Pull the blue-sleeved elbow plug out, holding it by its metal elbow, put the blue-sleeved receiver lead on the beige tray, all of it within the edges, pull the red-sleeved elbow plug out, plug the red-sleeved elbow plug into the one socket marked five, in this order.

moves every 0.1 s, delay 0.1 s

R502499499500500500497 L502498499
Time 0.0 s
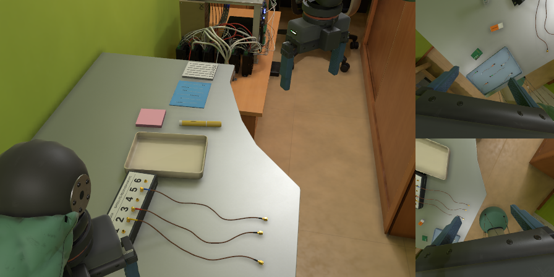C541 R548617430500600500589500546110e672582446 L460626313500600500589500546110e448626201

R498500499500499500500
R492503498500497500490
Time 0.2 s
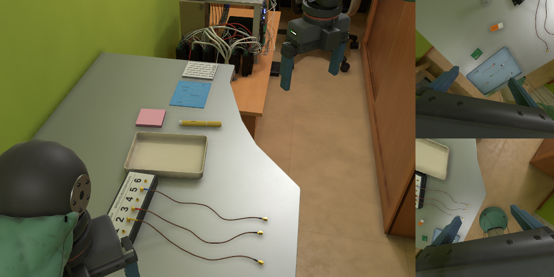C541 R548617430500600500589500547109e672582446 L460625313500600500589500546110e448626201

R483508496500495500500 L501499500
R474513495500493500491
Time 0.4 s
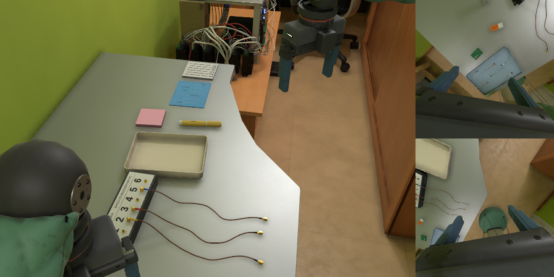C541 R545618429500600500587500549100e670582446 L460625313500600500589500546110e448626201

R467517493500490500500
R462519492500489501490e458511497
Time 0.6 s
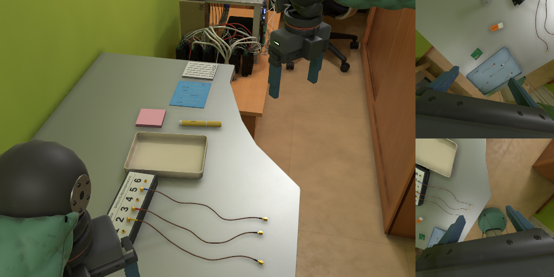C541 R538622428501600500584499555091e664584446 L460626313500600500589500546110e448626201

R459520492500488501500e455511495
R458521492501488501491
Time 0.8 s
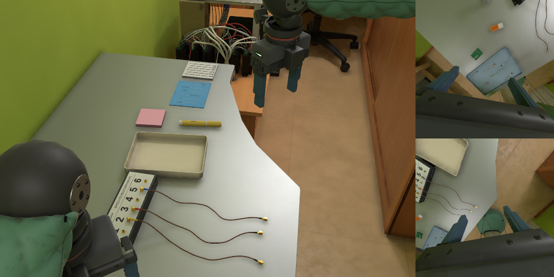C541 R529627427500600499579500562081e656586446 L460626313500600500589500546110e448626201

R459521492501488501500
R459521492500488500491
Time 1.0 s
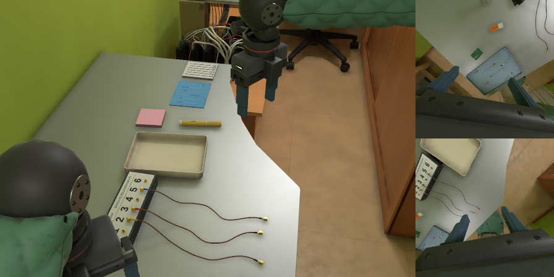C541 R519632425500600500573500569072e646588444 L460626313500600500589500546110e448626201

R458522492500488500500e452516488
R458522491500488501490e453514486
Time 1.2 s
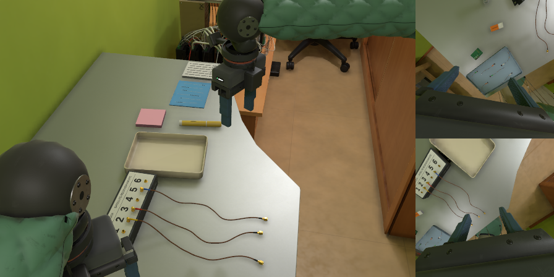C541 R510637424501600499566500575063e637592443 L460626313500600500589500546110e448626201

R458521491501488501500
R457520492501488501491
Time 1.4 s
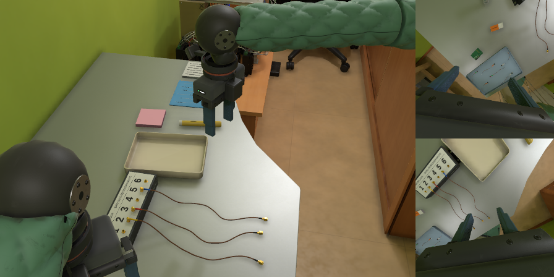C541 R500642422501600499558500581053e628594440 L460626313500600500589500546110e448626201

R458521492500488501500
R458521492500488501491e454518478
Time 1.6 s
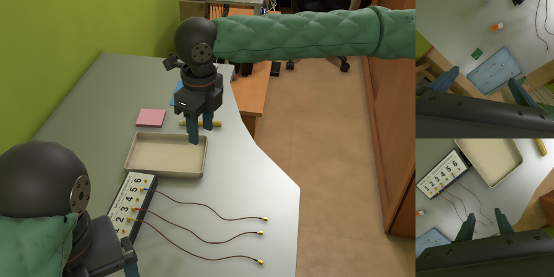C541 R490647420501600500551500586044e618598437 L460626313500600500589500546110e448626201

R458521491500487501500e453517475
R458521491501487501491e452518472
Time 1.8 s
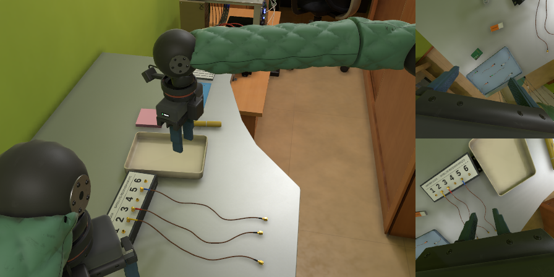C541 R480652419501600499542500591035e609601433 L460626313500600500589500546110e448626201

R459521492501488501500e454521470
R460522492501489501496e453521467
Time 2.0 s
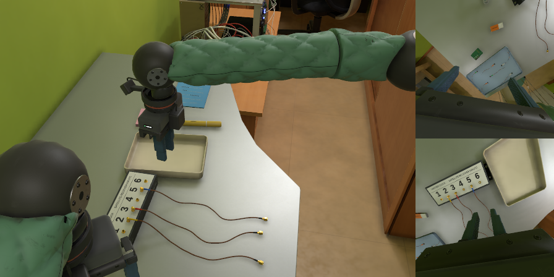C541 R471657417501600500533500594026e600604428 L460626313500600500589500546110e448626201

R467525494500490501500e460521470
R478527496500493501500
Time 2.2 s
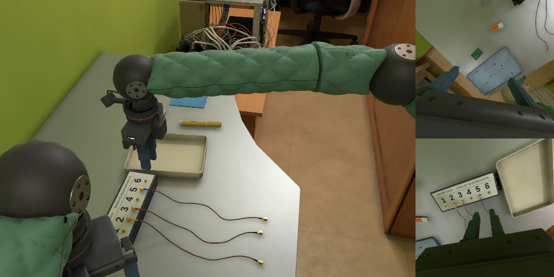C541 R462662415501600500525500597022e591608421 L460626313500600500589500546110e448626201

R488525498501496501500
R496518499 L502498500
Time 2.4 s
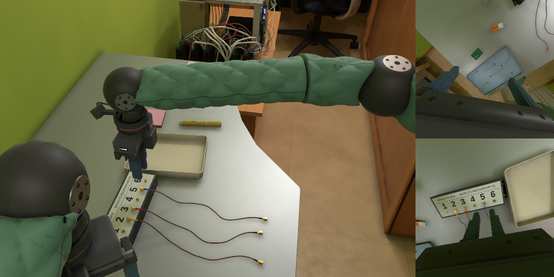C541 R458669415500600499521501598022e586612418 L460626313500600500589500546110e448626201

R500509499
hold
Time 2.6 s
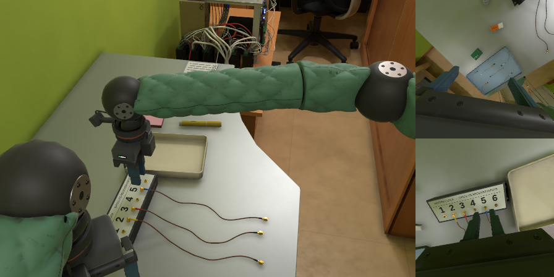C541 R457673414500600500520500598022e584614417 L460626313500600500589500546110e448626201

hold
R502498500
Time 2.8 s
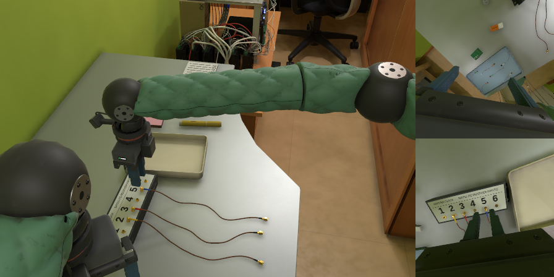C541 R457673414500600500520500598022e584615417 L460626313500600500589500546110e448626201

hold
R501501500
R501505500
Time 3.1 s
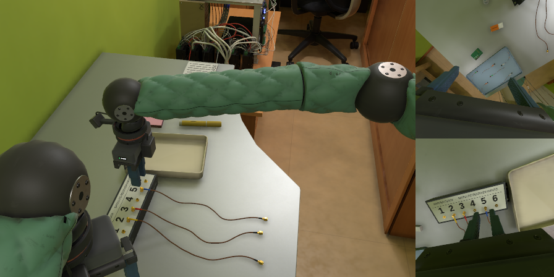C541 R457673414500600500520500598022e585615417 L460626313500600500589500546110e448626201

R501510500
R501512500
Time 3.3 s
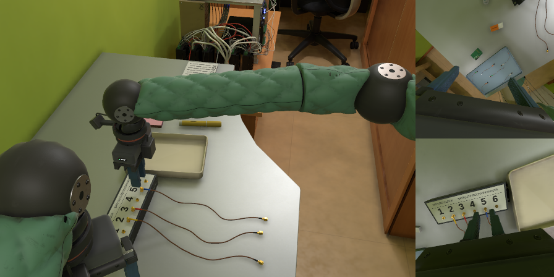C541 R457674414500600500520500598022e584616417 L460626313500600500589500546110e448625201

R501512500500499500500
R501510500
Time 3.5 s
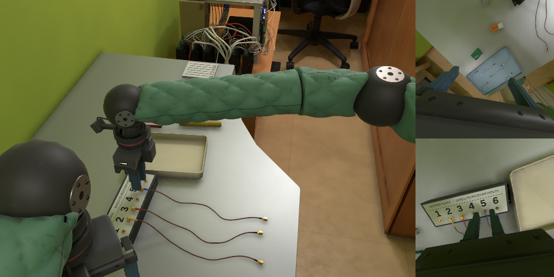C541 R457677415500600500520500598022e584618417 L460626313500600500589500546110e448625201

R501506500e492506492
hold
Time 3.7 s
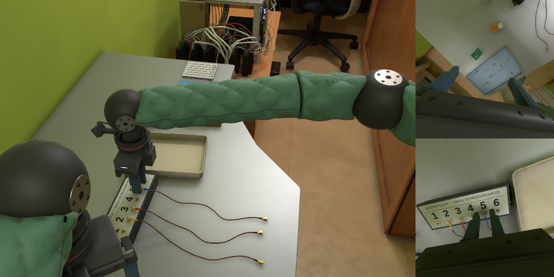C541 R456680415500600500519500598022e584619417 L460626313500600500589500546110e448626201

hold
R502498499500500500478
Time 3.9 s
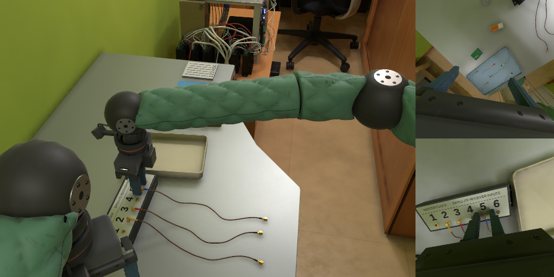C541 R456681415500600500519500598022e584619417 L460626313500600500589500546110e448626201

hold
hold
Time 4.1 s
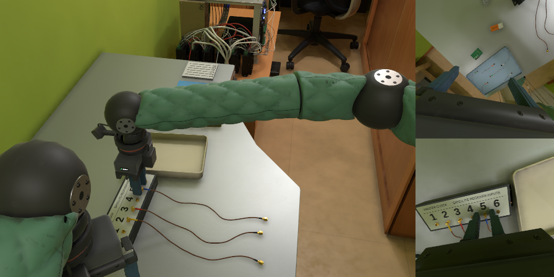C541 R457681415500600500519500598022e584619417 L460626313500600500589500546110e448626201

hold
hold
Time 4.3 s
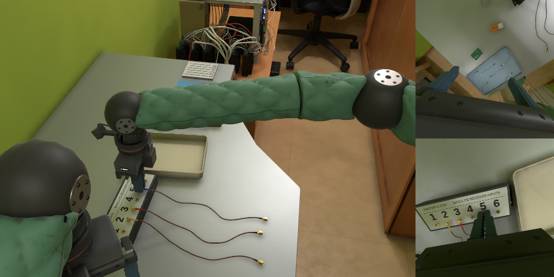C541 R457681415500600500519500598004e584619417 L460626313500600500589500546110e448626201

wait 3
R502497499
hold
hold
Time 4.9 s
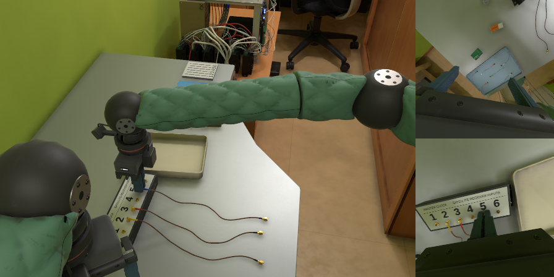C541 R457681415500600500519500598004e584619417 L460626313500600500589500546110e448626201

R503494499
R502490499
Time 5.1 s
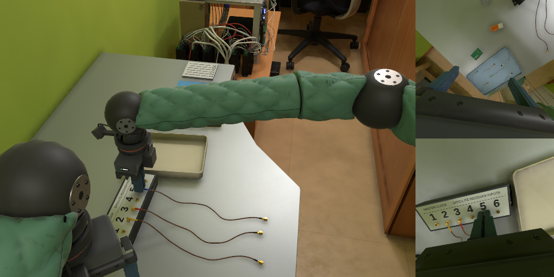C541 R457681415500600500519500598004e584619417 L460626313500600500589500546110e448626201

R502484499
R503478499
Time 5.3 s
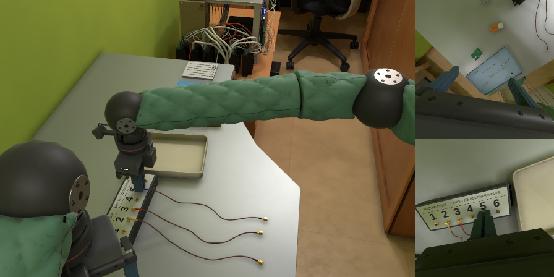C541 R457681415500600500519500598004e584619417 L460626313500600500589500546110e448626201

R507474498
R511468498e503488500
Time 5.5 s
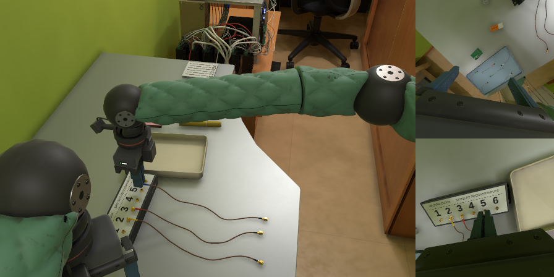C541 R457676415500600500519500598004e585616417 L460625313500600500589500546110e448626201

R520464496e511483507
R531464494e520483514
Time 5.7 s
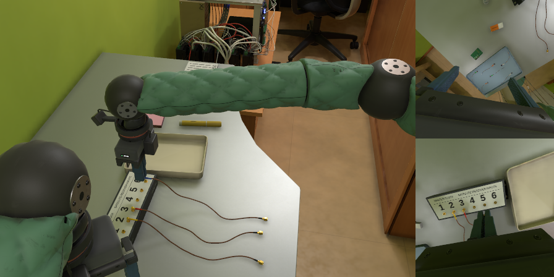C541 R459669414500600500519500598004e587613418 L460626313500600500589500546110e448626201

R539464493e526484518
R543466492e529486519
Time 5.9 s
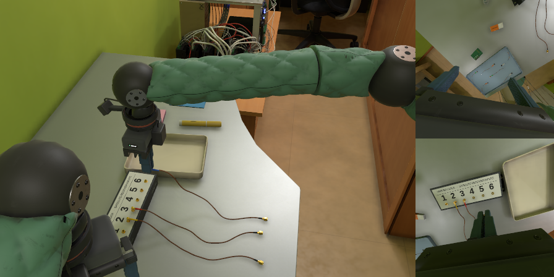C541 R465661413500600501519499598004e593608423 L460626313500600500589500546110e448626202

R543467491e528486517
R544468491e529486516
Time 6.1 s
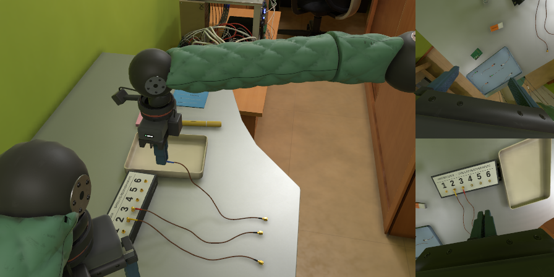C541 R474654411499600501519499598004e601603428 L460626313500600500589500546110e448626201

R544469491e530488515
R544472491e529489513
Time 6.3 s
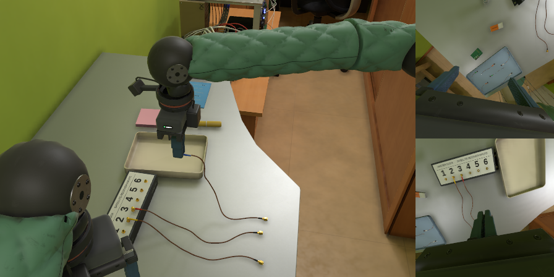C541 R484647409499600501519499598004e609599432 L460626313500600500589500546110e448626201

R545472491e529488512
R545471491e529489511
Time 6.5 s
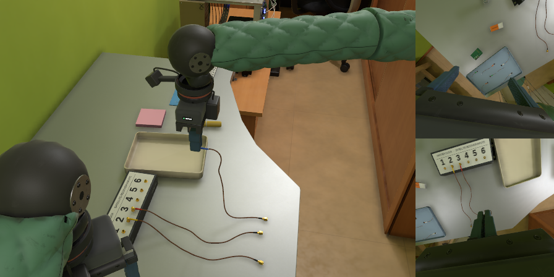C541 R493641407499600501519499598004e617596436 L460626313500600500589500546110e448626201

R543473492e526490509
R540475492e526491508
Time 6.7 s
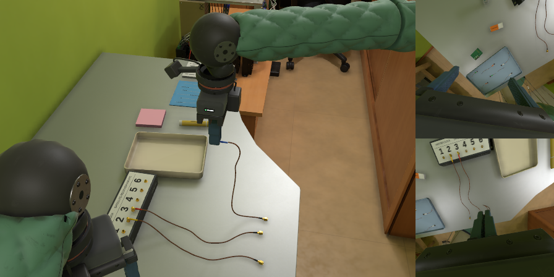C541 R503635405499600501519499598004e625592438 L460626313500600500589500546110e448626201

R532476493e519491505
R525477495e513492502
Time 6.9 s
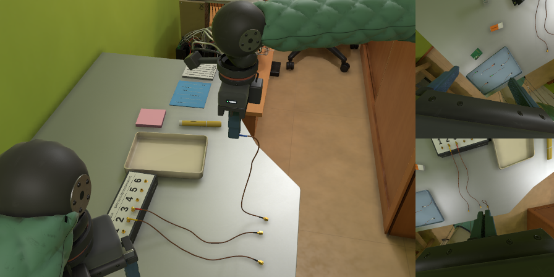C541 R511630404500600501519499598004e632589440 L460626313500600500589500546110e448626201

R517477497e507493500
R509478498e501494498
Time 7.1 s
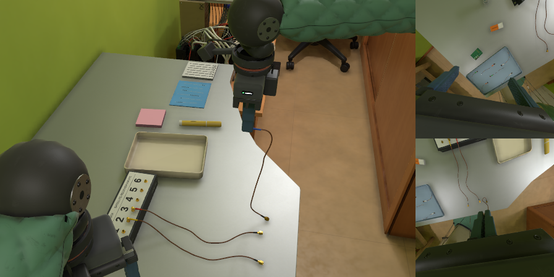C541 R517625403500600501519500598004e636587441 L460626313500600500589500546110e448626201

R502478500e496492496
R498478502
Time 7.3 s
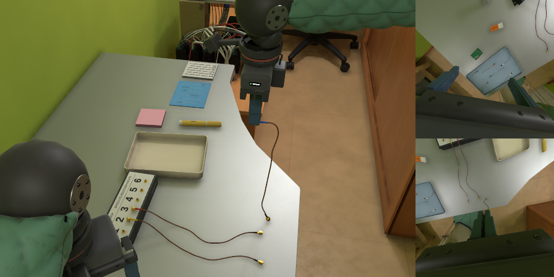C541 R519620402500600500519500598004e637585441 L460626313500600500589500546110e448626201

R494478504500500501500
R490479506501500502500
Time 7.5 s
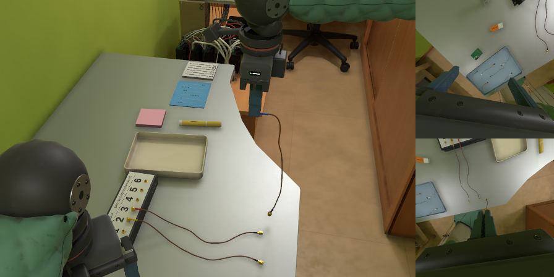C541 R518616403500600500519500598004e637582440 L460626313500600500589500546110e448626201

R486481509502499502500
R482483510502499502500
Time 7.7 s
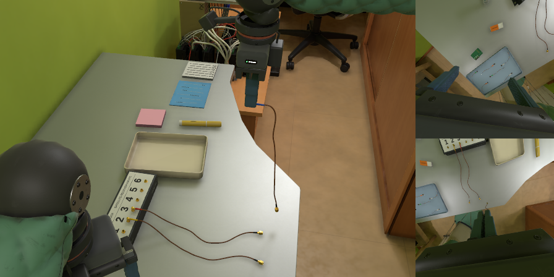C541 R516611404499600500519500598004e635581439 L460626313500600500589500546110e448626201

R478488512502499503500
R475492514502499504500e479499491
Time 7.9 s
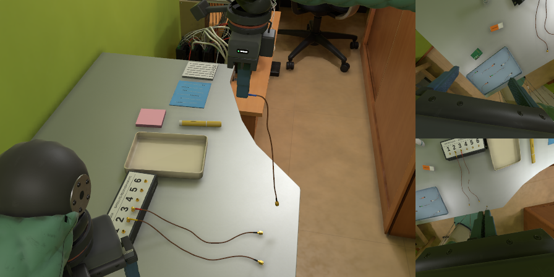C541 R511608407498600502519499598004e632579437 L460626313500600500589500546110e448626201

R471496517502499504500e476500490
R468496519503499504500
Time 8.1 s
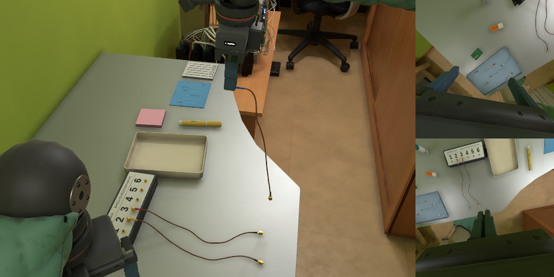C541 R505606410495600503518498598004e629578436 L460626313500600500589500546110e448626201

R465497520503499504500
R462498522503499505500
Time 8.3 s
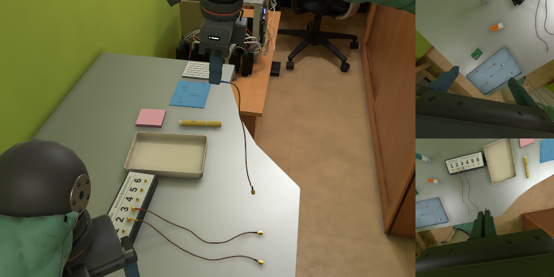C541 R498606414493600505517497598004e624578433 L460626313500600500589500546110e448626201

R460498523504499505500
R460497523504498505500e465502480
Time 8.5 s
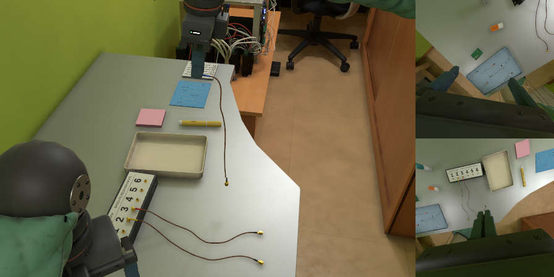C541 R490606419490599506516496599004e618579431 L460626313500600500589500546110e448626201

R460497523504498506500
R461496523504499506500
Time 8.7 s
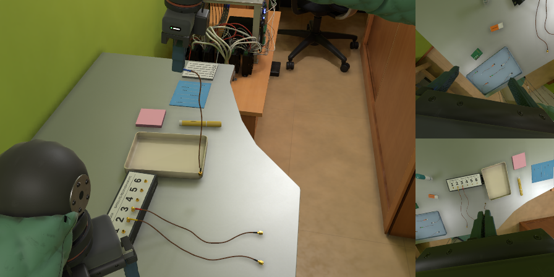C541 R480606424487599508515494599004e611579427 L460626313500600500589500546110e448626201

R461497523504499505500
R461497522504499505500
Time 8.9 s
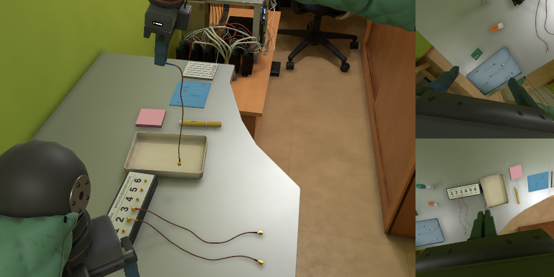C541 R471605430483598511514492599004e605580423 L460626313500600500589500546110e448626201

R464497520504499505500
R468497518504499505500e460506468
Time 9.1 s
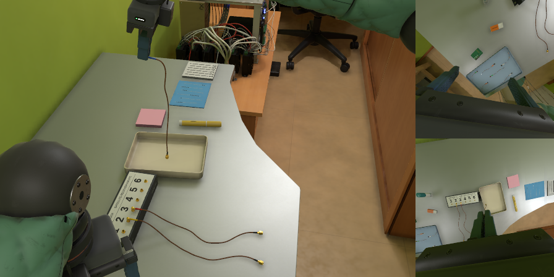C541 R462605435480597513514490599004e597581418 L460626313500600500589500546110e448626201

R472497516503499504500e461506465
R476498514503499504500
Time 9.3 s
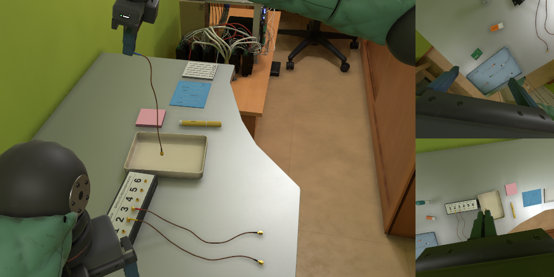C541 R455605439477596515513488598004e590582413 L460626313500600500589500546110e448626201

R480503512503499503500
R483506511502499502500
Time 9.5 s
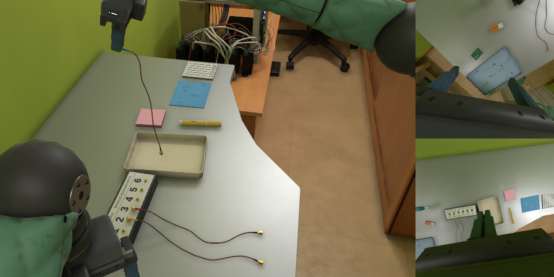C541 R449604442475595516513487598004e584583407 L460626313500600500589500546110e448626201

R487508508502500502500
R492509505502500502500
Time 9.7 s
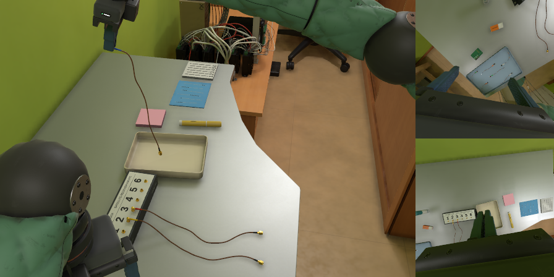C541 R444606445473595517512486598004e578585402 L460626313500600500589500546110e448626201

R497508503
R499505501
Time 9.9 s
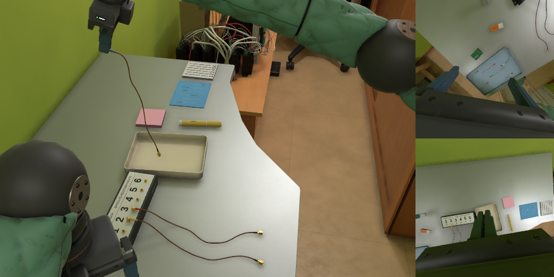C541 R442608447472594518512485598004e576586399 L460626313500600500589500546110e448626202

hold
hold
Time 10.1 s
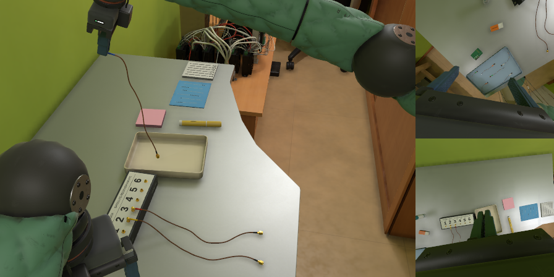C541 R441610448472594518512485598004e574587398 L460626313500600500589500546110e448626201

R504499498
hold
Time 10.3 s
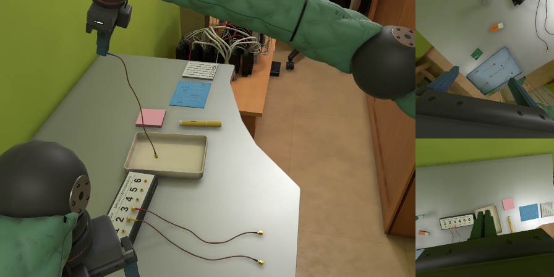C541 R440610448472594518512484598004e574587397 L460626313500600500589500546110e448626201

hold
hold
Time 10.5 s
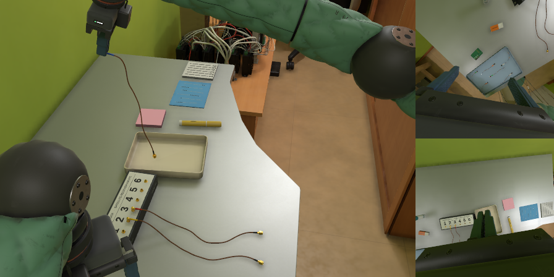C541 R440610448472594518512484598004e574587397 L460626313500600500589500546110e448626201

hold
hold
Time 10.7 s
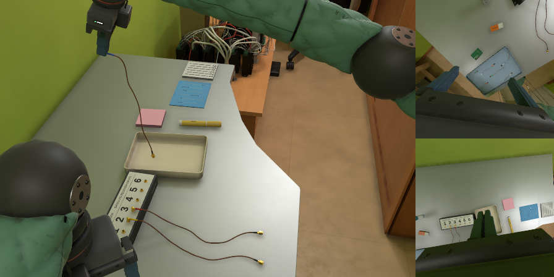C541 R440610448472594518512484598004e574588397 L460626313500600500589500546110e448626201

hold
hold
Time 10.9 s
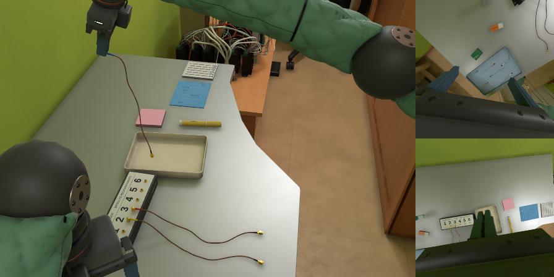C541 R440610448472594518512484598004e574588397 L460626313500600500589500546110e448626201

hold
hold
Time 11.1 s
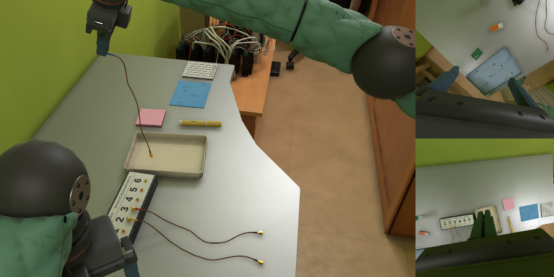C541 R440610448472594518512484598004e574587397 L460626313500600500589500546110e448626201

hold
hold
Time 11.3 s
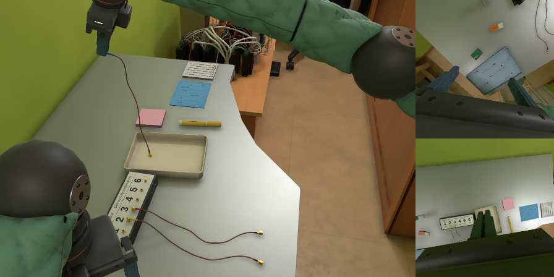C541 R440610448472594518512484598004e574587397 L460626313500600500589500546110e448626201

hold
hold
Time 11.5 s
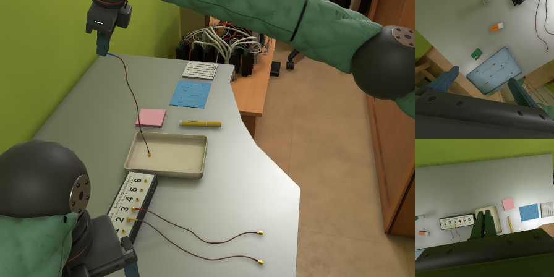C541 R440610448472594518512484598004e574587397 L460626313500600500589500546110e448626201

hold
hold
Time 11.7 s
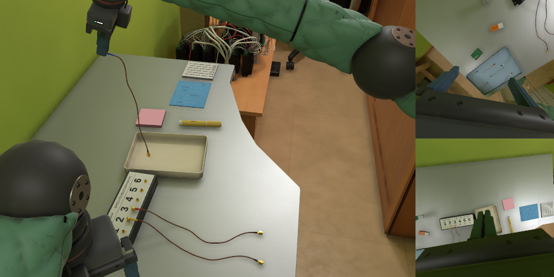C541 R440610448472594518512484598004e574587397 L460626313500600500589500546110e448626201

hold
hold
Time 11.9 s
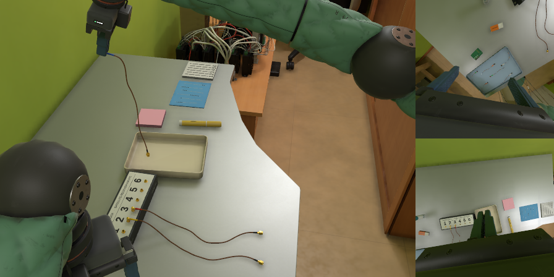C541 R440610448472594518512484598004e574587397 L460626313500600500589500546110e448626201

hold
hold
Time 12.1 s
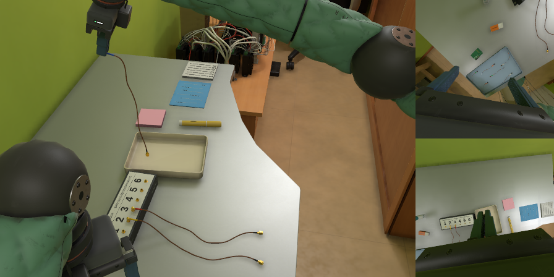C541 R440610448472594518512484598004e574587397 L460626313500600500589500546110e448626201

hold
hold
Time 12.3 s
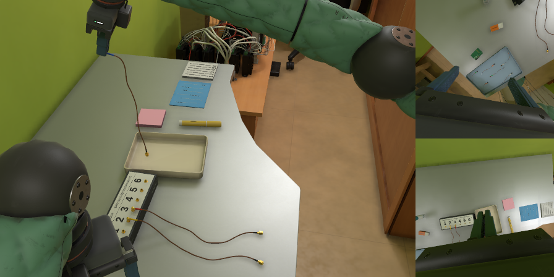C541 R440610448472594518512484598004e574587397 L460626313500600500589500546110e448626201

hold
hold
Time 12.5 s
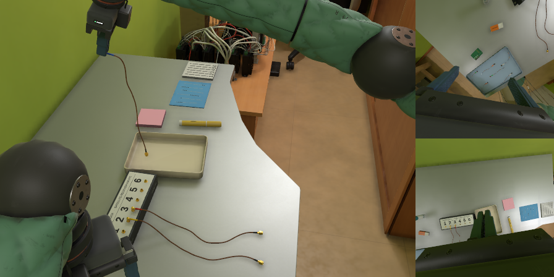C541 R440610448472594518512484598004e574587397 L460626313500600500589500546110e448626201

hold
hold
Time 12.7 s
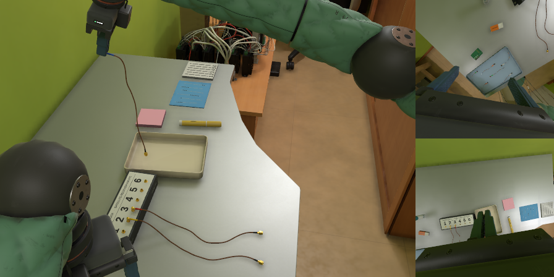C541 R440610448472594518512484598004e574587397 L460626313500600500589500546110e448626201

hold
hold
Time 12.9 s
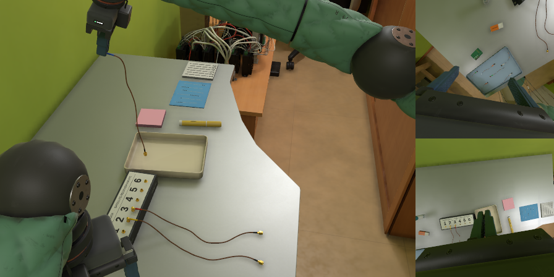C541 R440610448472594518512484598004e574587397 L460626313500600500589500546110e448626201

hold
hold
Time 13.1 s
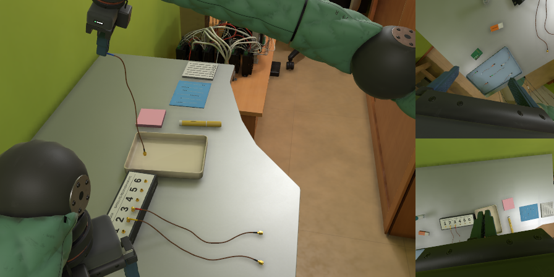C541 R440610448472594518512484598004e574587397 L460626313500600500589500546110e448626201

hold
hold
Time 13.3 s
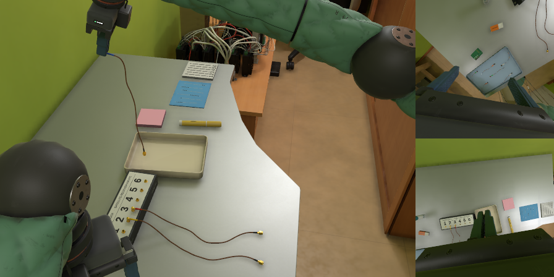C541 R440610448472594518512484598004e574587397 L460626313500600500589500546110e448626201

hold
hold
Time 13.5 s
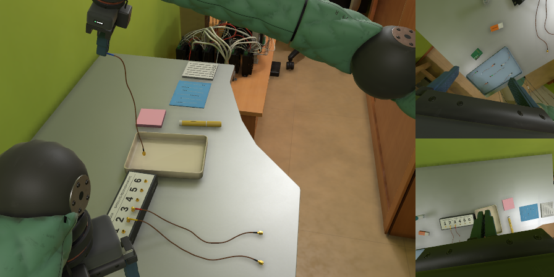C541 R440610448472594518512484598004e574587397 L460626313500600500589500546110e448626201

hold
hold
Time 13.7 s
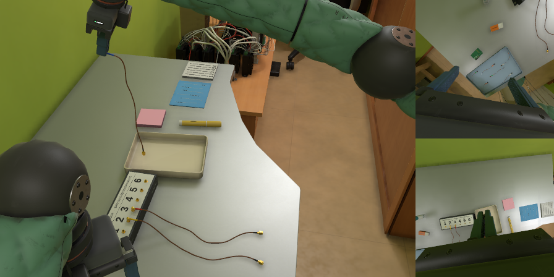C541 R440610448472594518512484598004e574587397 L460626313500600500589500546110e448626201

R505499498
hold
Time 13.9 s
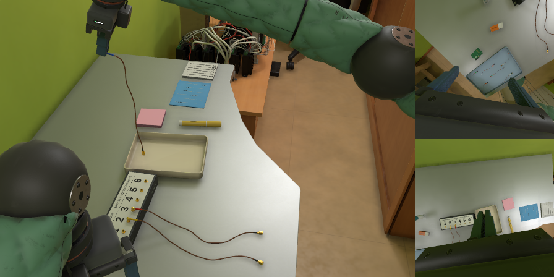C541 R440610448472594518512484598004e574587397 L460626313500600500589500546110e448626201

hold
hold
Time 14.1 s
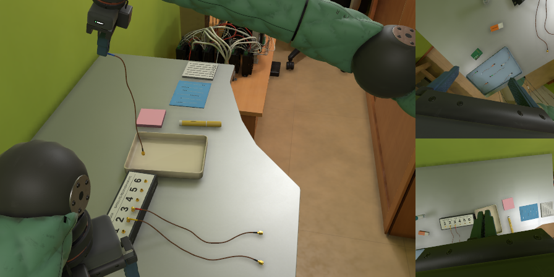C541 R441610448472594518512484598004e574587398 L460626313500600500589500546110e448626201

R503503498
R504508498
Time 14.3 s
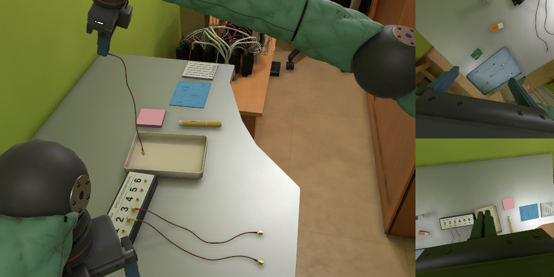C541 R441610448472594518512485598004e574587398 L460626313500600500589500546110e448626201

R508516498
R515521499499499500500
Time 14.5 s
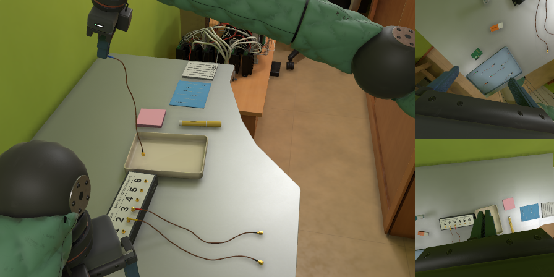C541 R441612447472594519512484598004e575588399 L460626313500600500589500546110e448626201

R528522499498499499500e523511530
R540518498498500497500
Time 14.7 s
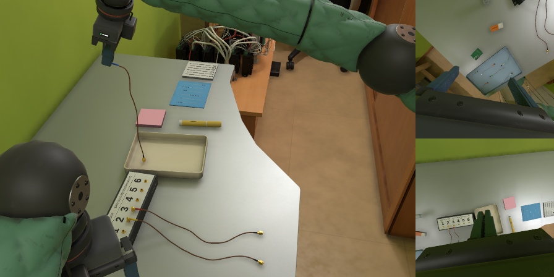C541 R443617447472594518512484598004e580591407 L460626313500600500589500546110e448625202

R548516498497500496500
R547517498496499496500
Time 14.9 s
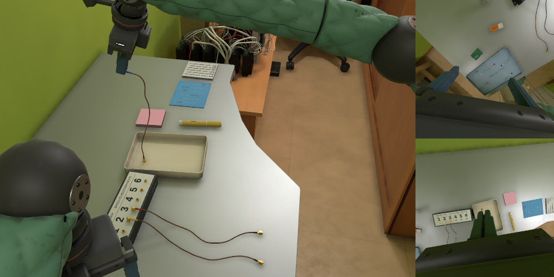C541 R452622447474595518512485598004e590591417 L460626313500600500589500546110e448626202

R544522501496500496500e527512525
R541528504497500495500
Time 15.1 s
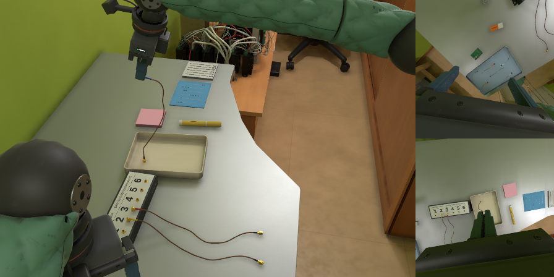C541 R462626447476596515511487599004e600593425 L460625313500600500589500546110e448626201

R534532507497500495500
R526538510497500496500 L501498499
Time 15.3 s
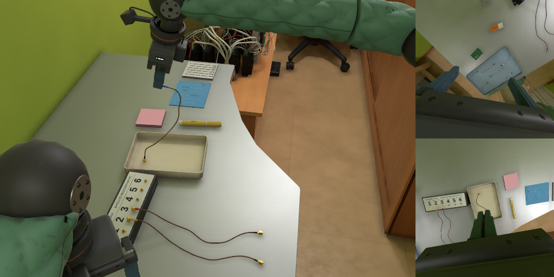C541 R470632447479597513510489599003e608595431 L460626313500600500589500546110e448626201

R515543514497500496500e500526505
R504542516
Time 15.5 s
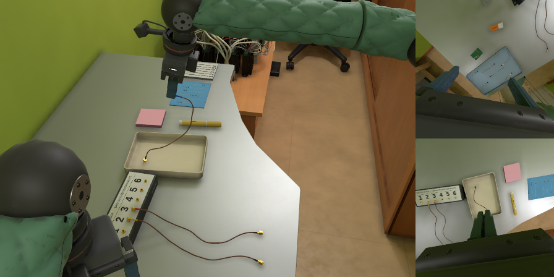C541 R476641450482598511510491599004e612600434 L460626313500600500589500546110e448626201

R491539516499500499500
R482536516500500499500
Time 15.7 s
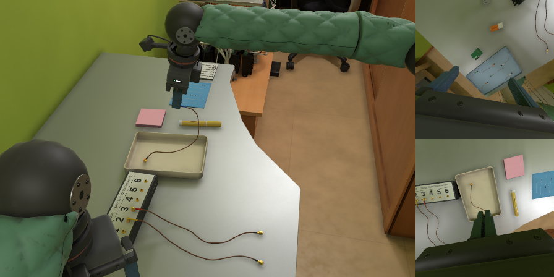C541 R477651453484598509510492599004e612605435 L460626313500600500589500546110e448626201

R478534512
R477533507e464522478
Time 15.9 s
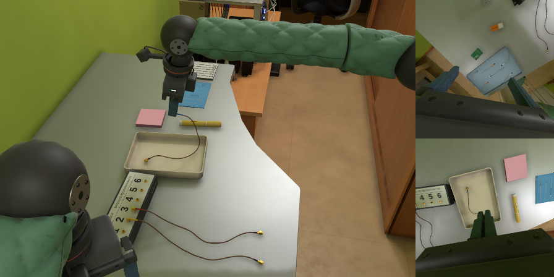C541 R473659457485599509510493599003e607610433 L460626313500600500589500546110e448626201

R478529504
R479527501 L503498500
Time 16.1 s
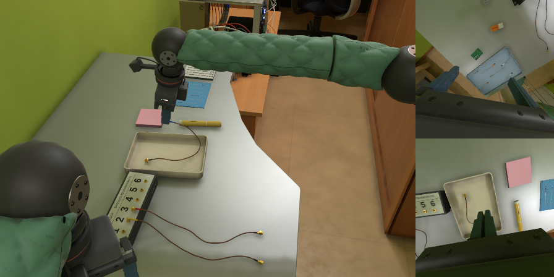C541 R468667459486599509510493599004e601614430 L460626313500600500589500546110e448626201

R481525499
R481525498
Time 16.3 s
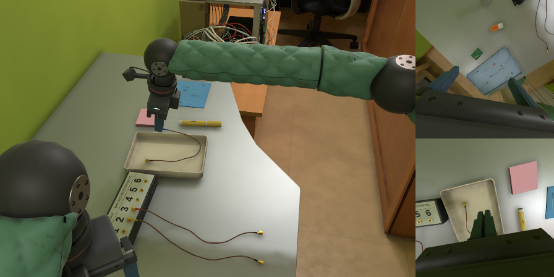C541 R463674460486599509510493599004e595618426 L460626313500600500589500546110e448626201

R482523498
R484521497
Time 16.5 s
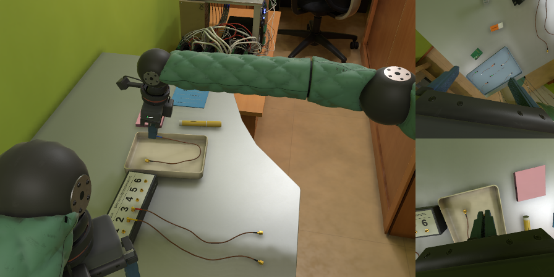C541 R458680460486599509510493599004e589622422 L460626313500600500589500546110e448626201

R490514497
R495508498
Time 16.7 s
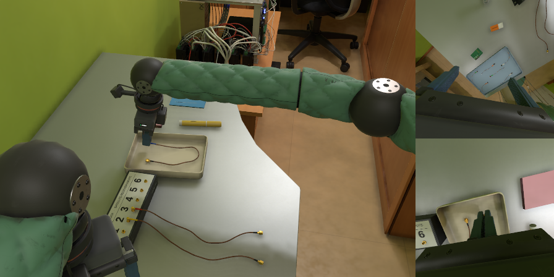C541 R454685459486599509510493599004e584626417 L460626313500600500589500546110e448626201

hold
R501499498
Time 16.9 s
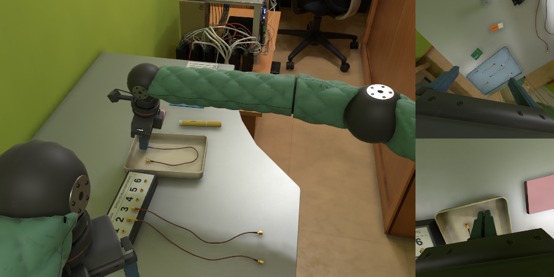C541 R452688459486599509510492599004e582627415 L460626313500600500589500546110e448626201

hold
hold
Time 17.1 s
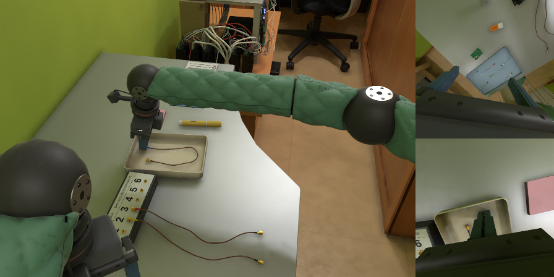C541 R452688459485598509510492599004e582627415 L460626313500600500589500546110e448626201

R502498499
hold
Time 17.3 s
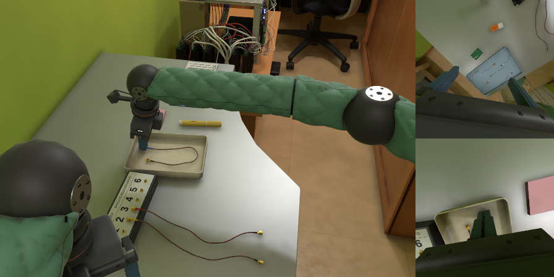C541 R452688459485598509510492599004e582627415 L460626313500600500589500546110e448626201

hold
hold
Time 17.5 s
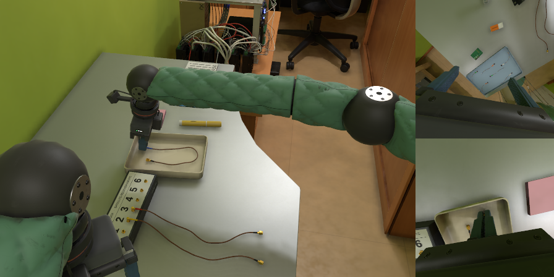C541 R452688459485599509510492599004e582627415 L460626313500600500589500546110e448626201

L501498499
hold
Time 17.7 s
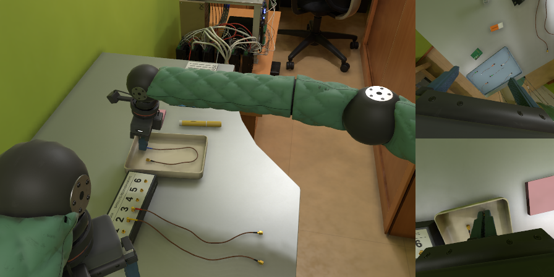C541 R452688459485598509510492599004e582627415 L460626313500600500589500546110e448626201

hold
L502498500
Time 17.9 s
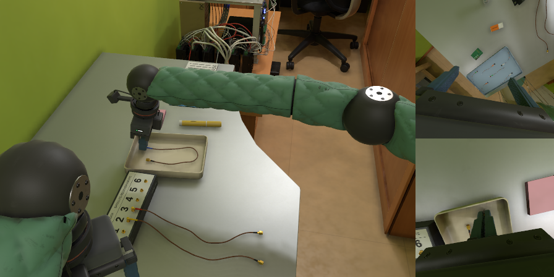C541 R452688459485598509510492599004e582627415 L460626313500600500589500546110e448626201

hold
hold
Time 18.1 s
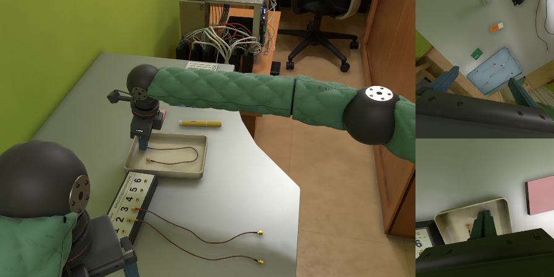C541 R452688459485598509510492599004e582627415 L460626313500600500589500546110e448626201

hold
hold
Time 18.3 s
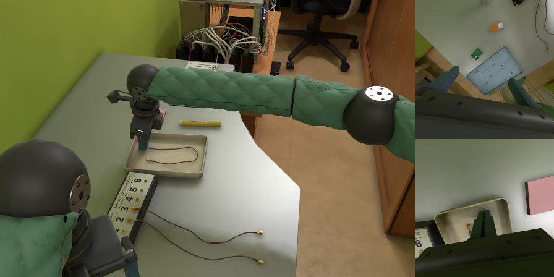C541 R452688459485598509510492599004e582627415 L460626313500600500589500546110e448626201

hold
hold
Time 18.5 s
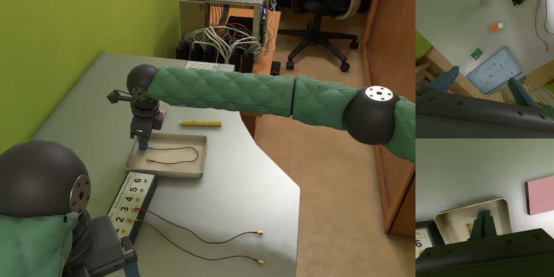C541 R452688459485598509510492599004e582627415 L460626313500600500589500546110e448626201

hold
hold
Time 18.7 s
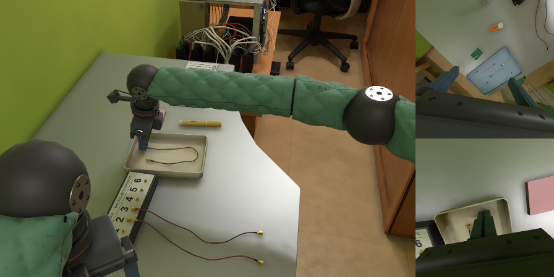C541 R452688459485598509510492599004e582627415 L460626313500600500589500546110e448626201

hold
hold
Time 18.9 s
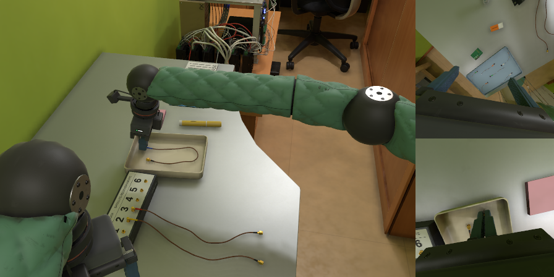C541 R452688459485598509510492599004e582627415 L460626313500600500589500546110e448626201

hold
hold
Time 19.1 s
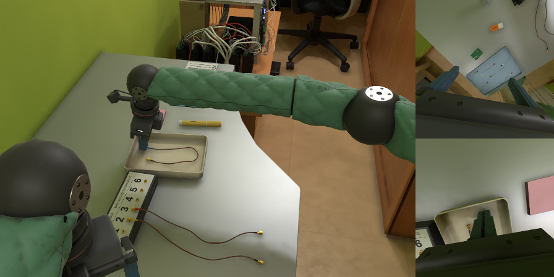C541 R452688459485598509510492599004e582627415 L460626313500600500589500546110e448626201

hold
hold
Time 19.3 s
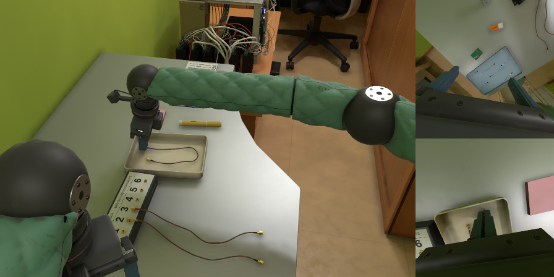C541 R452688459485598509510492599004e582627415 L460626313500600500589500546110e448626201

hold
hold
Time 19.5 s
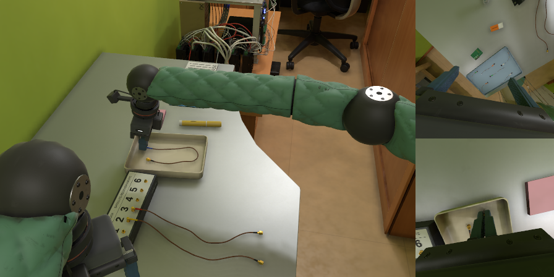C541 R452688459485598509510492599004e582627415 L460626313500600500589500546110e448626201

hold
hold
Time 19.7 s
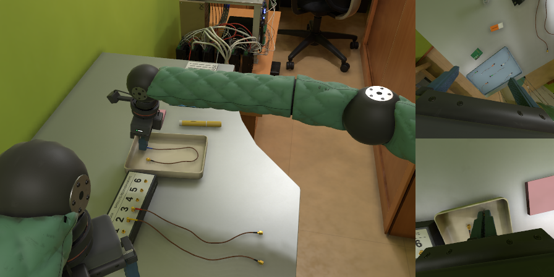C541 R452688459485598509510492599004e582627415 L460626313500600500589500546110e448626201

hold
hold
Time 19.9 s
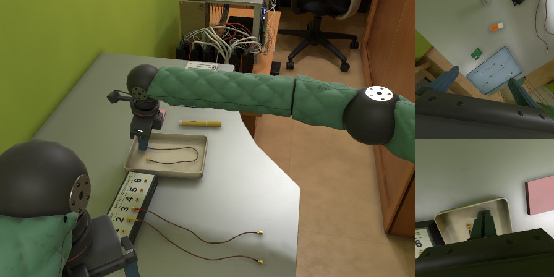C541 R452688459485598509510492599004e582627415 L460626313500600500589500546110e448626201

hold
hold
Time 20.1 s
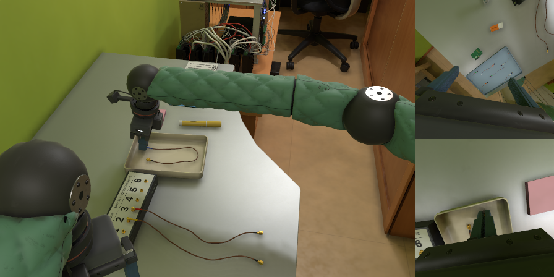C541 R452688459485599509510492599004e582627415 L460626313500600500589500546110e448626201

R502498499500500500518
hold
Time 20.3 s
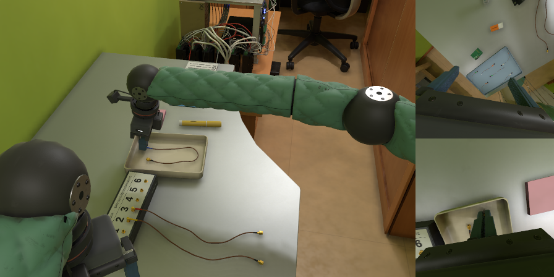C541 R452688459485598509510492599004e582627415 L460626313500600500589500546110e448626201

hold
hold
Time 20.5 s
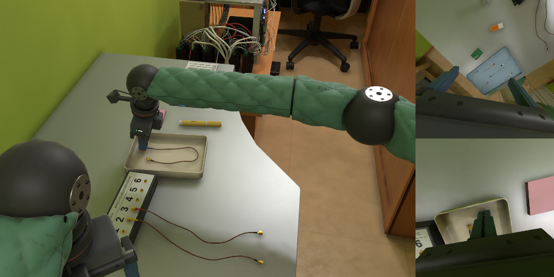C541 R452688459486599509510492599010e581627414 L460626313500600500589500546110e448626201

hold
hold
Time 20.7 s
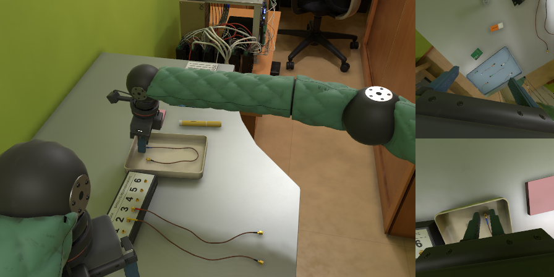C541 R452688459486599509510492599022e581627414 L460626313500600500589500546110e448626201

hold
hold
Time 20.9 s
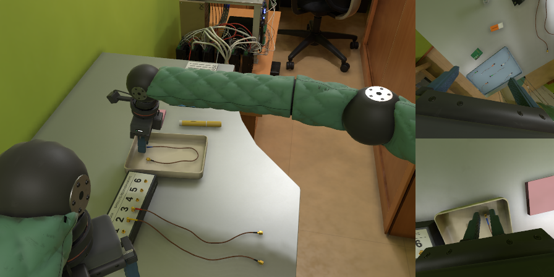C541 R452688459486599509510492599022e581627414 L460626313500600500589500546110e448626201

R502491499
R502483498
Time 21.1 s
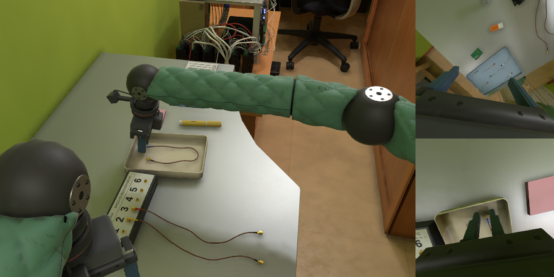C541 R452688459486599509510492599022e581627414 L460626313500600500589500546110e448626201

R502471495e490488490 Le500500502
R503463489e491483490
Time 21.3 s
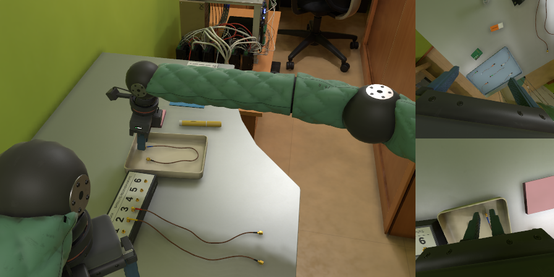C541 R452685459486599509510492599022e582626415 L460626313500600500589500546110e448626201

R503467474499501499500e493486492 Le500498499
R503479457498503497500e494493494
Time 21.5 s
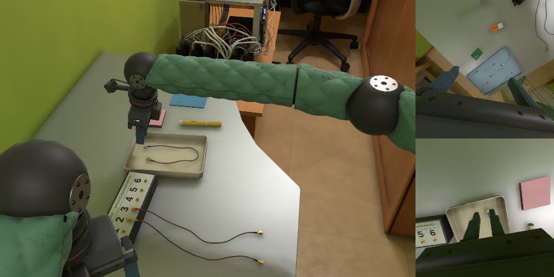C541 R452677457486599509510492599022e583620415 L460626313500600500589500546110e447627202

R503489448497503496500e492496492
R504499448497503496500
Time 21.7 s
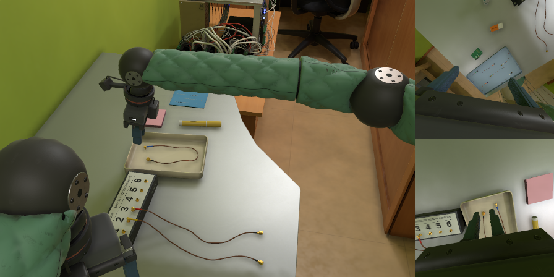C541 R452672447488599508512493599022e584617416 L460625313500600500589500546110e448625201

R503499445497503496500
R503498446497503496500
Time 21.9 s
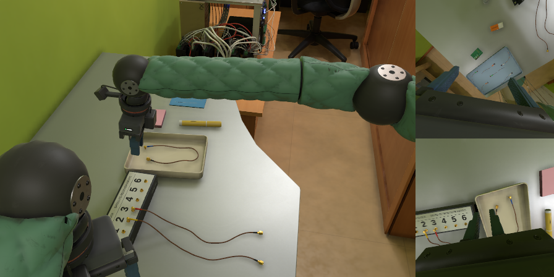C541 R453672436491599507514495599022e584616417 L460626313500600500589500546110e448626201

R504499446497502496500e488503488
R504500447497502496500e485502486
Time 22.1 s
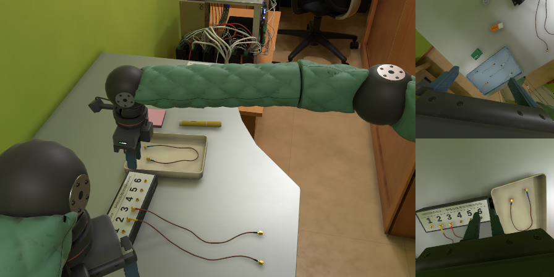C541 R453672424494600505516496599022e584616416 L460626313500600500589500546110e448626201

R503503450497503497500e485505486
R503508458497502497500e485510486
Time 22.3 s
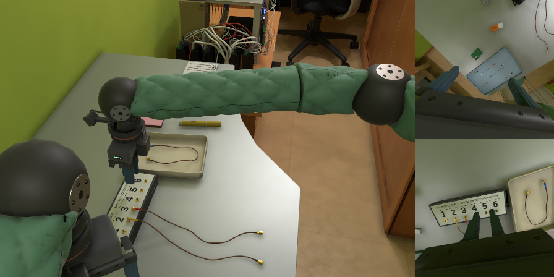C541 R453672412497600503517498598022e583615415 L460625313500600500589500546110e448625201

R502512474498501498500
R502516489
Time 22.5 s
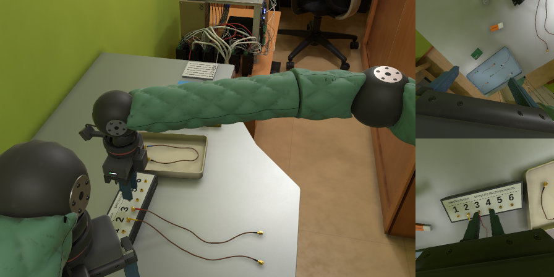C541 R454674403499600501519499598022e581616413 L460626313500600500589500546110e448625201

R502514498
R502511499
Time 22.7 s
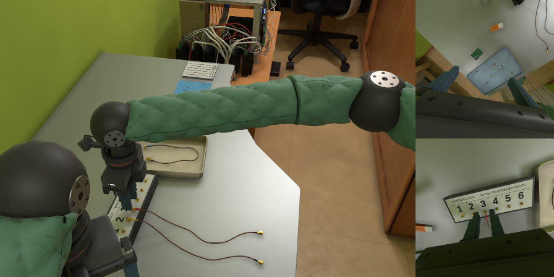C541 R453678400500600501520500598022e580618413 L460626313500600500589500546110e448625201

hold
R501499499
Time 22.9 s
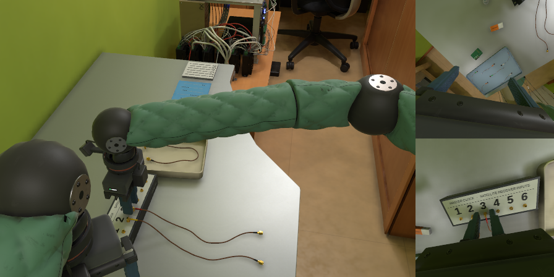C541 R454681400500600500520500598022e580620413 L460626313500600500589500546110e448625201

hold
hold
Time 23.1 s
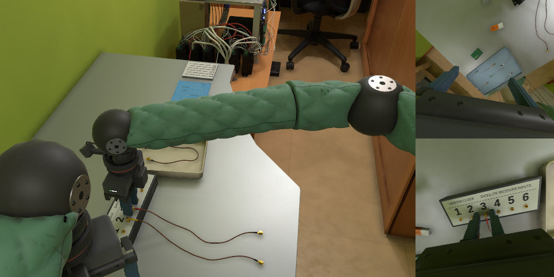C541 R453681400500600500520500598022e580620413 L460626313500600500589500546110e448625201

hold
hold
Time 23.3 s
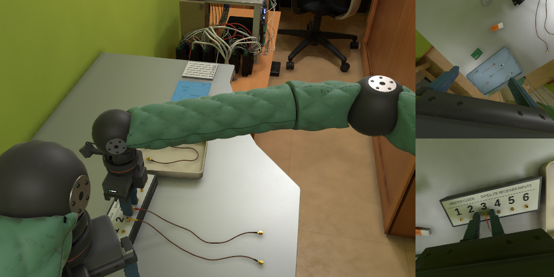C541 R453681400500600500519500598022e580620413 L460626313500600500589500546110e448625201

hold
hold
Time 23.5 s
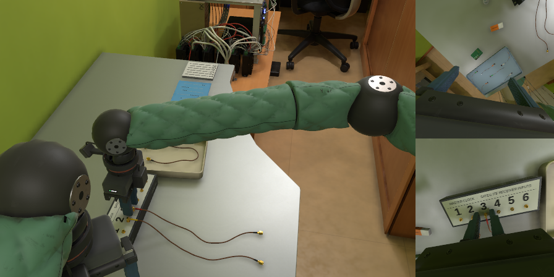C541 R453681400500600500519500598022e580620413 L460626313500600500589500546110e448625201

hold
hold
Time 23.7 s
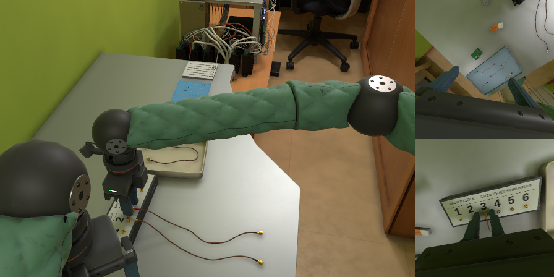C541 R453681400500600500519500598022e580620413 L460626313500600500589500546110e448625201

hold
hold
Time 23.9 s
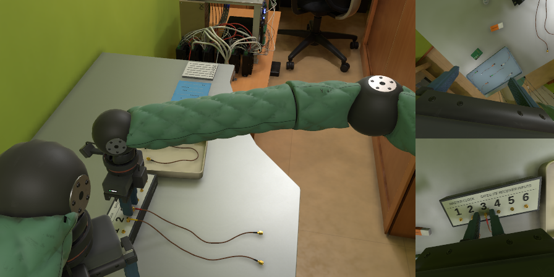C541 R453681400500600500519500598022e580620413 L460626313500600500589500546110e448625201

hold
hold
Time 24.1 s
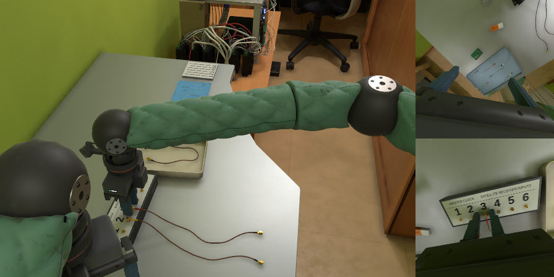C541 R453681400500600500519500598022e580620413 L460626313500600500589500546110e448625201

hold
hold
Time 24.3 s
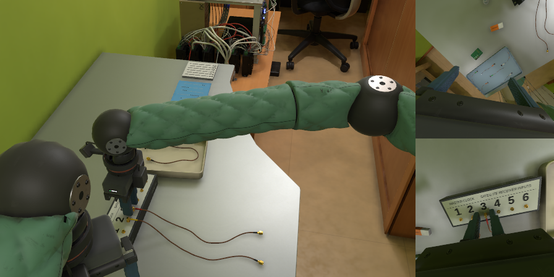C541 R453681400500600500520500598022e580620413 L460626313500600500589500546110e448625201

R502499500
R502499500500500500478
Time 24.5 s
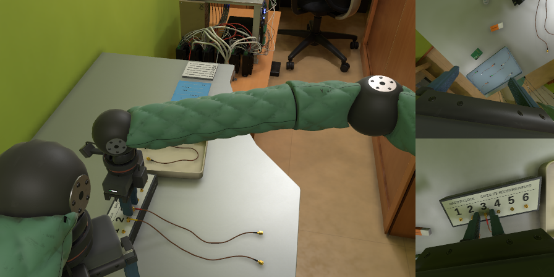C541 R453681400500600500519500598022e580620413 L460626313500600500589500546110e448625201

hold
hold
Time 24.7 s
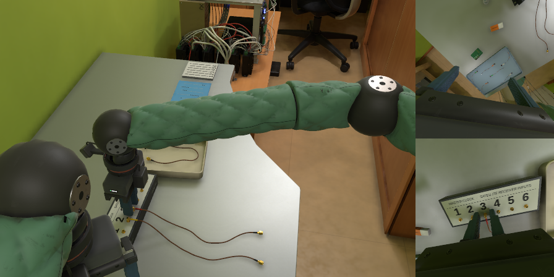C541 R454681400500600500520500598022e580620413 L460626313500600500589500546110e448625201

hold
hold
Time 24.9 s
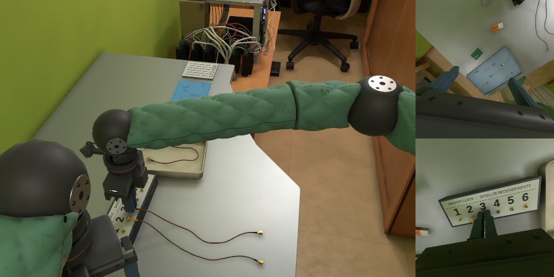C541 R454681400500600500520500598004e580620413 L460626313500600500589500546110e448625201

hold
hold
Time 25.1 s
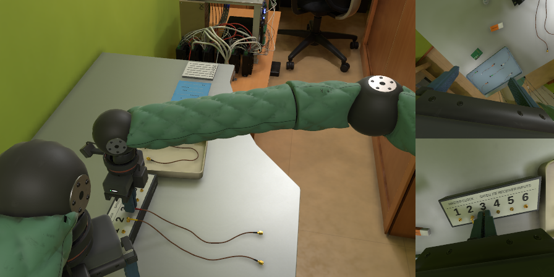C541 R454681400500600500520500598004e580620413 L460626313500600500589500546110e448625201

hold
hold
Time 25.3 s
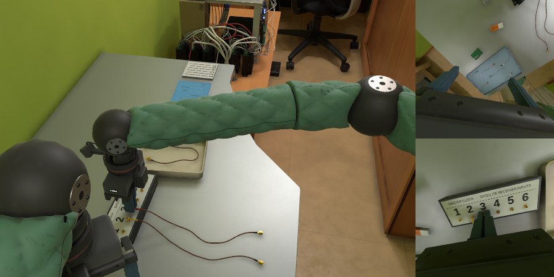C541 R454681400500600500520500598004e580620413 L460626313500600500589500546110e448625201

R502494500
R502489500
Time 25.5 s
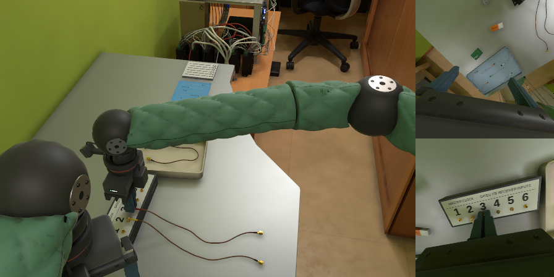C541 R454681400500600500520500598004e580620413 L460626313500600500589500546110e448625201

R502482501
R503479504
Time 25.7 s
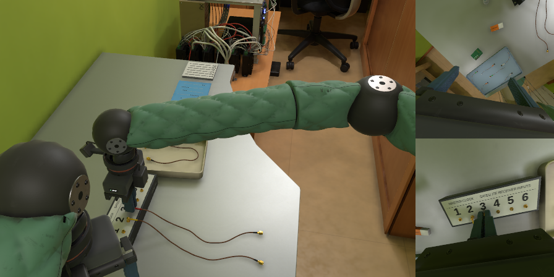C541 R454680400500600500519500598004e581620413 L460626313500600500589500546110e448625201

R505488514
R506496526e499502499
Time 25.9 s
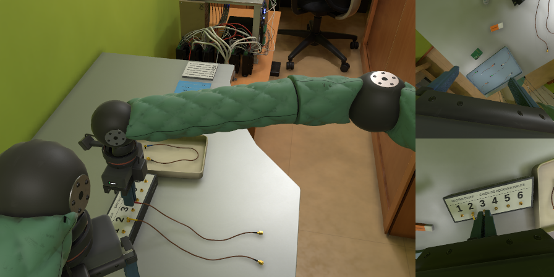C541 R454675401500600500519500598003e581618414 L460625313500600500589500546110e448625201

R506500531e498503499
R506502528
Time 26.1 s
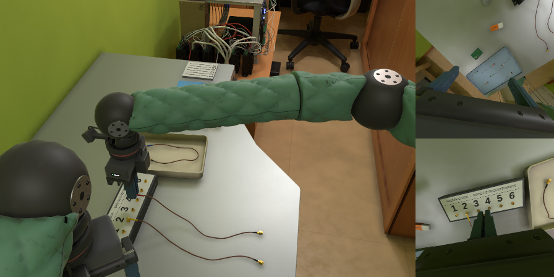C541 R455675406500600500519500598003e582617415 L460625313500600500589500546110e448625201

R505506517
R504507508
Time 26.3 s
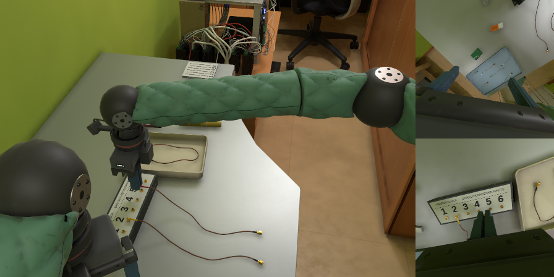C541 R456676413500600500519500598003e584618416 L460626313500600500589500546110e448625201

R502505501
hold
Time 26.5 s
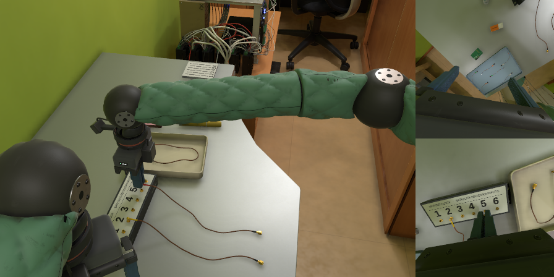C541 R457678415500600500519500598003e584619417 L460626313500600500589500546110e448625201

hold
hold
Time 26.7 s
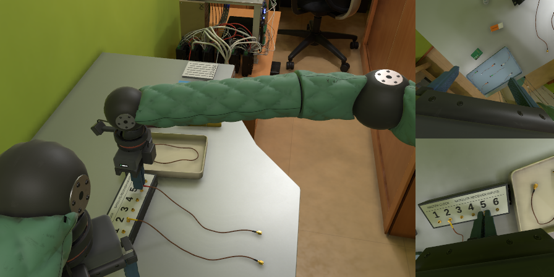C541 R457678415500600500519500598003e584619417 L460626313500600500589500546110e448625201

R502501500
R502503500
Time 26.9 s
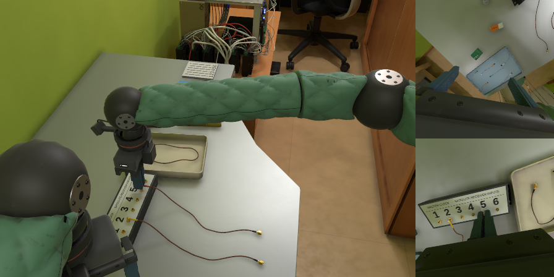C541 R457678415500600500519500598003e584619417 L460626313500600500589500546110e448625201

R501504499
R501504499
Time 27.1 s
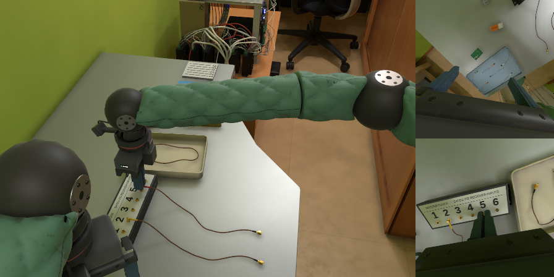C541 R457679415500600500520500598004e584620417 L460626313500600500589500546110e448625201

R502506499
R502507500
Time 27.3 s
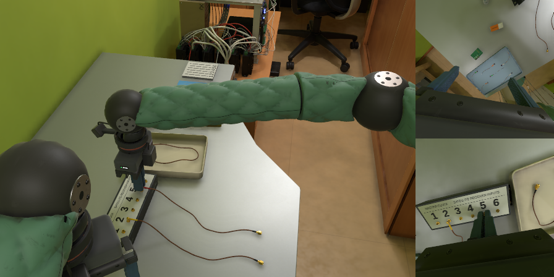C541 R457680415500600500520500598004e584620417 L460625313500600500589500546110e448625201

R502507500
hold
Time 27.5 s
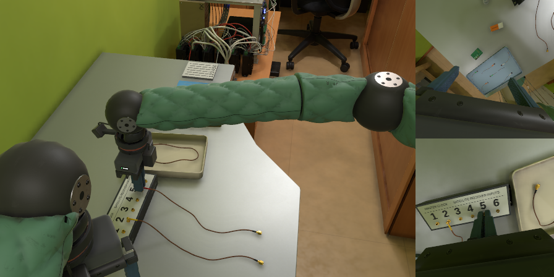C541 R457680415499600500519500598004e584621417 L460625313500600500589500546110e448625201

hold
R501502499
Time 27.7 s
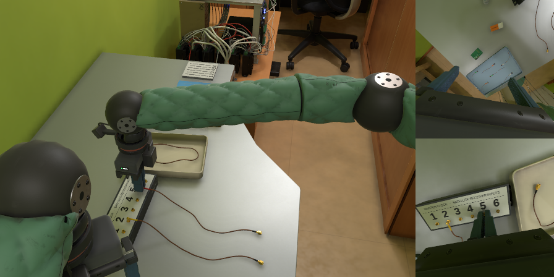C541 R457681415500600500519500598004e584621417 L460626313500600500589500546110e448625201

R501499499500500500510
R501498499500500500509
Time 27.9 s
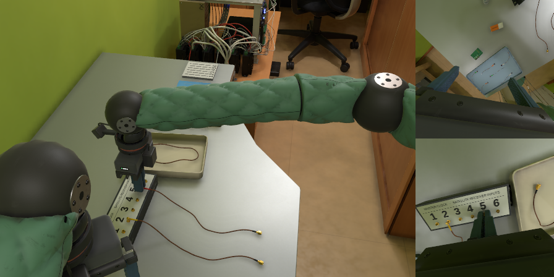C541 R457681415500600500520500598004e584621417 L460626313500600500589500546110e448625201

hold
R502497499
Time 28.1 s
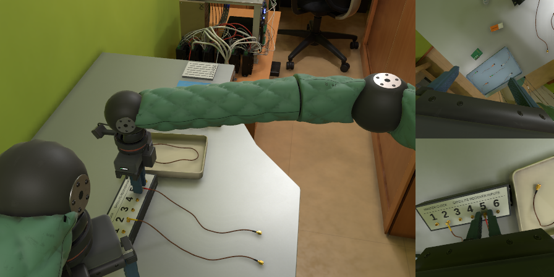C541 R456681415500600500520500598014e584621417 L460626313500600500589500546110e448625201

hold
R502493500
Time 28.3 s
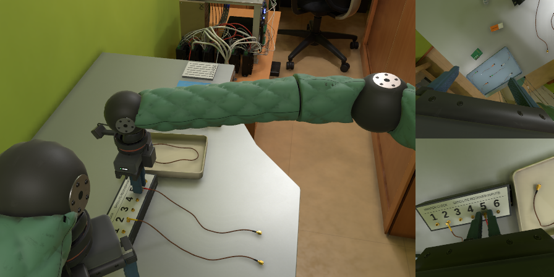C541 R456681415500600500520500598013e584621417 L460626313500600500589500546110e448625201

R501490500
R501492500
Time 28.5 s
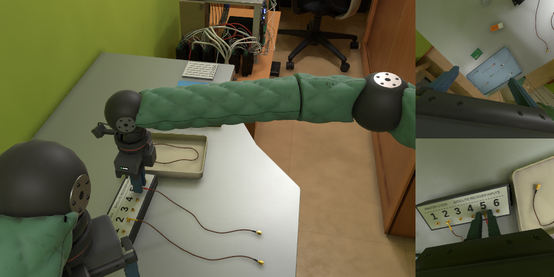C541 R457680415500600500520500598013e584620417 L460625313500600500589500546110e448625201

hold
hold
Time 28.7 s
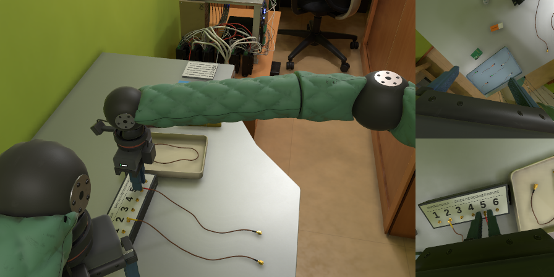C541 R456678415500600500520500598013e584620417 L460626313500600500589500546110e448625201

R502498499500500500487
hold
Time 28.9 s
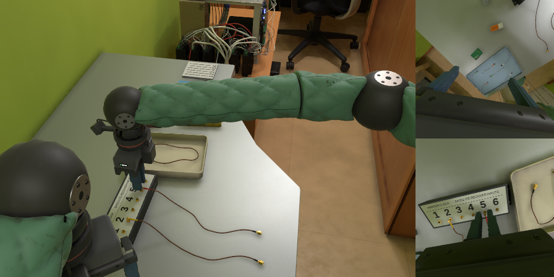C541 R456678415500600500520500598013e584620417 L460626313500600500589500546110e448625201

hold
hold
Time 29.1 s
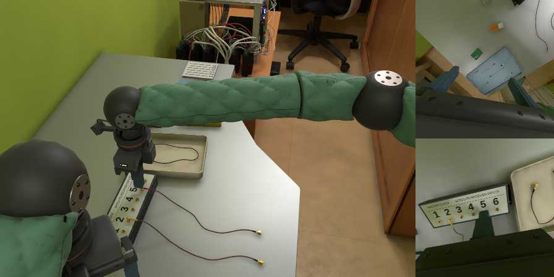C541 R457678415500600500520500598000e584620417 L460626313500600500589500546110e448625201

R501499500
R501501500
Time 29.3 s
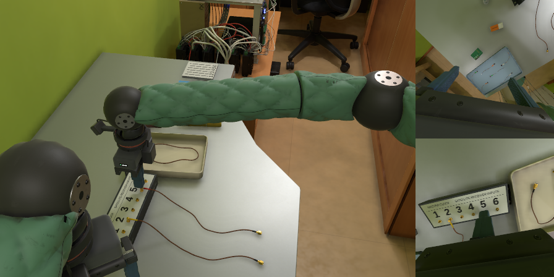C541 R457678415500600500520500598000e584620417 L460626313500600500589500546110e448625201

R501503499e492504492
R502505499
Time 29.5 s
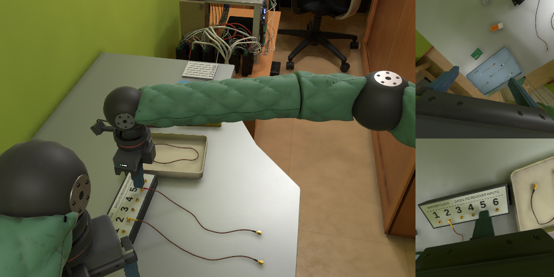C541 R456679415500600500520500598000e584620417 L460626313500600500589500546110e448625201

R502505499
R502507500
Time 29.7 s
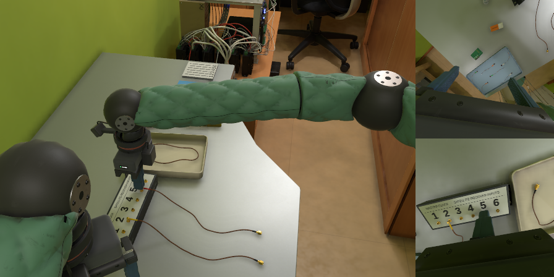C541 R456679415500600500520500598000e584620417 L460626313500600500589500546110e448625201

R502509500
R501510500
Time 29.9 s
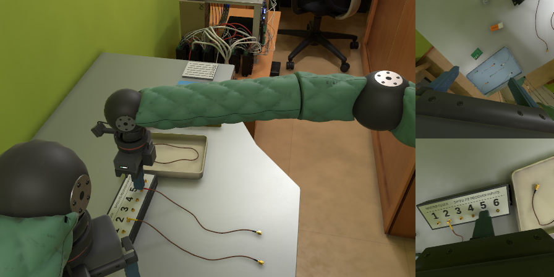C541 R456680415500600500520500598000e584620417 L460625313500600500589500546110e448625201

hold
hold
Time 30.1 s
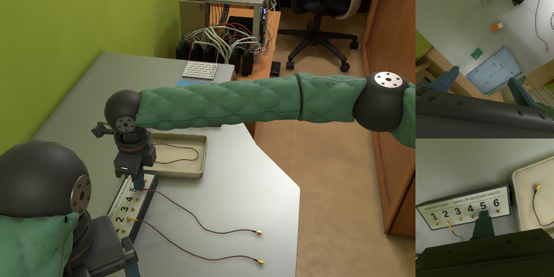C541 R456680415500600500520500598000e584620416 L460625313500600500589500546110e448625201

R502502499
R502495499500500500511
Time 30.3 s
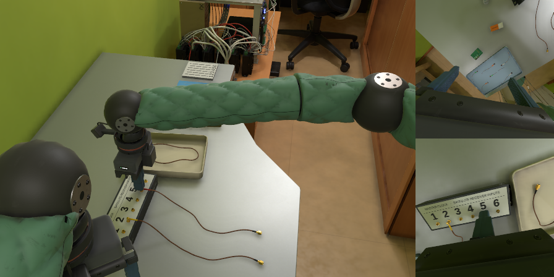C541 R456680415500600500520500598000e583621416 L460626313500600500589500546110e448625201

R502483499
R502469499500500501535e495487494
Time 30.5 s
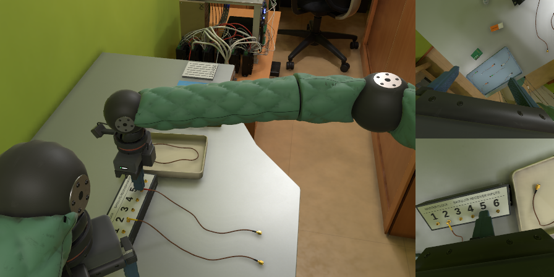C541 R456680415501600500520500598000e584620416 L460626313500600500589500546110e448625201

R502457499e494482492
R502453499500500500521e492482489
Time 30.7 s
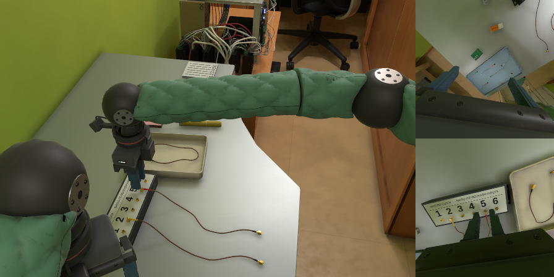C541 R456674415500600500520500598032e584617417 L460626313500600500589500546110e448625201

R502455499e490482488
R501462500500500500507e490485488
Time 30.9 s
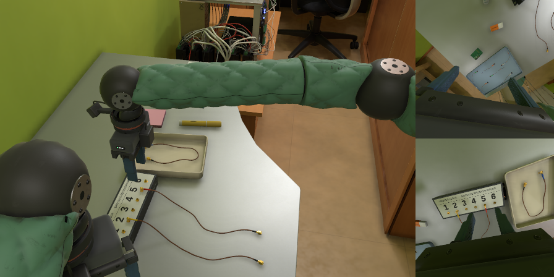C541 R457664415500600500520500598053e584611416 L460625313500600500589500546110e448625201

R501472500e490490489
R502482500
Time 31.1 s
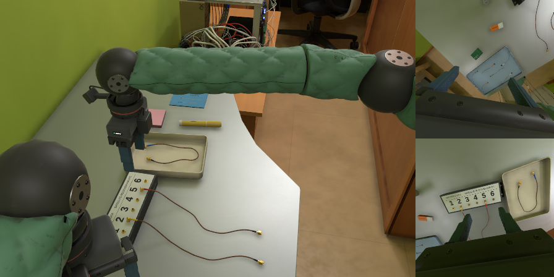C541 R456655415500600500520500598060e584607415 L460625313500600500589500546110e448625201

R502490500
hold
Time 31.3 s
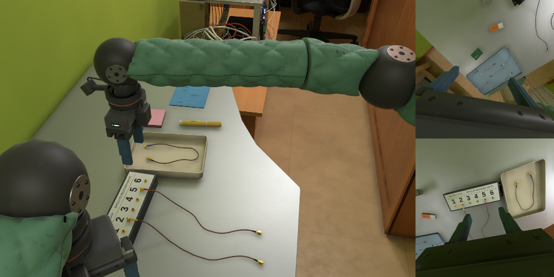C541 R456651415500600500520500598060e584605415 L460626313500600500589500546110e448625201

hold
hold
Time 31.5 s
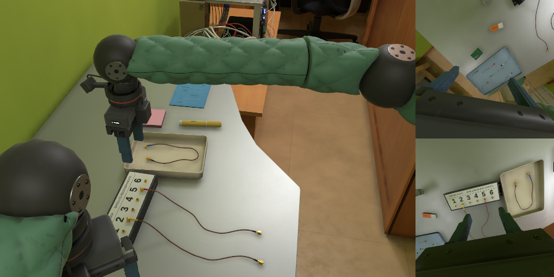C541 R457651415500600500520500598060e584605415 L460626313500600500589500546110e448625201

hold
hold
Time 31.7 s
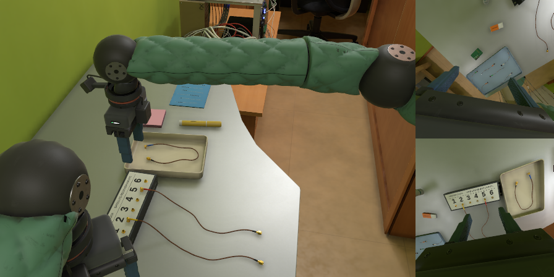C541 R456651415500600500520500598060e584605415 L460626313500600500589500546110e448625201

hold
hold
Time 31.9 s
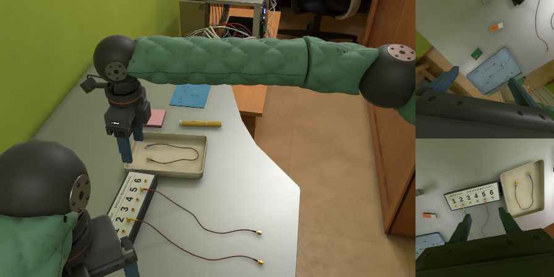C541 R456651415500600500520500598060e584605415 L460626313500600500589500546110e448625201

hold
hold
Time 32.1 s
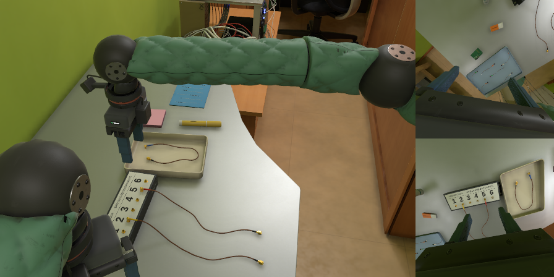C541 R457651415500600500520500598060e584605415 L460626313500600500589500546110e448625201

done
